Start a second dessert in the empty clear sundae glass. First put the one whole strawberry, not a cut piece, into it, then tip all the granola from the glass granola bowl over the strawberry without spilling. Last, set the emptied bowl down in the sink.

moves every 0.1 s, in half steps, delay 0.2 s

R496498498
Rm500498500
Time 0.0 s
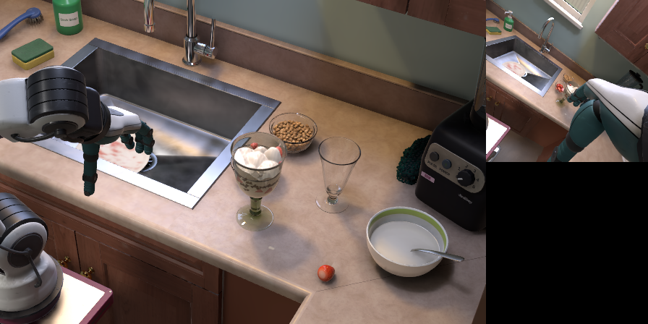C542 R454712482500600500548500587096t515488623i521606624m504606625r487607622e356696461

Ri498500500m500481499r500489501
Ri496500500m500456485r500458494
Ri495500500m502445462r502437467
Rm502460457r503451448
R497496500i498500500m502484470r502479458
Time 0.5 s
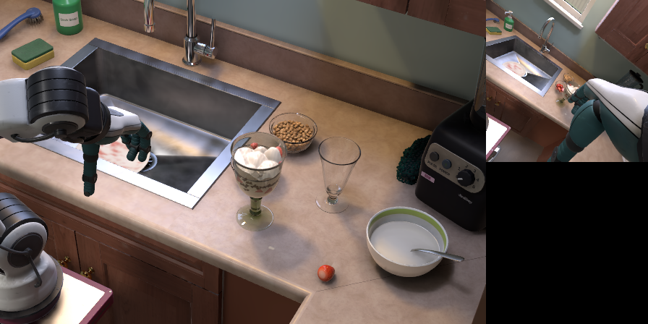C542 R454712482500600500548500588085t515488623i518605624m504571617r487575620e356696461

Rm501496488r501497480
Rm500499494r500499493
Rm500500495r500500495
R497498500
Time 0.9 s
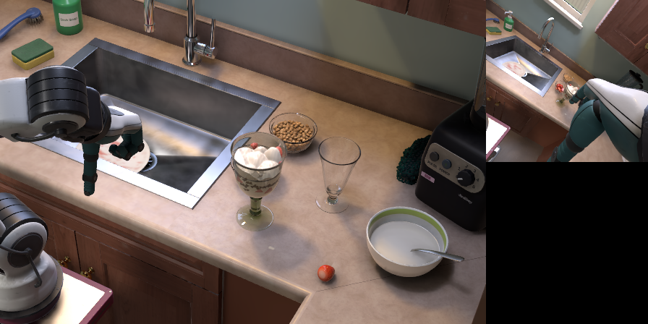C542 R454711482500600500548500587071t515488623i515605624m506543579r490540570e357696461

R502498506500502500500
R514500514501506502500
R526502522501512504500
R539506530502516506500
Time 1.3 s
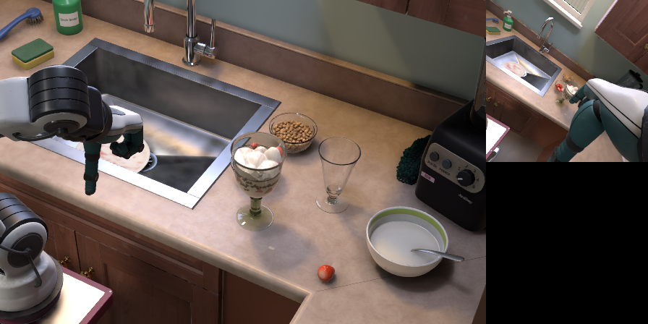C542 R455712483499600500549500587072t515488623i515606624m506544574r490540566e357696461

R552510540504520507500
R564514548505526509500
R575520555503530510500
R583528558505534512500
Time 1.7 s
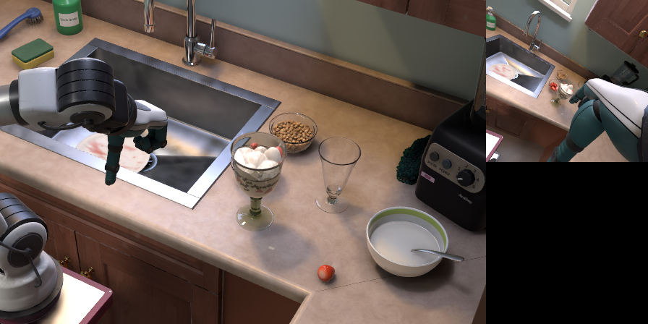C542 R464714490494600502559501581072t515488623i515606624m506544574r490540566e362691466

R593536560506538510500
R597544559505542509500
R603554560505546509500
R605564556505550509500
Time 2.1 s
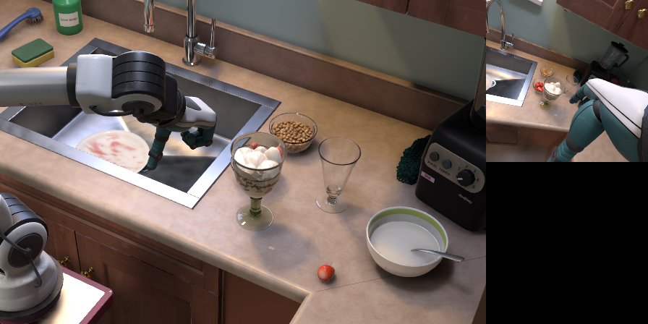C542 R483720502487599508577505564072t515488623i515606624m506544574r490540566e374683478

R603572551505552509500
R603582544504552507500
R601588536501554504500
R598594527501554502500
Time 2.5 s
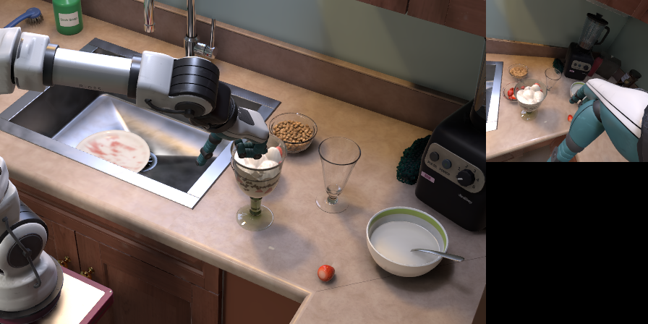C542 R504734514483597516594511534072t515488623i515606624m506544574r490540566e391677496

R591596518500554500500
R585596507500552497500
R578594500499552496500e584520584
R568590490496548493500
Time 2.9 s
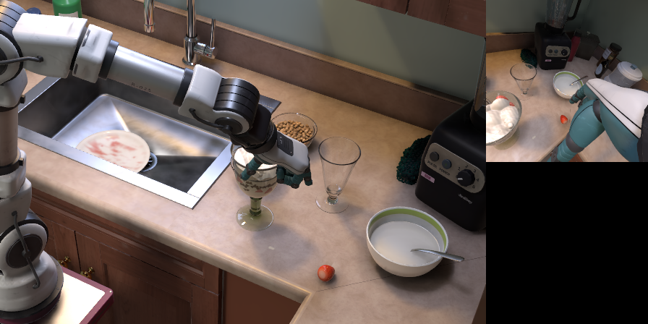C542 R525754519488597522599513497072t515488623i515606624m506544574r490540566e409676513

R558584485495544491500
R549578480495540491500
R542570478495536491500
R533560477495532491500
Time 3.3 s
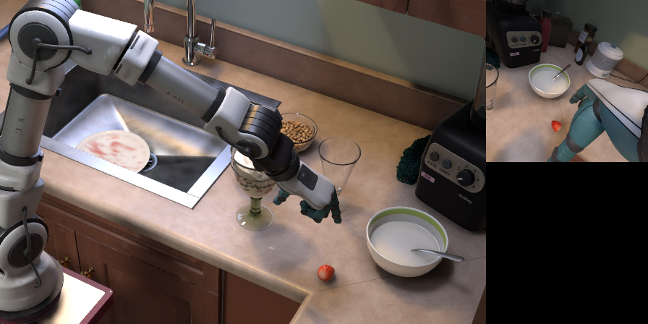C542 R539773517499597523593509465072t515488623i515606624m506544574r490540566e425681528

R525548477495528491500
R517540480495522491500
R513528484496516493500
R508518488496510495500
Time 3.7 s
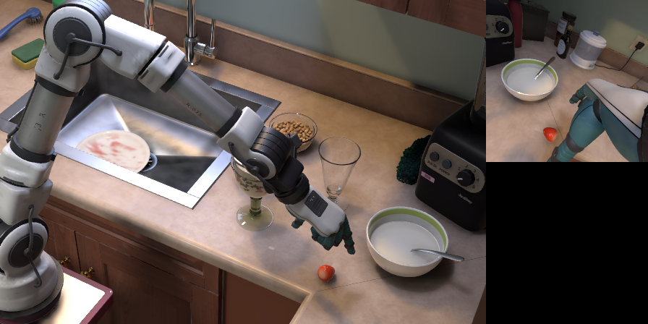C542 R546785512508598519584503446072t515488623i515606624m506544574r490540566e436687539

R502508493499506498500
hold
hold
hold
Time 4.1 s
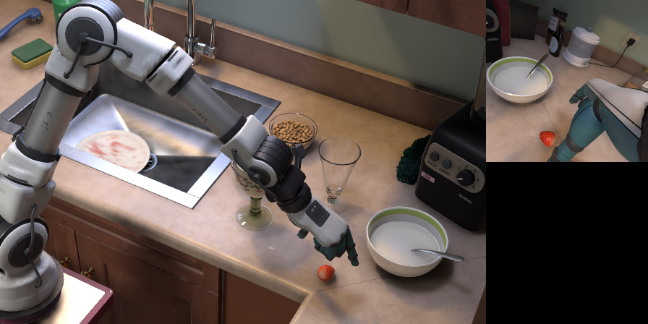C542 R548789510512598517580500440072t515488623i515606624m506544574r490540566e440690543

hold
hold
R496494498
R496492498
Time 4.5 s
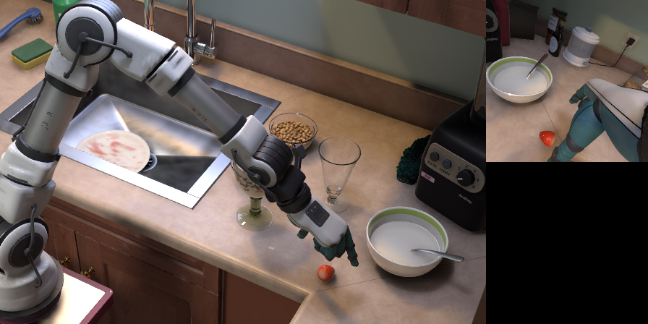C542 R548789510512598517580500440072t515488623i515606624m506544574r490540566e440690543

hold
hold
hold
R498514501t500511502i500489502
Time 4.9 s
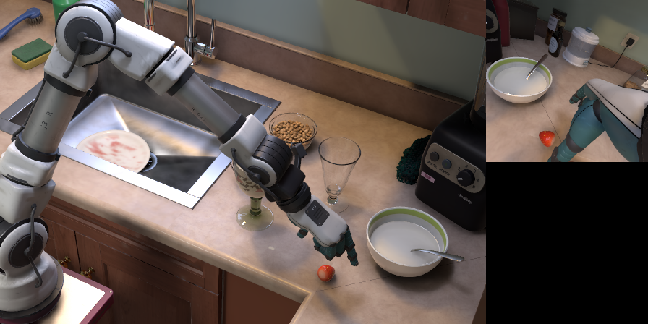C542 R548788510512598517580500440072t515488623i515606624m506544574r490540566e440690543

R498532504t500512501
R498546504t500514501i500487501
R498548504t500510500i500489500
R500548506t500511500i500490500
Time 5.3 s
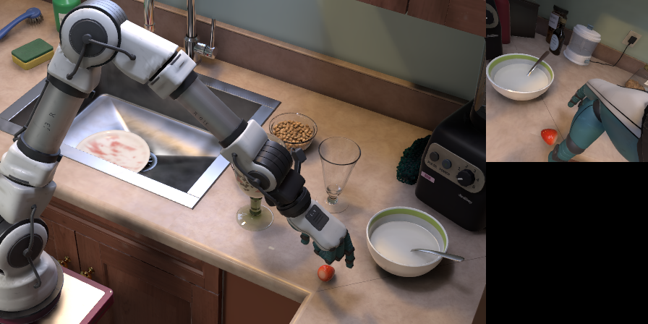C542 R548793511512598517580501440055t515499625i515595626m506544574r490540566e441691543

R500540506t500511500i500490500
R500536503t500501500i499500500
R500534503t500507499i500493499m500500499r500500499
R500530503t500502500i500496500m500500501r500501500
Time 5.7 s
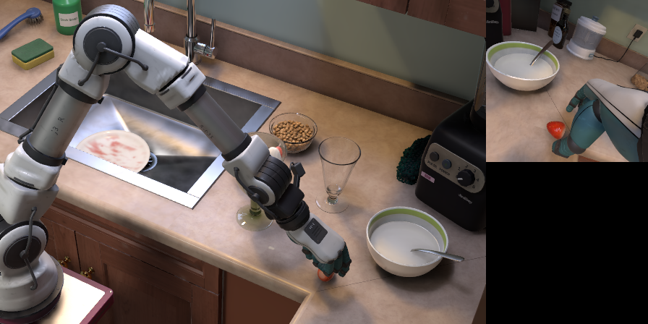C542 R549803512512598517580501440036t515512625i515582626m506544574r490540566e447693541

R498524501t500503500i500496500m500500501
R497512500t500504500i500494500m500500501
R497502500t501516498i502484497m500500497r500500498
Rt500504499i500496499m500500499r500499500
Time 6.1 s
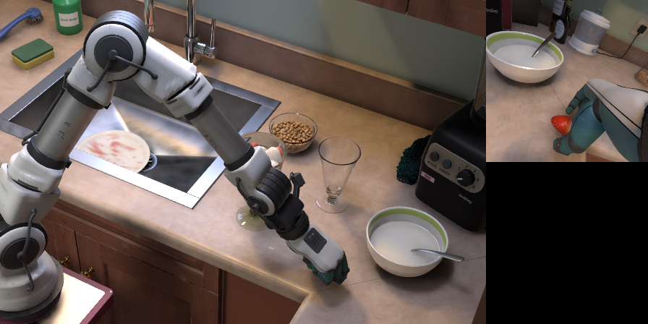C542 R549810512512598517580501440031t515514625i515578626m506544575r490541566e451695539

Rt499497500i499506500m500500501
Rt499492501i498511501
Rt500509501i500491501m500500501
Rt500512500i500489500
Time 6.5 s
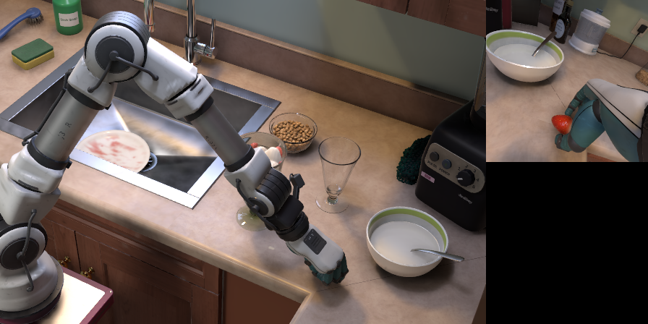C542 R549810512512598517580500440025t515519624i515574625m506544574r490540566e451695539

Rt500512500i500487500
Rt500505499i500496499m500500499
Rt501508498i502492498m500500497r500501498
Rt501512496i502489496r500500497
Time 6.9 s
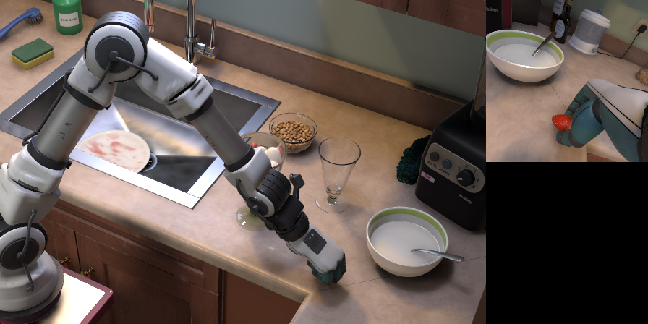C542 R549810512512598517580500440014t515526625i515568626m506543574r490540566e451695539

Rt501511497m500500497r500500497
Rt501512497i501488497m500500497r500500497
Rm500500497r500500497
Rm500500497r500500497
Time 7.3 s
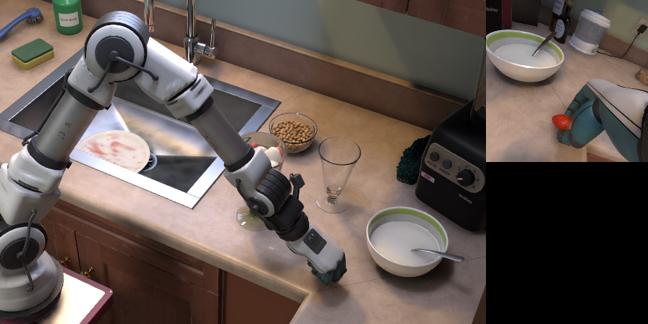C542 R549810512512598517580500440012t515528624i515567625m506544571r490540563e451695539

hold
R497486500m500500497r500501497
R497468500
R500446506499498498500m500500497r500501498
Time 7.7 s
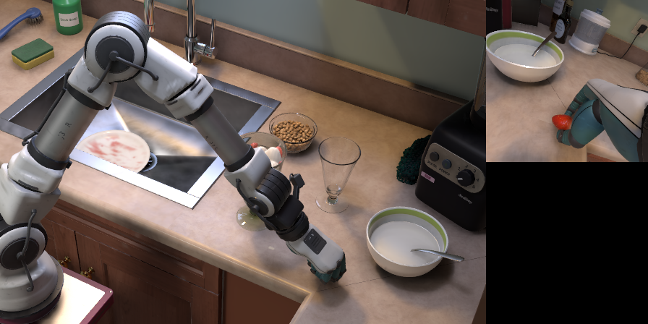C542 R549810512512598517580501440012t515528624i515566625m506544567r490540559e451695539

R501428517497496500500
R504414533496492501500m500501498r500501499
R506408545494490502500
R506402550494488502500
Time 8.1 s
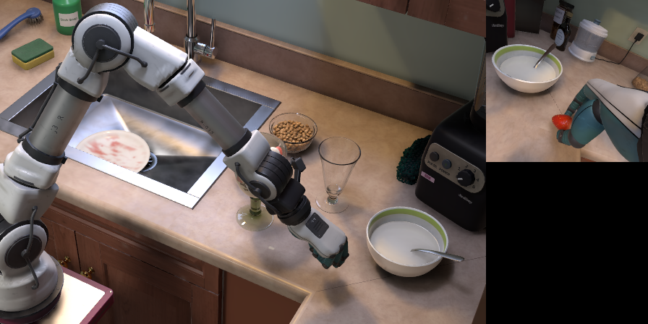C542 R550799515512598516581500442012t515528624i515566625m506544564r490541557e446693543

R507402552494488502500
R508404556494486502500
R509412566493484504500
R512432579491480505500
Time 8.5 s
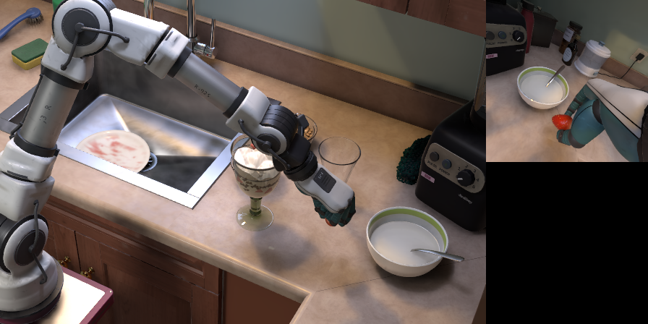C542 R551779525509599513586499449012t515528624i515566625m506545563r490542556e437692551

R515458595490478506500
R516478606488476505500
R515492608488478505500
R514498601491482505500
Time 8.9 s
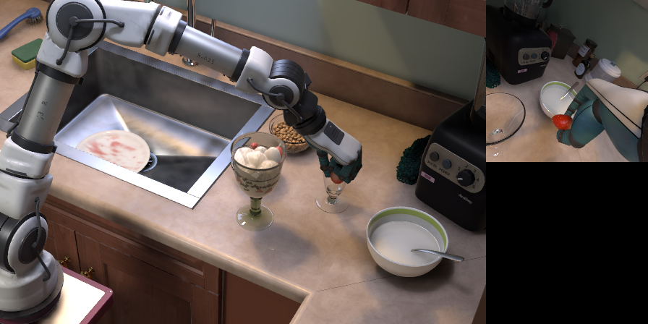C542 R554768542504600507592499462012t515528624i515566625m506545563r490542556e433693557

R514498588494486502500
R510498568497490503500
R504498549498492501500
R502496527
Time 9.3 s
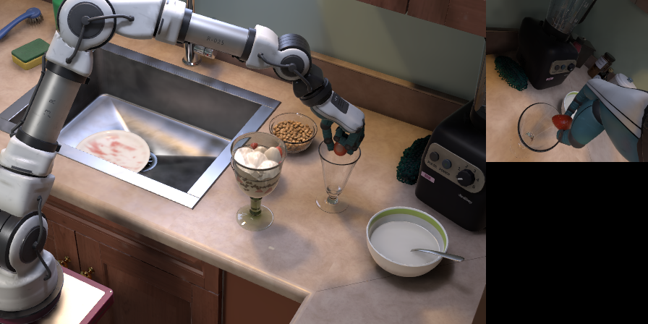C542 R558768561500600501596500473012t515528624i515566625m506545563r490542556e435698565

R499496511
hold
hold
hold
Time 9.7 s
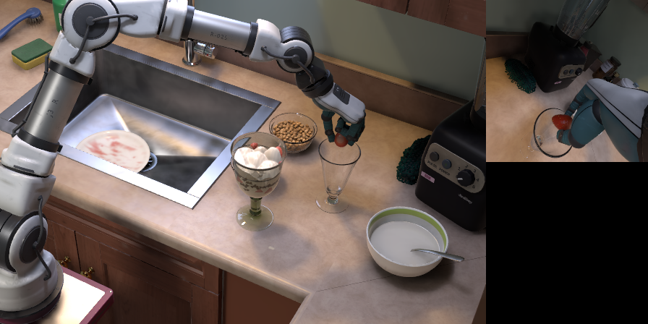C542 R558768567500600500597500476012t515528624i515566625m506545563r490542556e436700567

R496510498
R496524498
R497534500
R499534498
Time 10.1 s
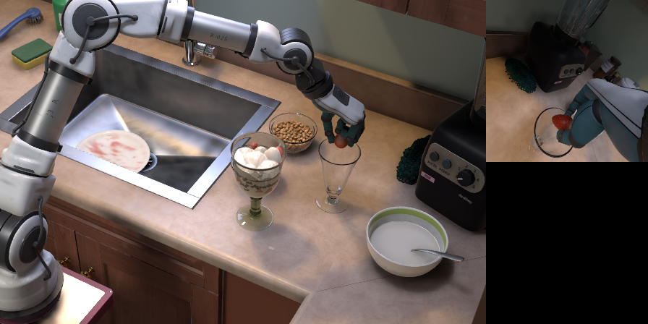C542 R558770567500600500597500476012t515528624i515566625m506545563r490542556e436700567

R496530498
R496524498
R497512500t500511497m500500499r500501499
hold
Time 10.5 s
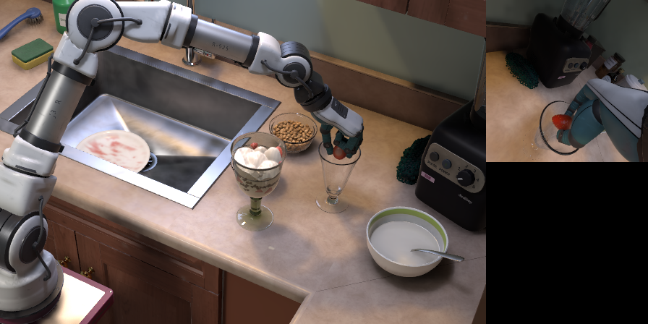C542 R558777566500600500597500476012t515528624i515566625m506545563r490542556e438702568

hold
hold
Rt500505499i501494499
Rt501500500i500499500
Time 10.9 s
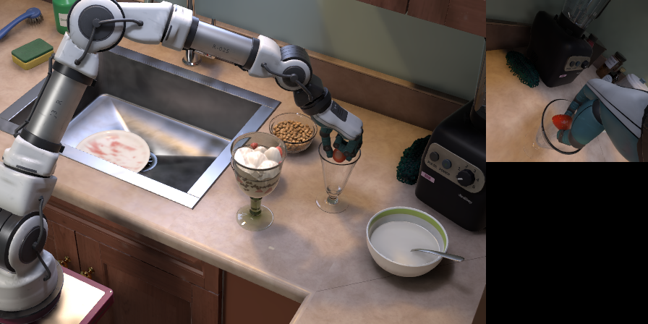C542 R559778566500600500597500476012t515528624i515566625m506545562r490543556e438703569

Rt500498500i500502500
Rt500496500i500504500
Rt500496500i500504500
hold
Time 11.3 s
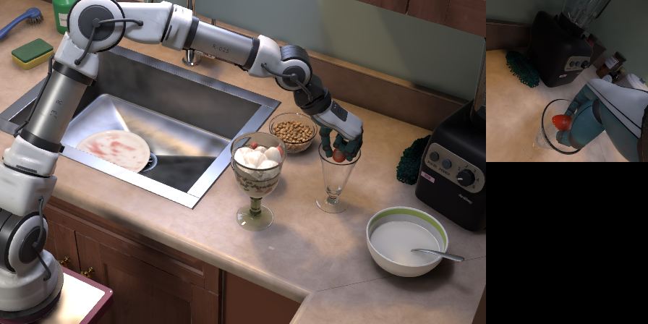C542 R559778566500600500597500476015t515526624i515569626m506545562r490543556e438703569

Rm500499504r500498504
Rt500499500m500499506r500497506
Rm500500506r500498506
Rm500500504
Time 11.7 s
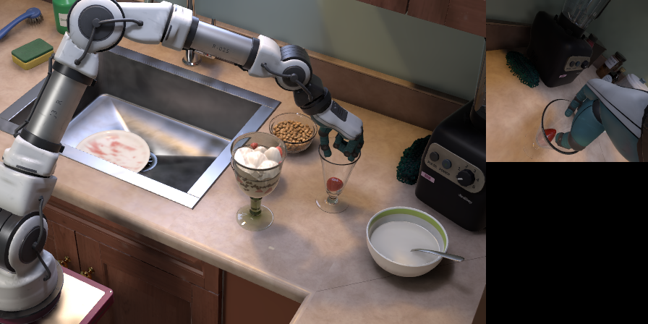C542 R559778566500600500597500476020t515523624i515572626m506544565r490542558e438702569

hold
hold
R497476500e497502505
R494456502499498498500m500500501r500500501
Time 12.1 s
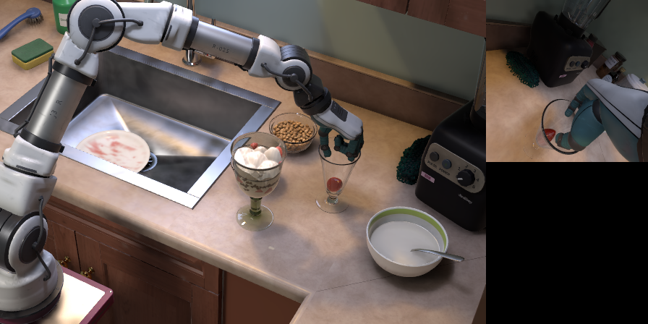C542 R559778566500600500597500476020t515523624i515572626m507544570r490541562e438702569

R481450518499494496500m500500502r500500502
R464456535499490490500t500499500m500500502r500500503
R443476563500486484500m500500502
R429492581500480479500m500500502
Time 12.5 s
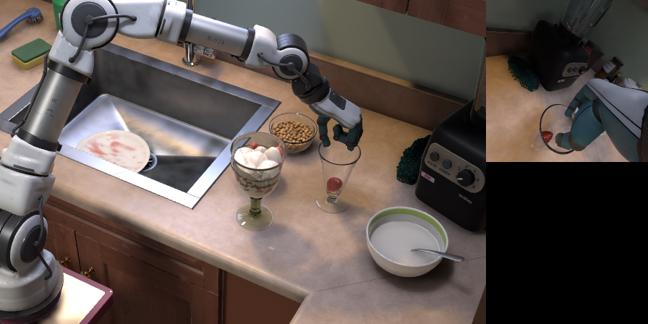C542 R557771569502600500598498478020t515523624i515572626m507543571r490540564e435701569

R421508590499478477500m500500502
R423514586499478477500
R423526588499478477500
R424536587499478477500
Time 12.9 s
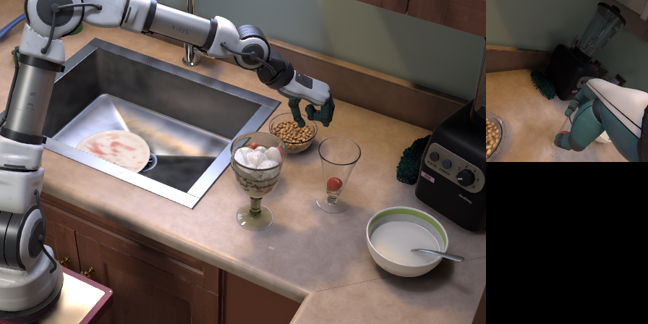C542 R544771585516599501598484492021t515522624i515572626m507543573r490541565e419696571

R428544582499478477500
R431550576500480479500
R437548568500482482500
R447542561500484484500
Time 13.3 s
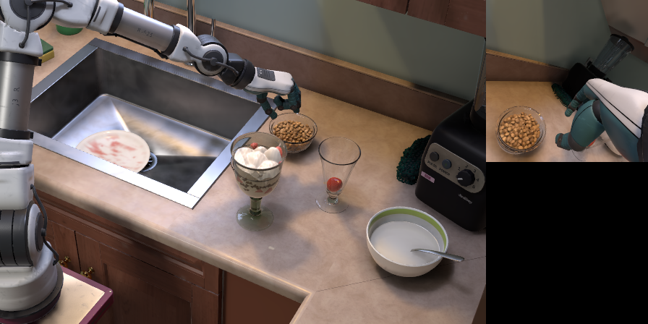C542 R530779603532595504594468507021t515522624i515572626m507543574r490541566e404698576

R459530545501488489500
R472522532501492492500
R488508513
hold
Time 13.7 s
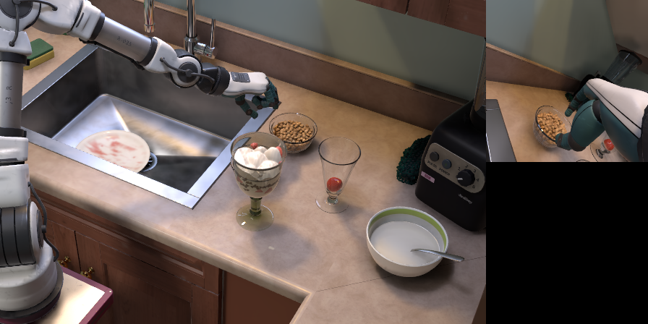C542 R520787614541591508590459516021t515522624i515572626m507543574r490541566e395704583

hold
R497496497
hold
Rt500496501i500505501m499500504r500499501
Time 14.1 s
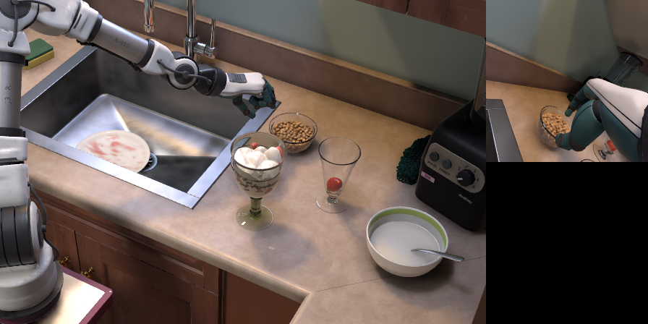C542 R520788616541591508589458517021t515522624i515572626m507543574r490541566e393705585

Rt500486502i500516501m499503520r500498514
Rt500476501i501525500m498523542r499510539
Rt501475499i504523499m497555545r497547553
Rt500480497i506516498m497552528r498564539
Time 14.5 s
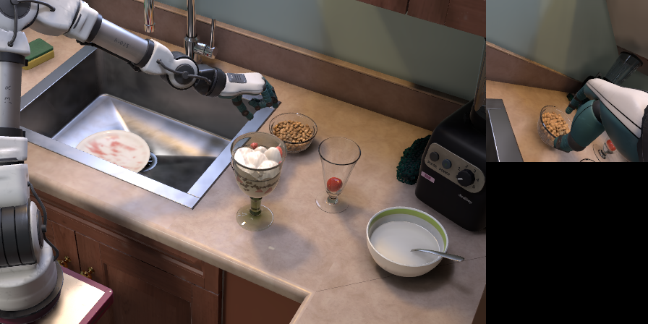C542 R519788615541591508589458517036t515513626i515584627m506544588r490538575e393705585

Ri505508498m500534507r499547515
Rm501517500r500521500
Rr500510498
R499498498t500505501i500492501m500493500r500499498
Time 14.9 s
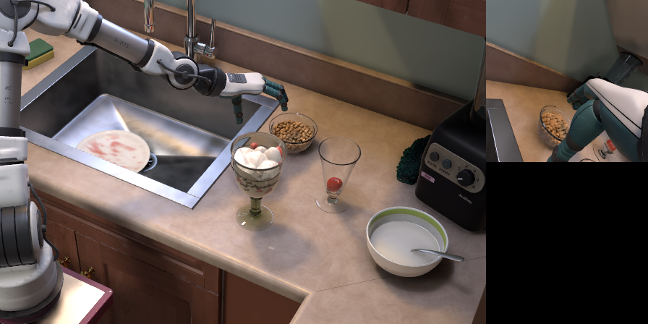C542 R519788615541591508589458517096t515489623i521605625m503599625r488598623e393705585

R500504500t500511501i500489501r500491499
R503512500t500515501i500487500m500489499r500489500
R504516502t500512500i500489500m500489500r500488500
R504516502t500511500i500488500m500488500r500488500
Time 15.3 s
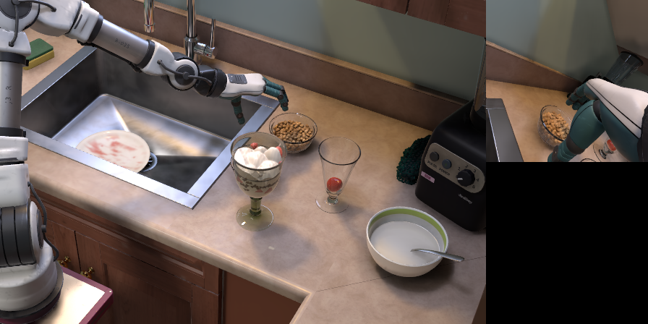C542 R520789615541591508589458517084t515497624i521596625m504595626r488596622e394705585

R504514502t500512500i500487500m500488500r500489500
R506516500t500512500i500488500m500488500r500488500
R504516502500498500500t500510500i500488500m500488500r500488500
R503516500t500509500i500488500m500488500r500488500
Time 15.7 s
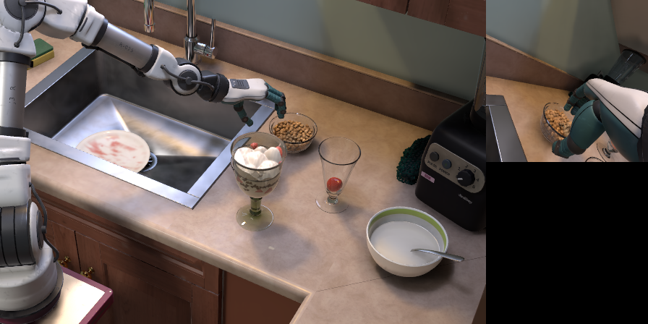C542 R521793616541591508589458517053t515512625i521580625m504581625r488581622e396707587

R504514499t500509500i500489500m500488500r500489500
R503516500t500510500i500495500m500495500r500494500
R504514499t500500499r500496500
R504512499t501508498i500494499m500496499
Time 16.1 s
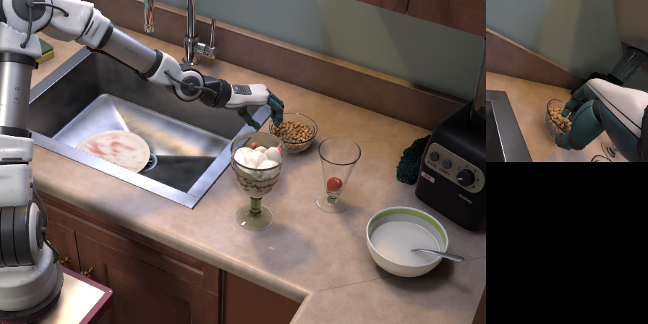C542 R522797616541591508589458518027t515524625i521565626m504566626r488566622e399708588

R503510500t500504500i500498500m500498500
R501506502t501509499i500496499m500498499
R503506500t499500501i500502500m500501500
R503506500
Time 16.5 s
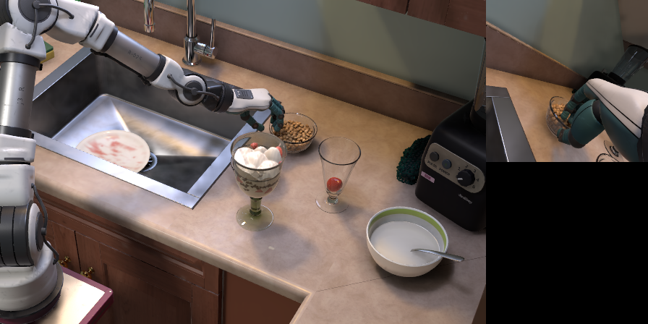C542 R524800617541591508589458518017t515530624i521562625m504563625r488564622e401710590

R502506499m500500501
R500506500t500499500
R502506499
R503506500
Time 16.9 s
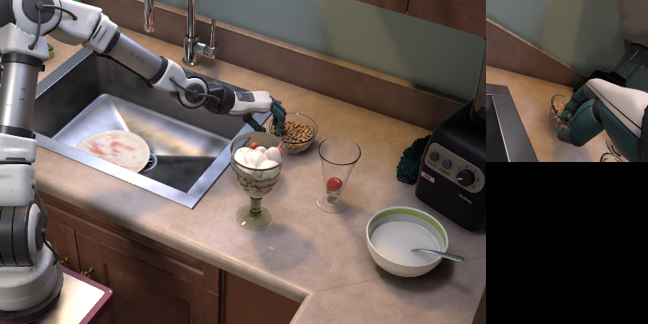C542 R524802617541591508589458518018t515530624i521563625m504564625r488564622e402711590

R503504500
R503504500
hold
hold
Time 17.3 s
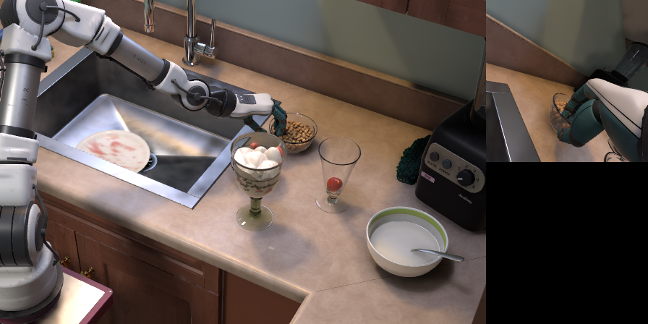C542 R525804617541591508589458518018t515530624i521563625m504563626r488564622e404712591

hold
Rt500505500i500496500m500494499r500494500
hold
Ri500496500m500495500r500494500
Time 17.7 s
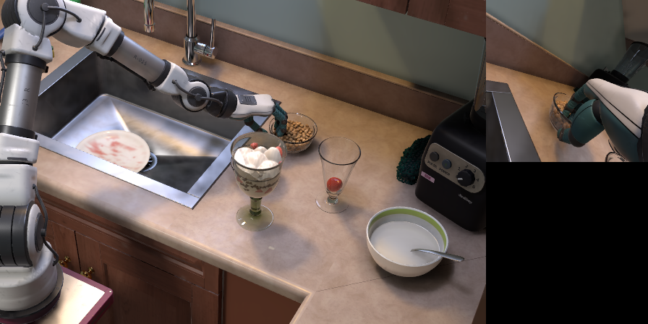C542 R526804617541591508589458518018t515530624i521563625m504563626r488564622e404713592

Rt500504500i500499500m500495500r500494500
R497498500t500504500i500501500m500495500r500494500
Rt500504500m500494500r500499499
Rt500504500m500494500
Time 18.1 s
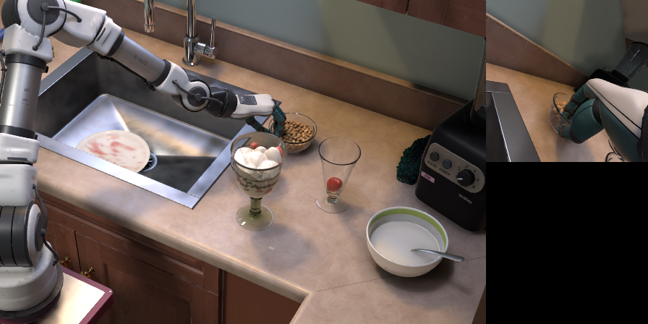C542 R526804617541591508589458518007t515536624i521560625m504556626r487556622e404712592

Rt500499500m500494499
Rt500501500
Rt501510496i500494498m501495497r500499500
Rt502521492i499488496m501493496r500498499
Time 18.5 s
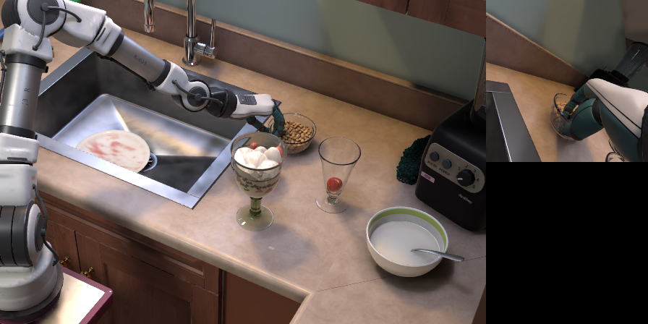C542 R526804617541591508589458518004t515538625i521561625m503552627r487556621e404713592

Rt503529486i499485494m501490494r501497499
Rt503527487
hold
hold
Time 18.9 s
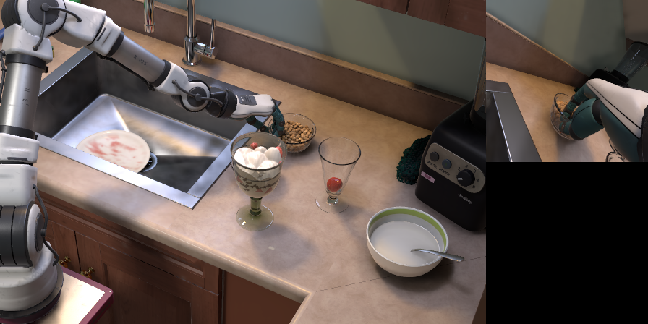C542 R526804617541591508589458518000t516542623i521558624m503552626r488555621e404713592

R499478498
R497458497t502523490i499489496m502491496r500498499
R497438497t501519492i500490497m502492496
R498428494499500498500t501519492
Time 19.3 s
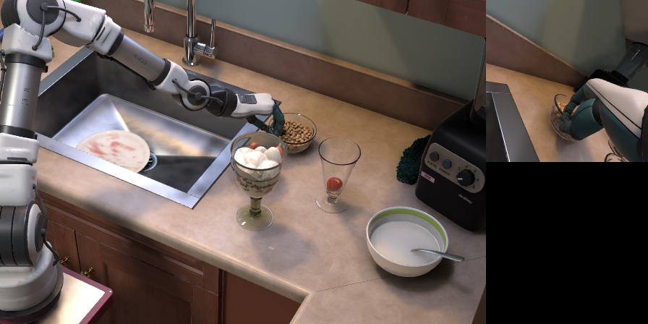C542 R526802617541591508589458518000t516542623i521558624m502552626r488555621e404712591

R499414490496500498500t501522490i500486495m502491495
R500402484496502498500t502525488i499484494m501490495
R500394482495502497500t502527486i499483493m501489494r500497499
R500386479495502497500
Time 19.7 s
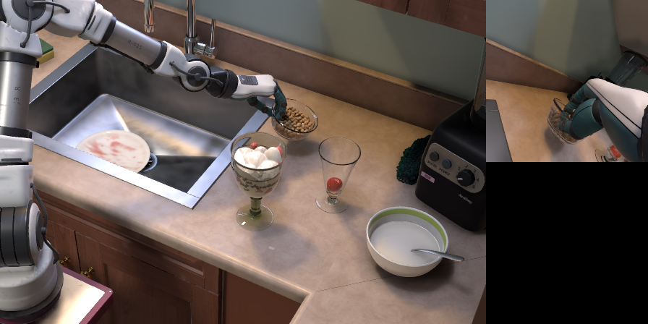C542 R526787615541591507589458518000t517543623i521560625m504552626r488555621e400706586

R502386475492500496500
R504384468492500496500
R509402448490502498500
R512422427489502496500
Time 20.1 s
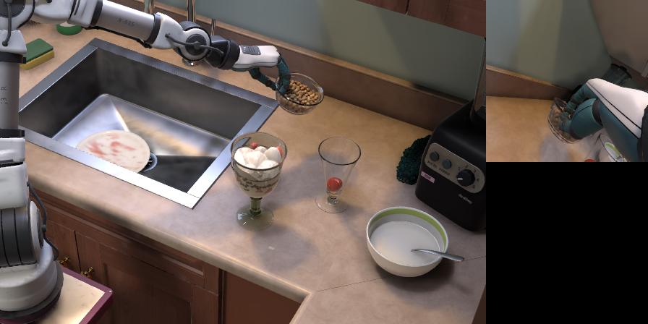C542 R527765611543590502588458520000t517543623i521560625m504552626r488555622e394699578

R517450405487502498500
R516472395487502498500
R520486387488502495500
R518490388488500495500
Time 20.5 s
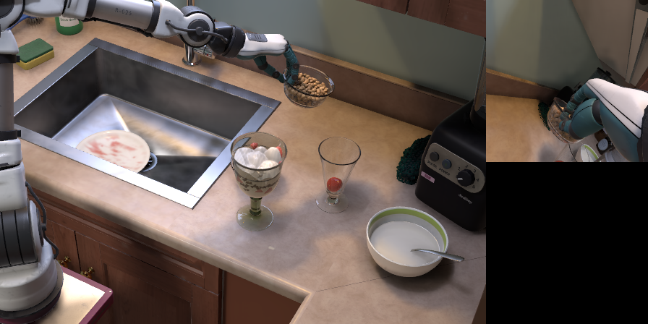C542 R530752595544590495588458522000t517543623i521560625m504552626r488555622e393692569

R518494394485502497500
R518494401483502499500
R515500422477502501500
R512504437474500503500
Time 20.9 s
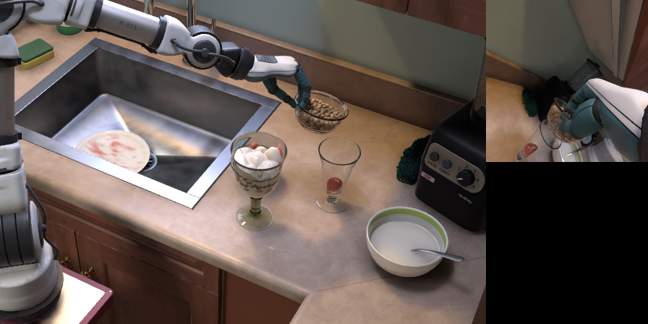C542 R534751572545588486588459525000t517543623i521560625m504552626r488555622e396686559

R508512459470500507500
R508514472468500509500
R507516484468500509500
R506514485471502509500
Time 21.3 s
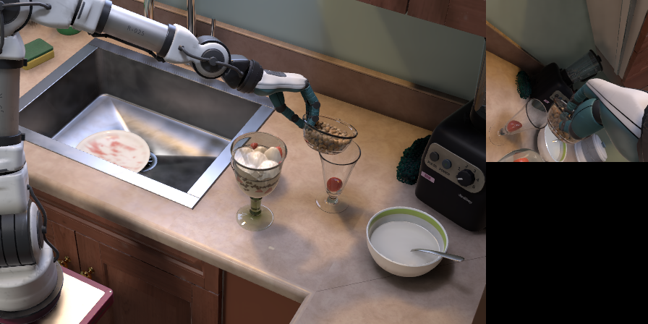C542 R537753560542586469589468532000t517543623i521559625m504552626r488555622e400686557

R506514485471502509500
R506514485470500507500
R504512486472500508500
R502510490478500505500
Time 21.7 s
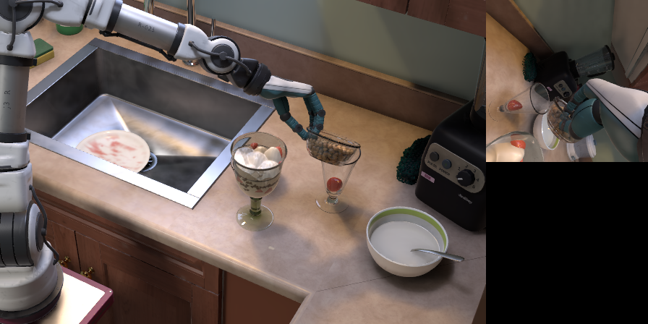C542 R539757556536580451591481537000t517543623i521559625m504552626r488555622e404690565

R501506492483500504500
R499504493487500503500
hold
hold
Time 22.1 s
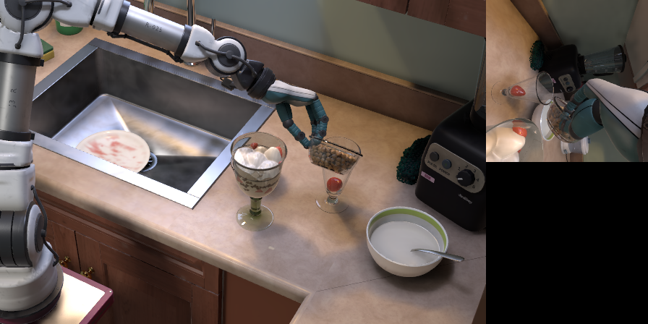C542 R540760554532573440592491539000t517543623i521559625m504552626r488556622e406694571

hold
hold
hold
hold
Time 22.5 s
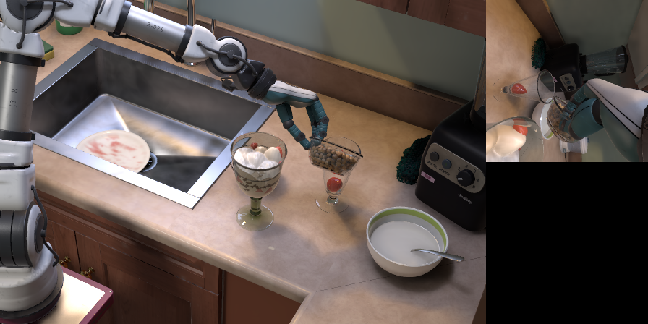C542 R540760553532572439592492539000t517543623i521559625m504552627r488556622e407695572

hold
hold
hold
hold
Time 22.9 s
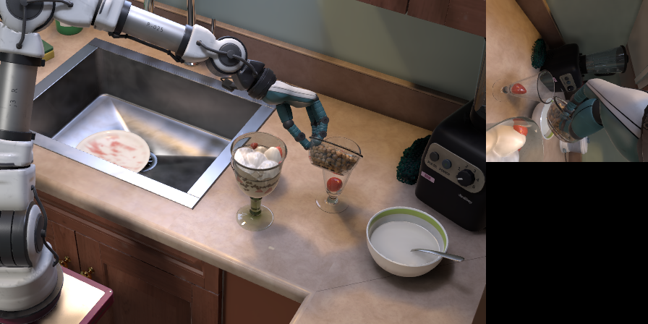C542 R540760553532572439592492539000t517543623i521559625m504552627r488556622e407695572

hold
hold
hold
hold
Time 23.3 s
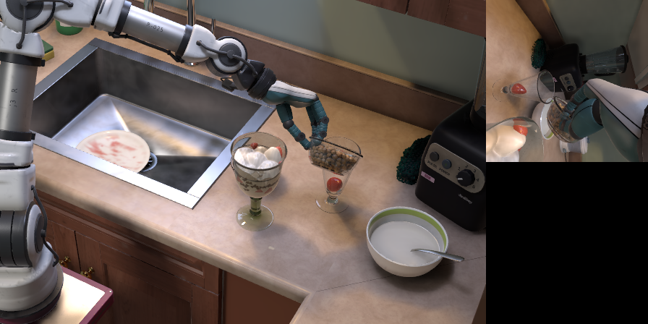C542 R540760553532572439592492539000t517543623i521559625m504552627r488556622e407695572

hold
hold
hold
hold
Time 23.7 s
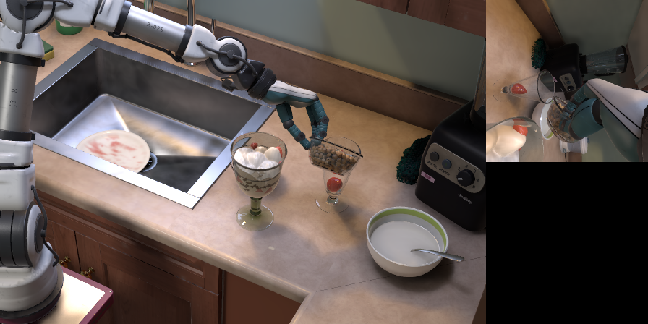C542 R540760553532572439592492539000t517543623i521559625m504552627r488556622e407695572

hold
hold
hold
hold
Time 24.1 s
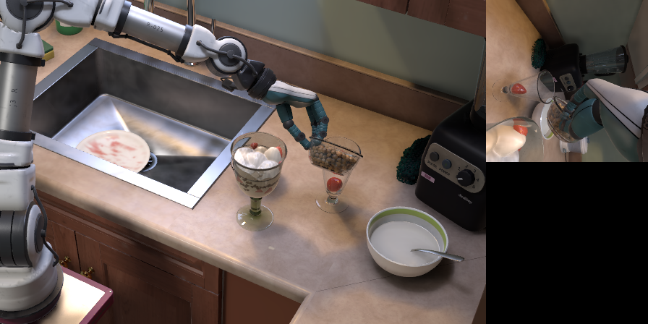C542 R540760553532572439592492539000t517543623i521559625m504552627r488556622e407695572

hold
hold
hold
hold
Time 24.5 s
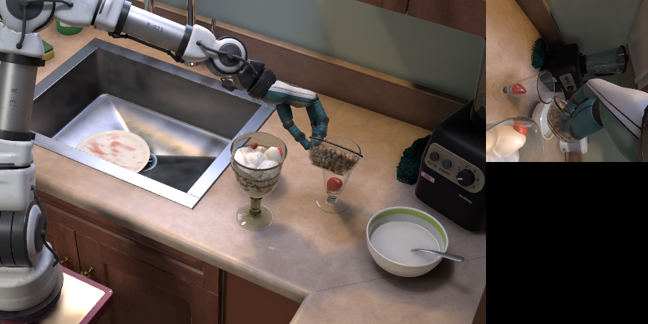C542 R540760553532572439592492539000t517543623i521559625m504552627r488556622e407695572

hold
hold
hold
hold
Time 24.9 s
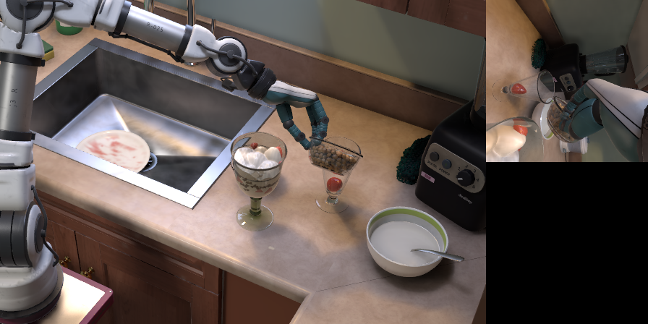C542 R540760553532572439592492539000t517543623i521559625m504552627r488556622e407695572

hold
R498496501494498500500
R498498504489494499500
R496500508484492500500
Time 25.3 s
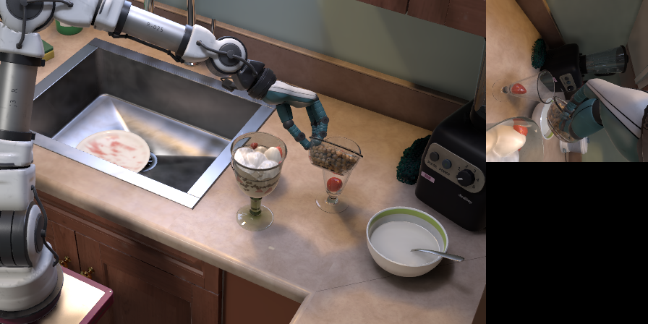C542 R540760553532572439592493539000t517543623i521559625m504552627r488556622e407695572

R496500508482492500500
R496500508482492500500
R496500508483492499500
R497498505484496500500
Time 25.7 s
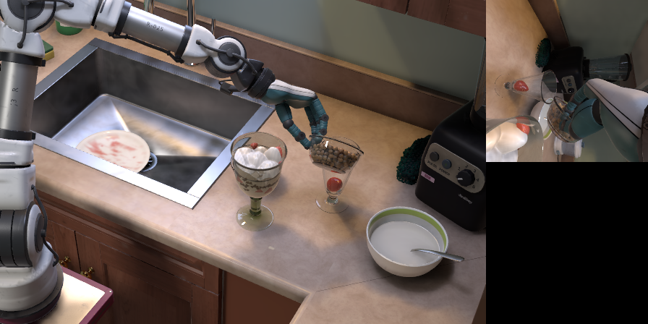C542 R540761555535565433590498545000t517543623i521559625m504552627r488556622e406697575

R498498507487498503500
R500496506490500503500
R498496504490500503500
R498496504488500502500
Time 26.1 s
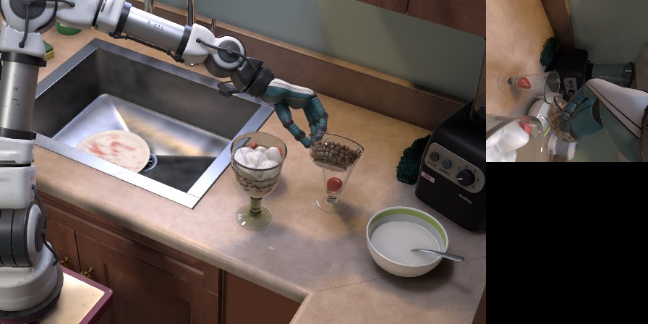C542 R540761556536559428588504547000t517543623i521559625m504553627r487556622e406700579

R498496504491502502500
R500496506491502502500
R500494506490502503500
R498494504490500503500
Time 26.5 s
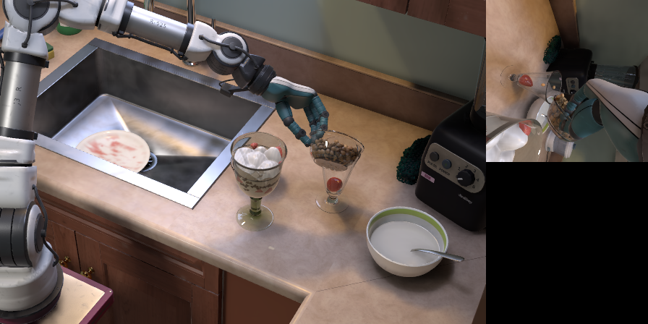C542 R541761557534555424588509546000t517543623i521559625m504553627r487556622e407702581

R500494503490500503500
R500496503490500503500
R500496506488502502500
R497494505488502502500
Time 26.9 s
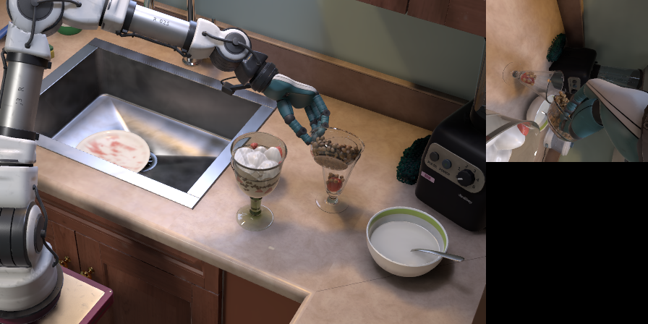C542 R541761558532550420588515545000t517543623i521559625m504553627r487556622e408704582

R498496507490500503500
R498496504490500503500
R501496504491502502500
R500496506490502503500
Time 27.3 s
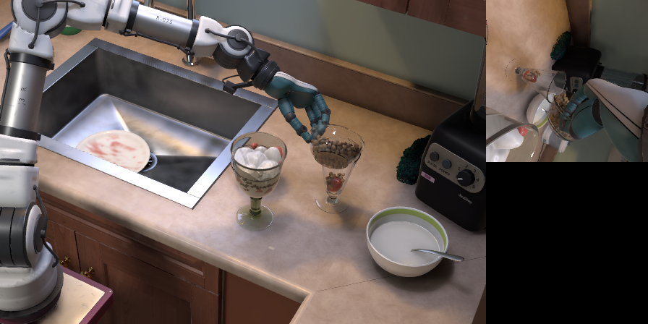C542 R541761559530545416588521543000t517543623i521559625m504553627r487556622e409706585

R498496504490502503500
R498496504488502502500
R500494506488502502500
R500496506490502503500
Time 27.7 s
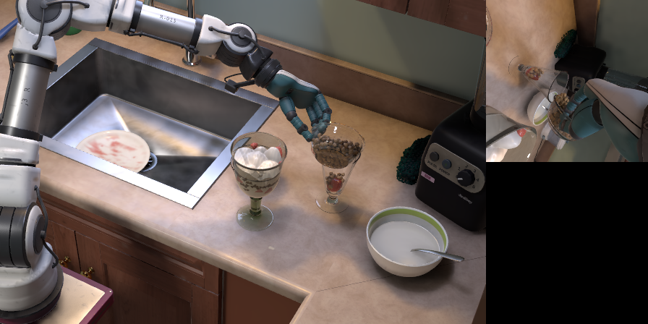C542 R542760560528540413588526540000t517543623i521559625m504553627r487556622e411708587

R498496504490502503500
R498496504490502503500
R500496506490500503500
R501496504488500502500
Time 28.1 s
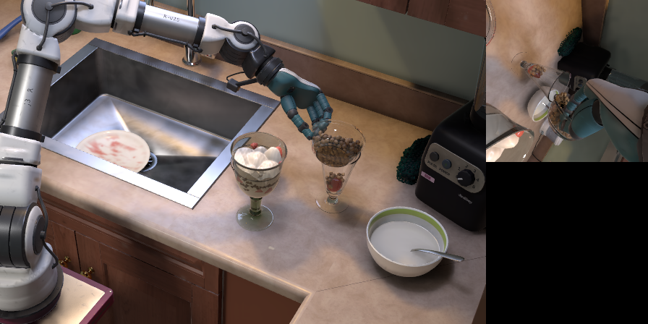C542 R542760561526534410588531537000t517543623i521559625m504553627r487556622e412711589

R500496506488502502500
R498498504490502503500
R498498504490502503500
R498496504491502502500
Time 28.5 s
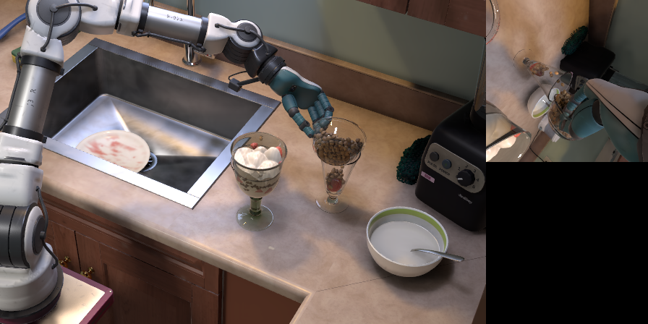C542 R542760562524528407587536533000t517543623i521559625m504553627r487556622e414713591

R500496506490502501500
R498496504488500502500
R500498506488500502500
R500496506490502503500
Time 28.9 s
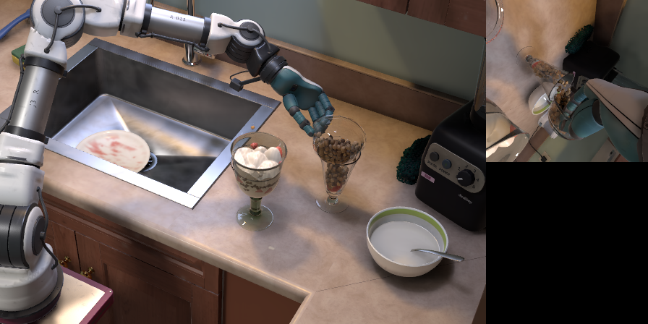C542 R543760563523522405586540530000t517543623i521558625m504553627r487556622e415716592

R501498504490502503500
R498498504490502503500
R500498506490500503500
R500498506488502502500
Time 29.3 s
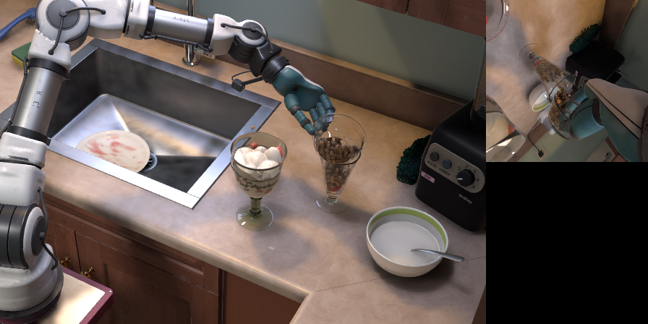C542 R543760564521515404585545526000t517543623i521558625m504553627r487556622e417719594

R498498504488502502500
R498498504488502502500
R498496504490500503500
R500496506490500503500
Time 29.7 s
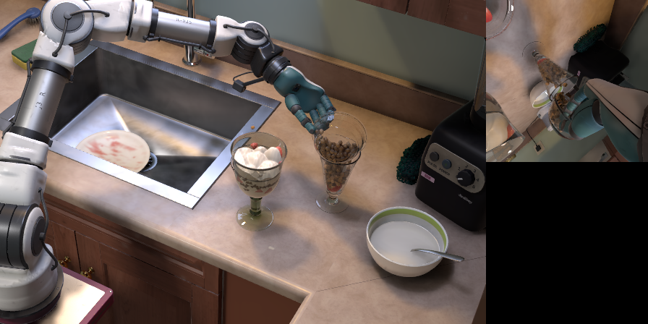C542 R543761565520508402585549522000t517543623i521558625m504553627r487556622e418722596

R498496504491502502500
R498496504490502501500
R500496506488502502500
R500496506488500502500
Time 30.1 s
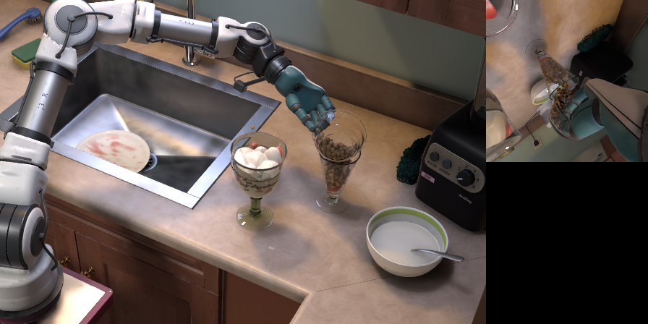C542 R544760566519503402584552518000t517543623i521558625m504553627r488556622e419724597

R500496503490500503500
R498496504490500503500
R500498506490502503500
R500498506491502502500
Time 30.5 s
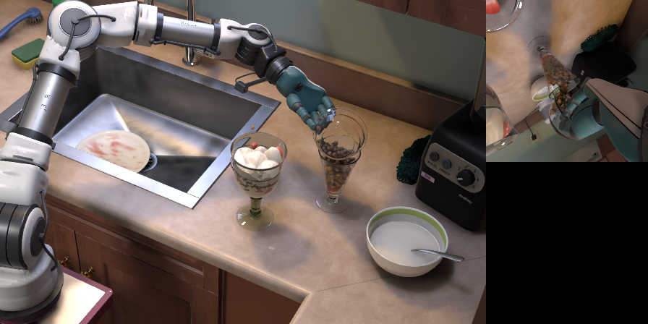C542 R544760567519495402582555513000t517543623i521558625m504553627r488556622e421727599

R500496506488500502500
R498494504487500503500e505524512
R500494506487500503500
R500494506487502503500
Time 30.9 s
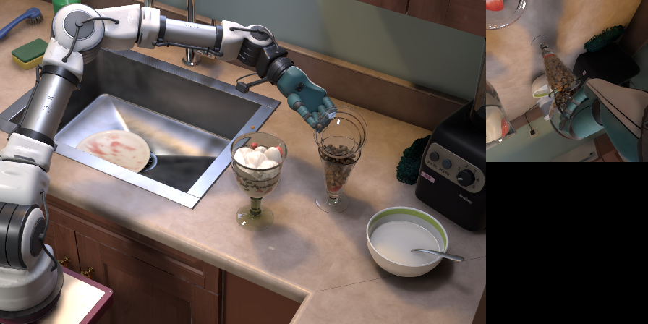C542 R545760569519489402581558509000t517543623i521558625m504553627r488556622e422730600

R500496506484502503500
R499498508484500503500
R499496508485500504500
R501496507485500504500
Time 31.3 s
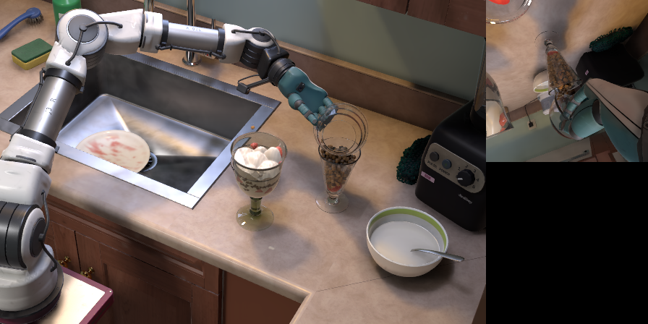C542 R545760570518479404579561502000t517543623i521558625m504553627r488555622e423734602

R501496504485502504500
R500496506485500504500
R500496506487500503500
R498498504490500501500
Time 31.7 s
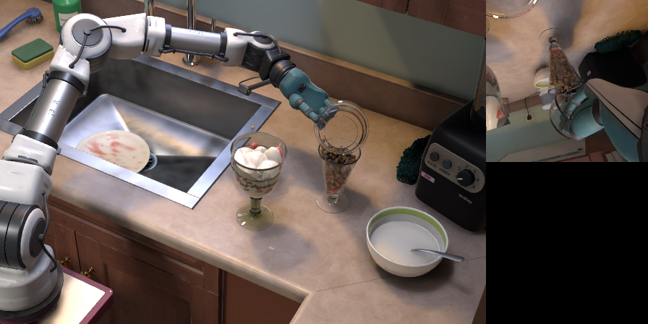C542 R546759572519471406577564495000t517543623i521558625m504553627r488555621e425738604

R497496500
hold
hold
hold
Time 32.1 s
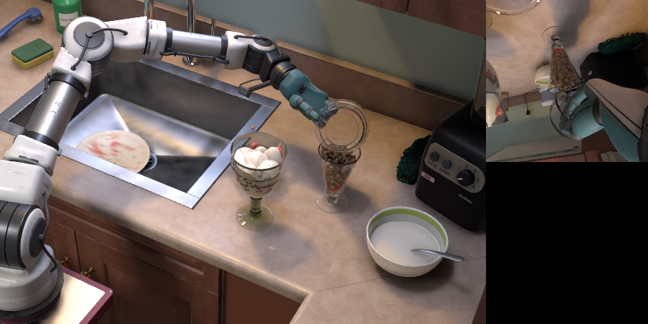C542 R546759573519466408576564492000t517543623i521558625m504553627r488555621e425740605

hold
hold
hold
hold
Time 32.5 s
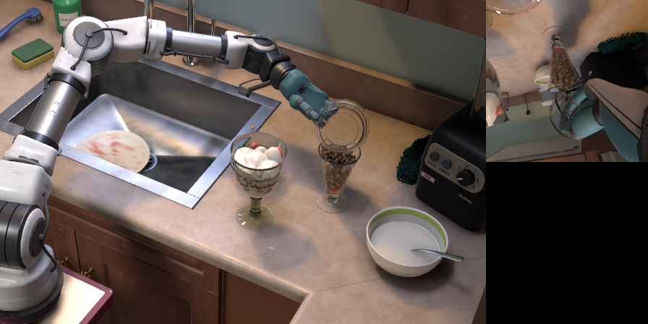C542 R546759572519466408576564492000t517543623i521558625m504553627r488555621e425740605

hold
hold
hold
hold
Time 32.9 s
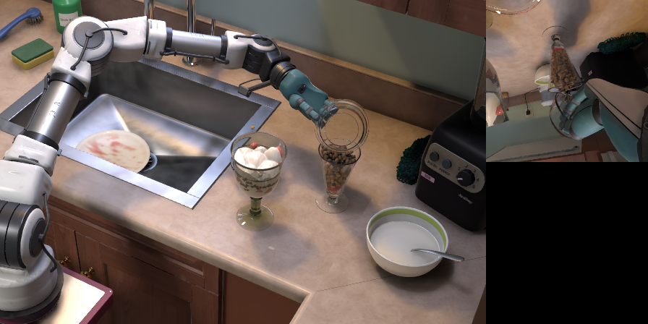C542 R546759572519466408576564492000t517543623i521558625m504553627r488555621e425740605

hold
hold
hold
hold
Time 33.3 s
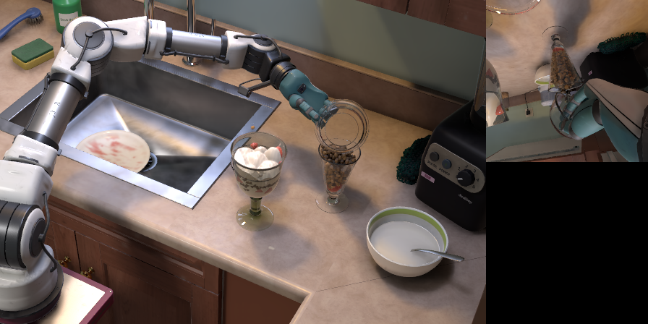C542 R546759572519466408576564492000t517543623i521558625m504553627r488555621e425740605

hold
hold
R497482500
R496468501503500500500
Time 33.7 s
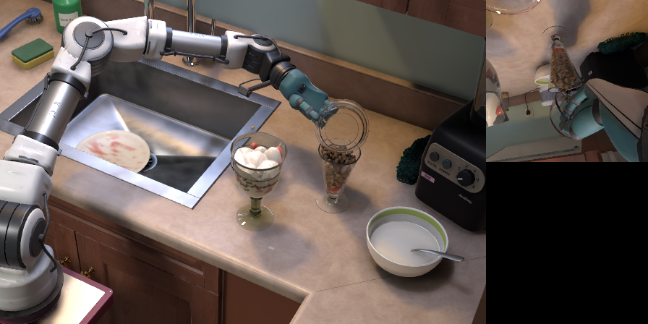C542 R546759572519466408576564492000t517543623i521558625m504553627r488555621e425740605

R491464502507500499500
R486472509514498498500
R480482517523496496500
R474486522530494495500
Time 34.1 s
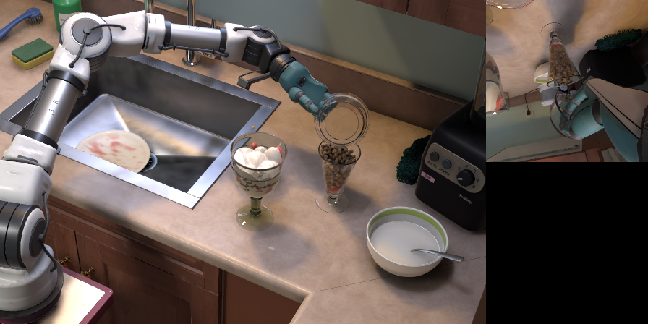C542 R545755573519469407576564494000t517543623i521558625m504553627r488555621e425737603

R471488524536494496500
R470488523539494496500
R468490524540494495500
R468490524540494495500
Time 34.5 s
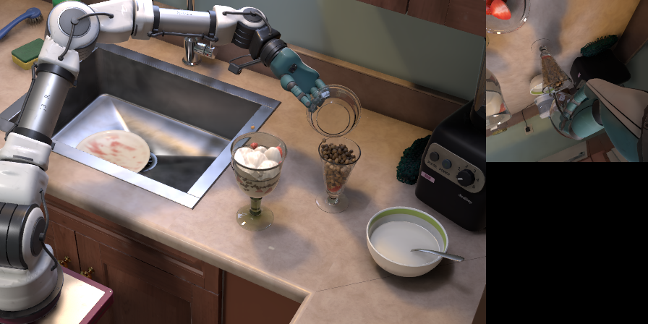C542 R541754578522490403578562512000t517543623i521558625m504553627r488555621e420728600

R467488526541494496500
R468488521540494498500
R470490523540494495500e467454467
R470490523540494495500e466458466
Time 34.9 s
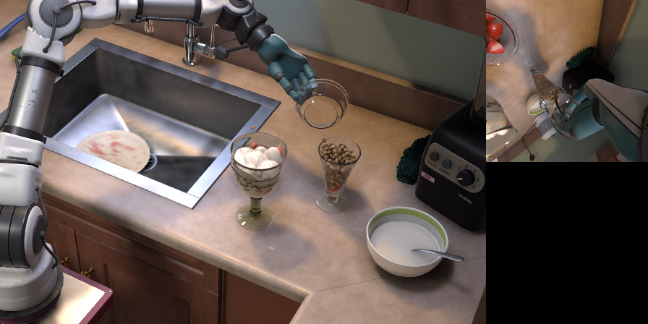C542 R535753583527517405578554532000t517543623i521558625m504553627r488555621e413716593

R467494526539494496500e468458465
R464496528540494495500e465458462
R459506532540494495500e463462463
R456512537541494496500e462468467
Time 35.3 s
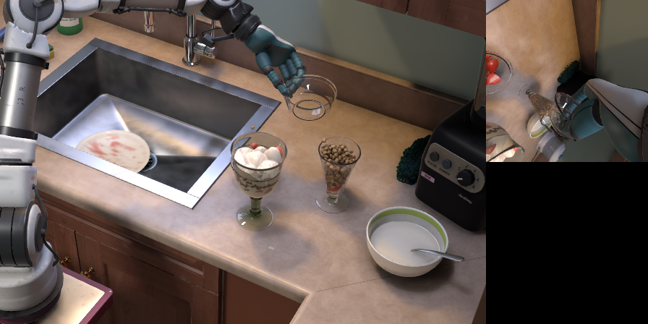C542 R529754589531542415578540548000t517543623i521558625m504553627r488555621e406706586

R451522544540494498500
R449528551540494495500
R443536556540494495500
R442538559541494496500
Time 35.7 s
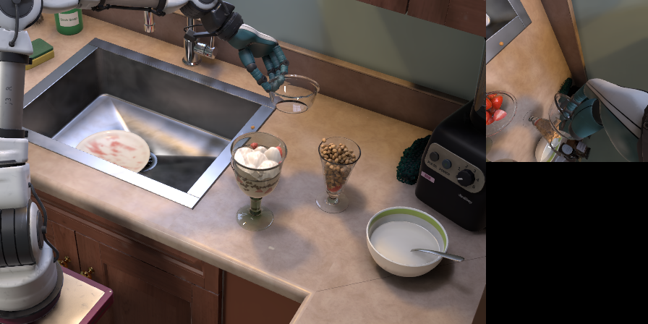C542 R521758598536563431576523560000t517543623i521558625m504552627r488555622e398699578

R443538556540494498500
R441542557541494496500
R441542557540494495500
R442542559540494495500
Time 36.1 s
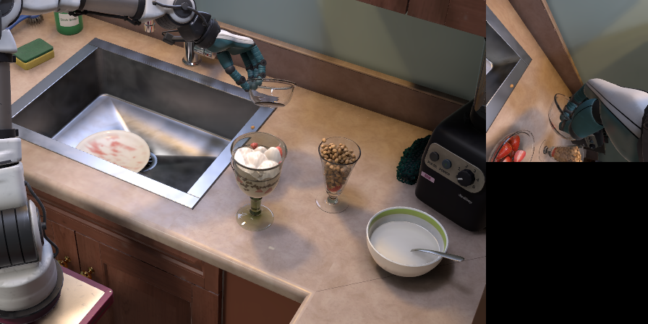C542 R510768611540579453574502567000t517543623i521558625m504552626r488555622e389696574

R442542559540492495500
R442544559540492495500
R441546557541494496500
R444550555541494496500
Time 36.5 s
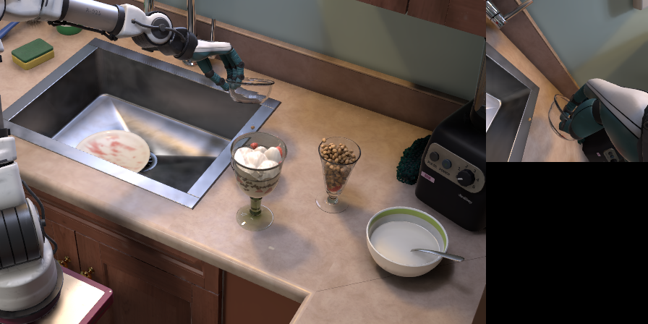C542 R499777624545587479571480568000t517543623i521558625m504552626r488555622e381697574

R447566552539494496500
R453582547536494496500
R464598535529496497500
R476606521521496498500
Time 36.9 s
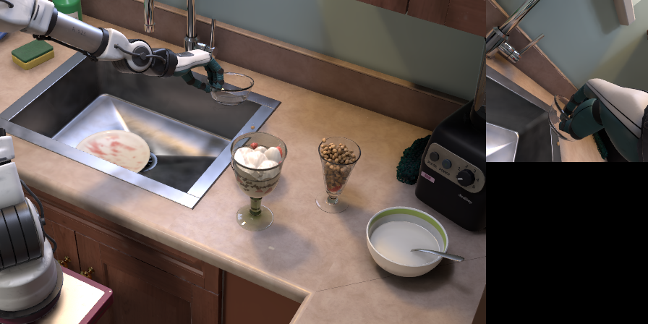C542 R488790636547588505567461563000t517543623i521559625m504552626r488555622e376701577

R485614513517496499500
R491612508513498500500
R493606504509498498500
R494596502506498498500
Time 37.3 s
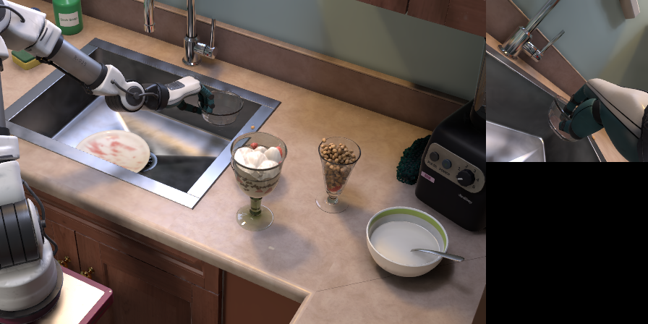C542 R484812642548586519565451558000t517543623i521559625m504552626r488555622e377713590

R497584500
R499574498
R499558498501500502500
R497540500
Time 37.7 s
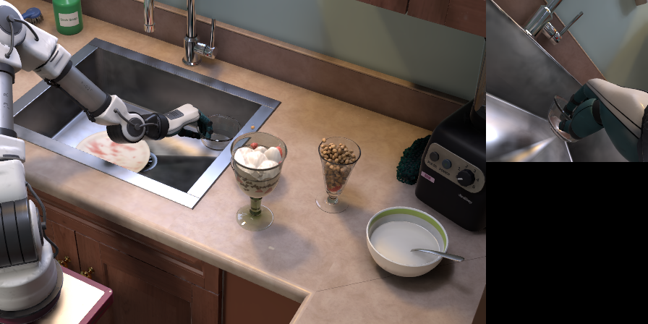C542 R483832642549584522564448557000t518543623i521559625m504552626r488555622e380729602

R497520500
hold
hold
hold
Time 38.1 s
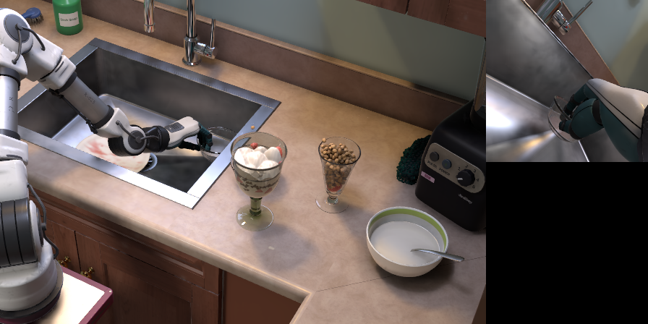C542 R483840643548585522565449556000t518543623i521559625m504552626r488555621e381737607

hold
hold
R502496499
hold
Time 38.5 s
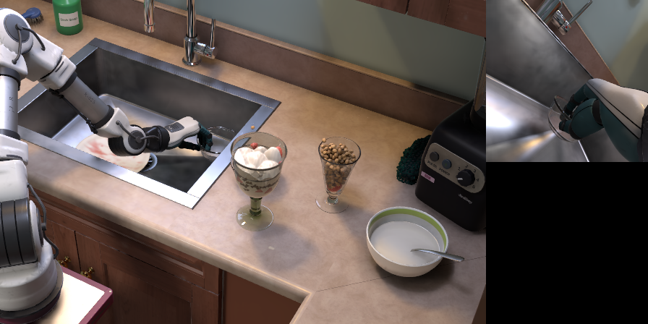C542 R483840642548585522565449556000t518543623i521559625m504552626r488555621e381737607

hold
hold
R499498498
R499502498
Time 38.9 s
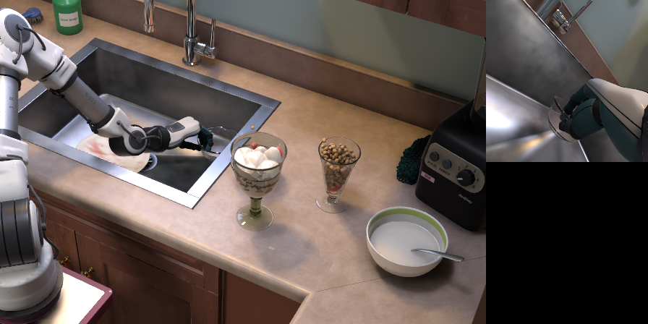C542 R483840643548585522565449556000t518543623i521559625m504552626r488555621e382737607

R499506498
R497508497
R497508497
R499508498
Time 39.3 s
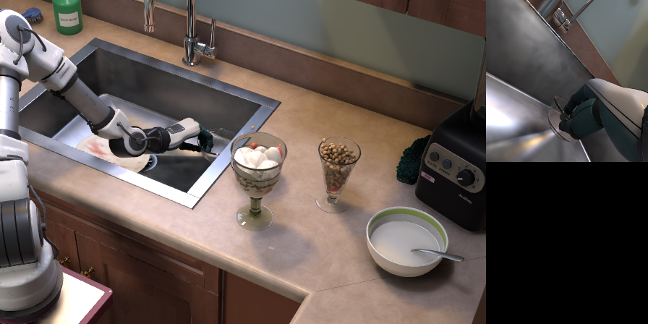C542 R483841642548585522565449556000t518543623i521559625m504552626r488555621e382738607

R499508498e494520508
R499510498e494520508
R497510500e497518505
R499494498t500526487i499483493r500496499
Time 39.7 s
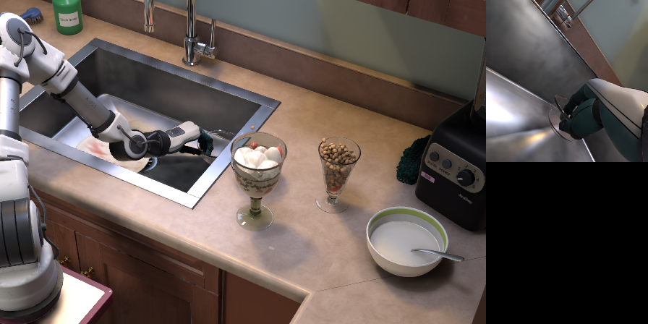C542 R483844642548585523565449556000t518543623i521559625m504552626r488555621e382741608

R499492498
hold
hold
hold
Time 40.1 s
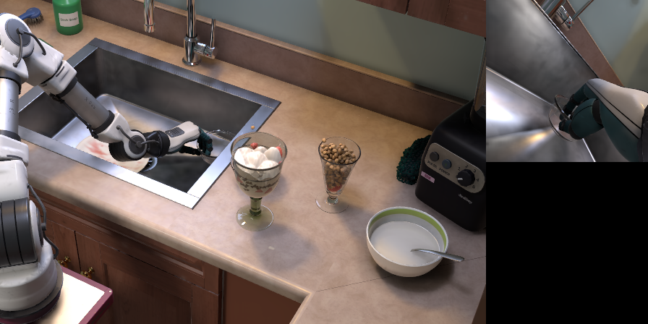C542 R483844642548585523565449556000t518543623i522559625m504552626r487554622e381741608

hold
Rt500521490i498487495m501492496
Rt500507498i499496499m500497499r500499500
Rt500499500i500501500m500501500r500501500
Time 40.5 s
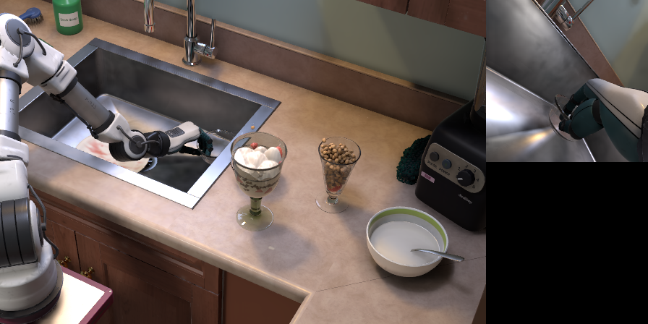C542 R483844642548585523565449556000t518543623i522559625m504552626r487554622e381741608

Rt500497500i501503500m500503500r500504500
Rt500495500i501505500m500505500r500504500
Rt498481500i500515499m500519498r500514500
Rt497481500i500517499m500517499
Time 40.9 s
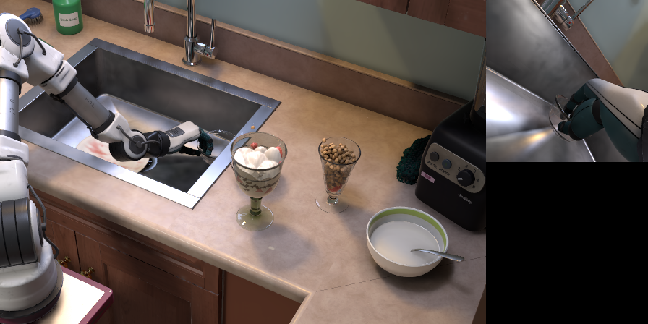C542 R483844642548585523565449556003t518540624i522562625m504554627r487556622e381741608

Rt498487500i499509500
Ri499498501r500506500
hold
hold
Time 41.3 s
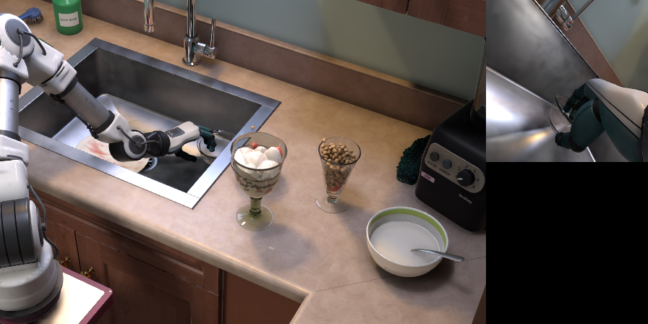C542 R483844642548585523565448556037t516522624i521577625m504572626r487569622e381741608

hold
hold
hold
R499494498
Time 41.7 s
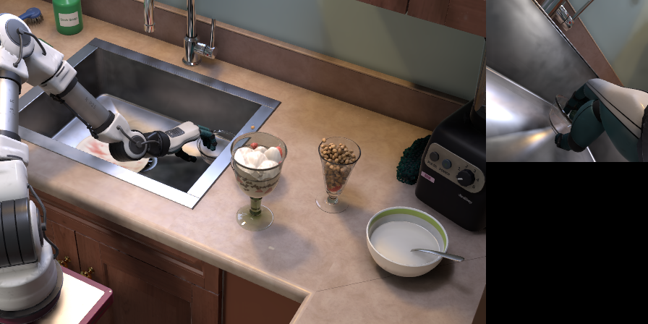C542 R483844642548585523565448556035t516521624i521572626m504572626r487573622e381741608

R496482498
R493466495
R490456495
R490450495
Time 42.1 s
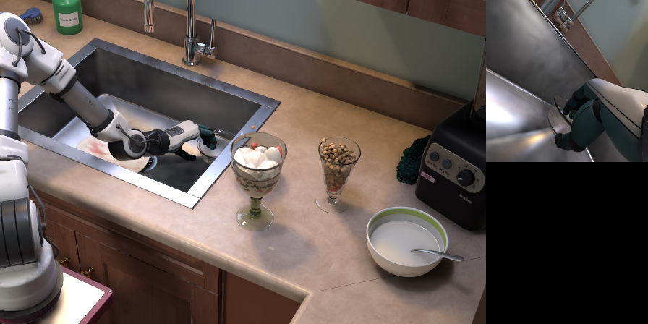C542 R483842642548585523565448556035t516521624i521572626m504572626r487573622e381740608

R493442498
R499432498
R502412499
R503400500
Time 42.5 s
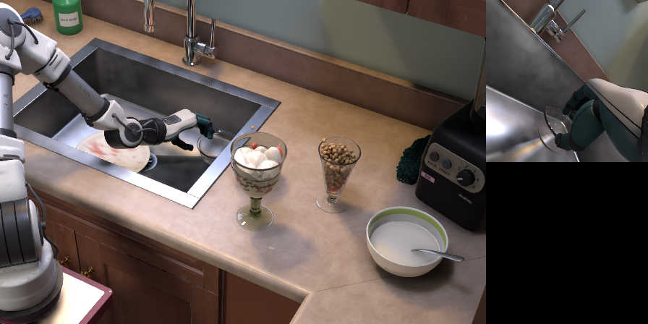C542 R481832642548585523565448556035t516521624i521572626m504572626r487573622e379732603

R504388502e488424442
R504394502e486434443
R501402502e489442447
R503416500e494452453
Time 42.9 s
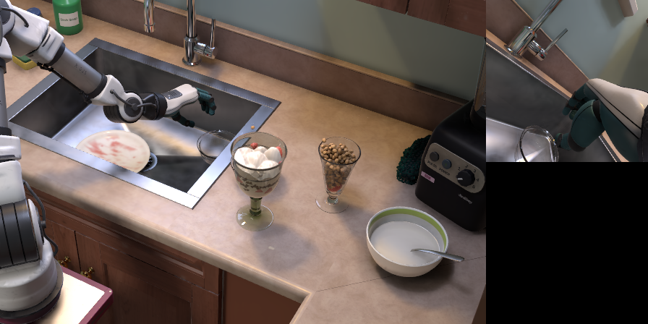C542 R482812642548585522565449556035t516521624i521572626m504572626r487573622e378716593

R502436499e496466464
R500456500e498478476
R499476498e498490488
Re499498498
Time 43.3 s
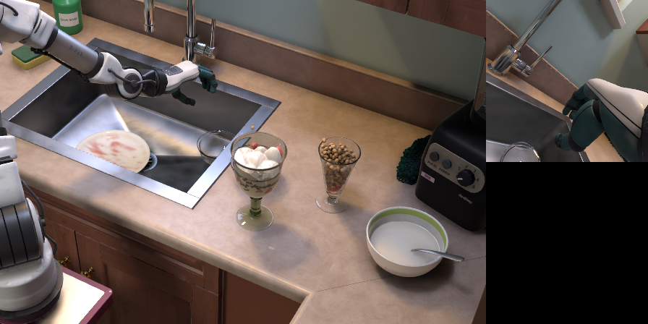C542 R483797642548585522565449557035t516521624i521572626m504572626r487573622e376706583

hold
R499498498
hold
hold
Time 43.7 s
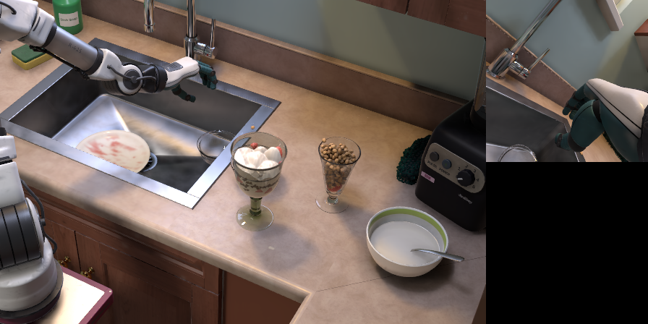C542 R483795642548585523565449556035t516521624i521572626m504572626r487573622e376704581

hold
hold
hold
hold
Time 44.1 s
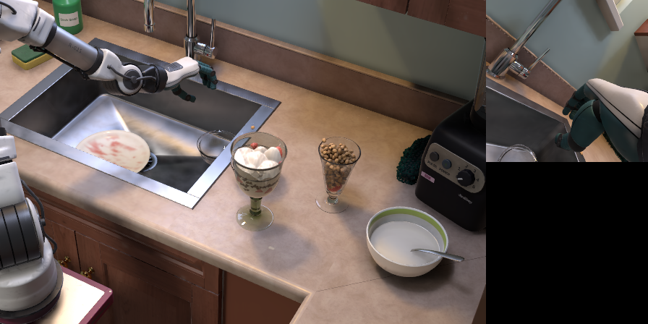C542 R483795642548585523565448556035t516521624i521572626m504572626r487573622e376704581

hold
hold
hold
hold
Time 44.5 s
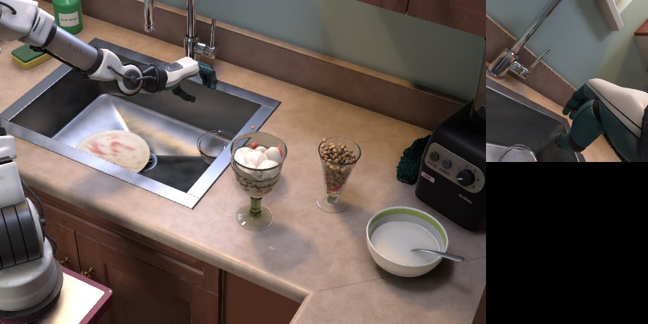C542 R483795642548585523565448556035t516521624i521572626m504572626r487573622e376704581

hold
hold
hold
hold
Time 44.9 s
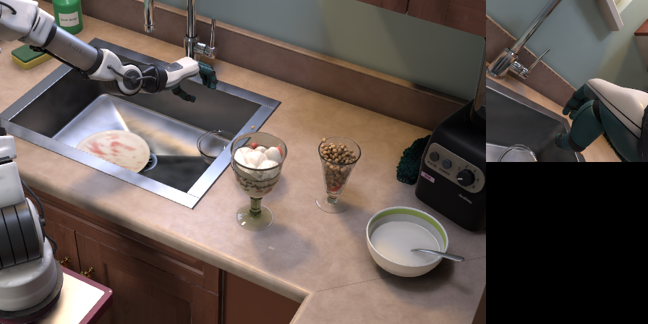C542 R483795642548585523565448556035t516521624i521572626m504572626r487573622e376704581

done
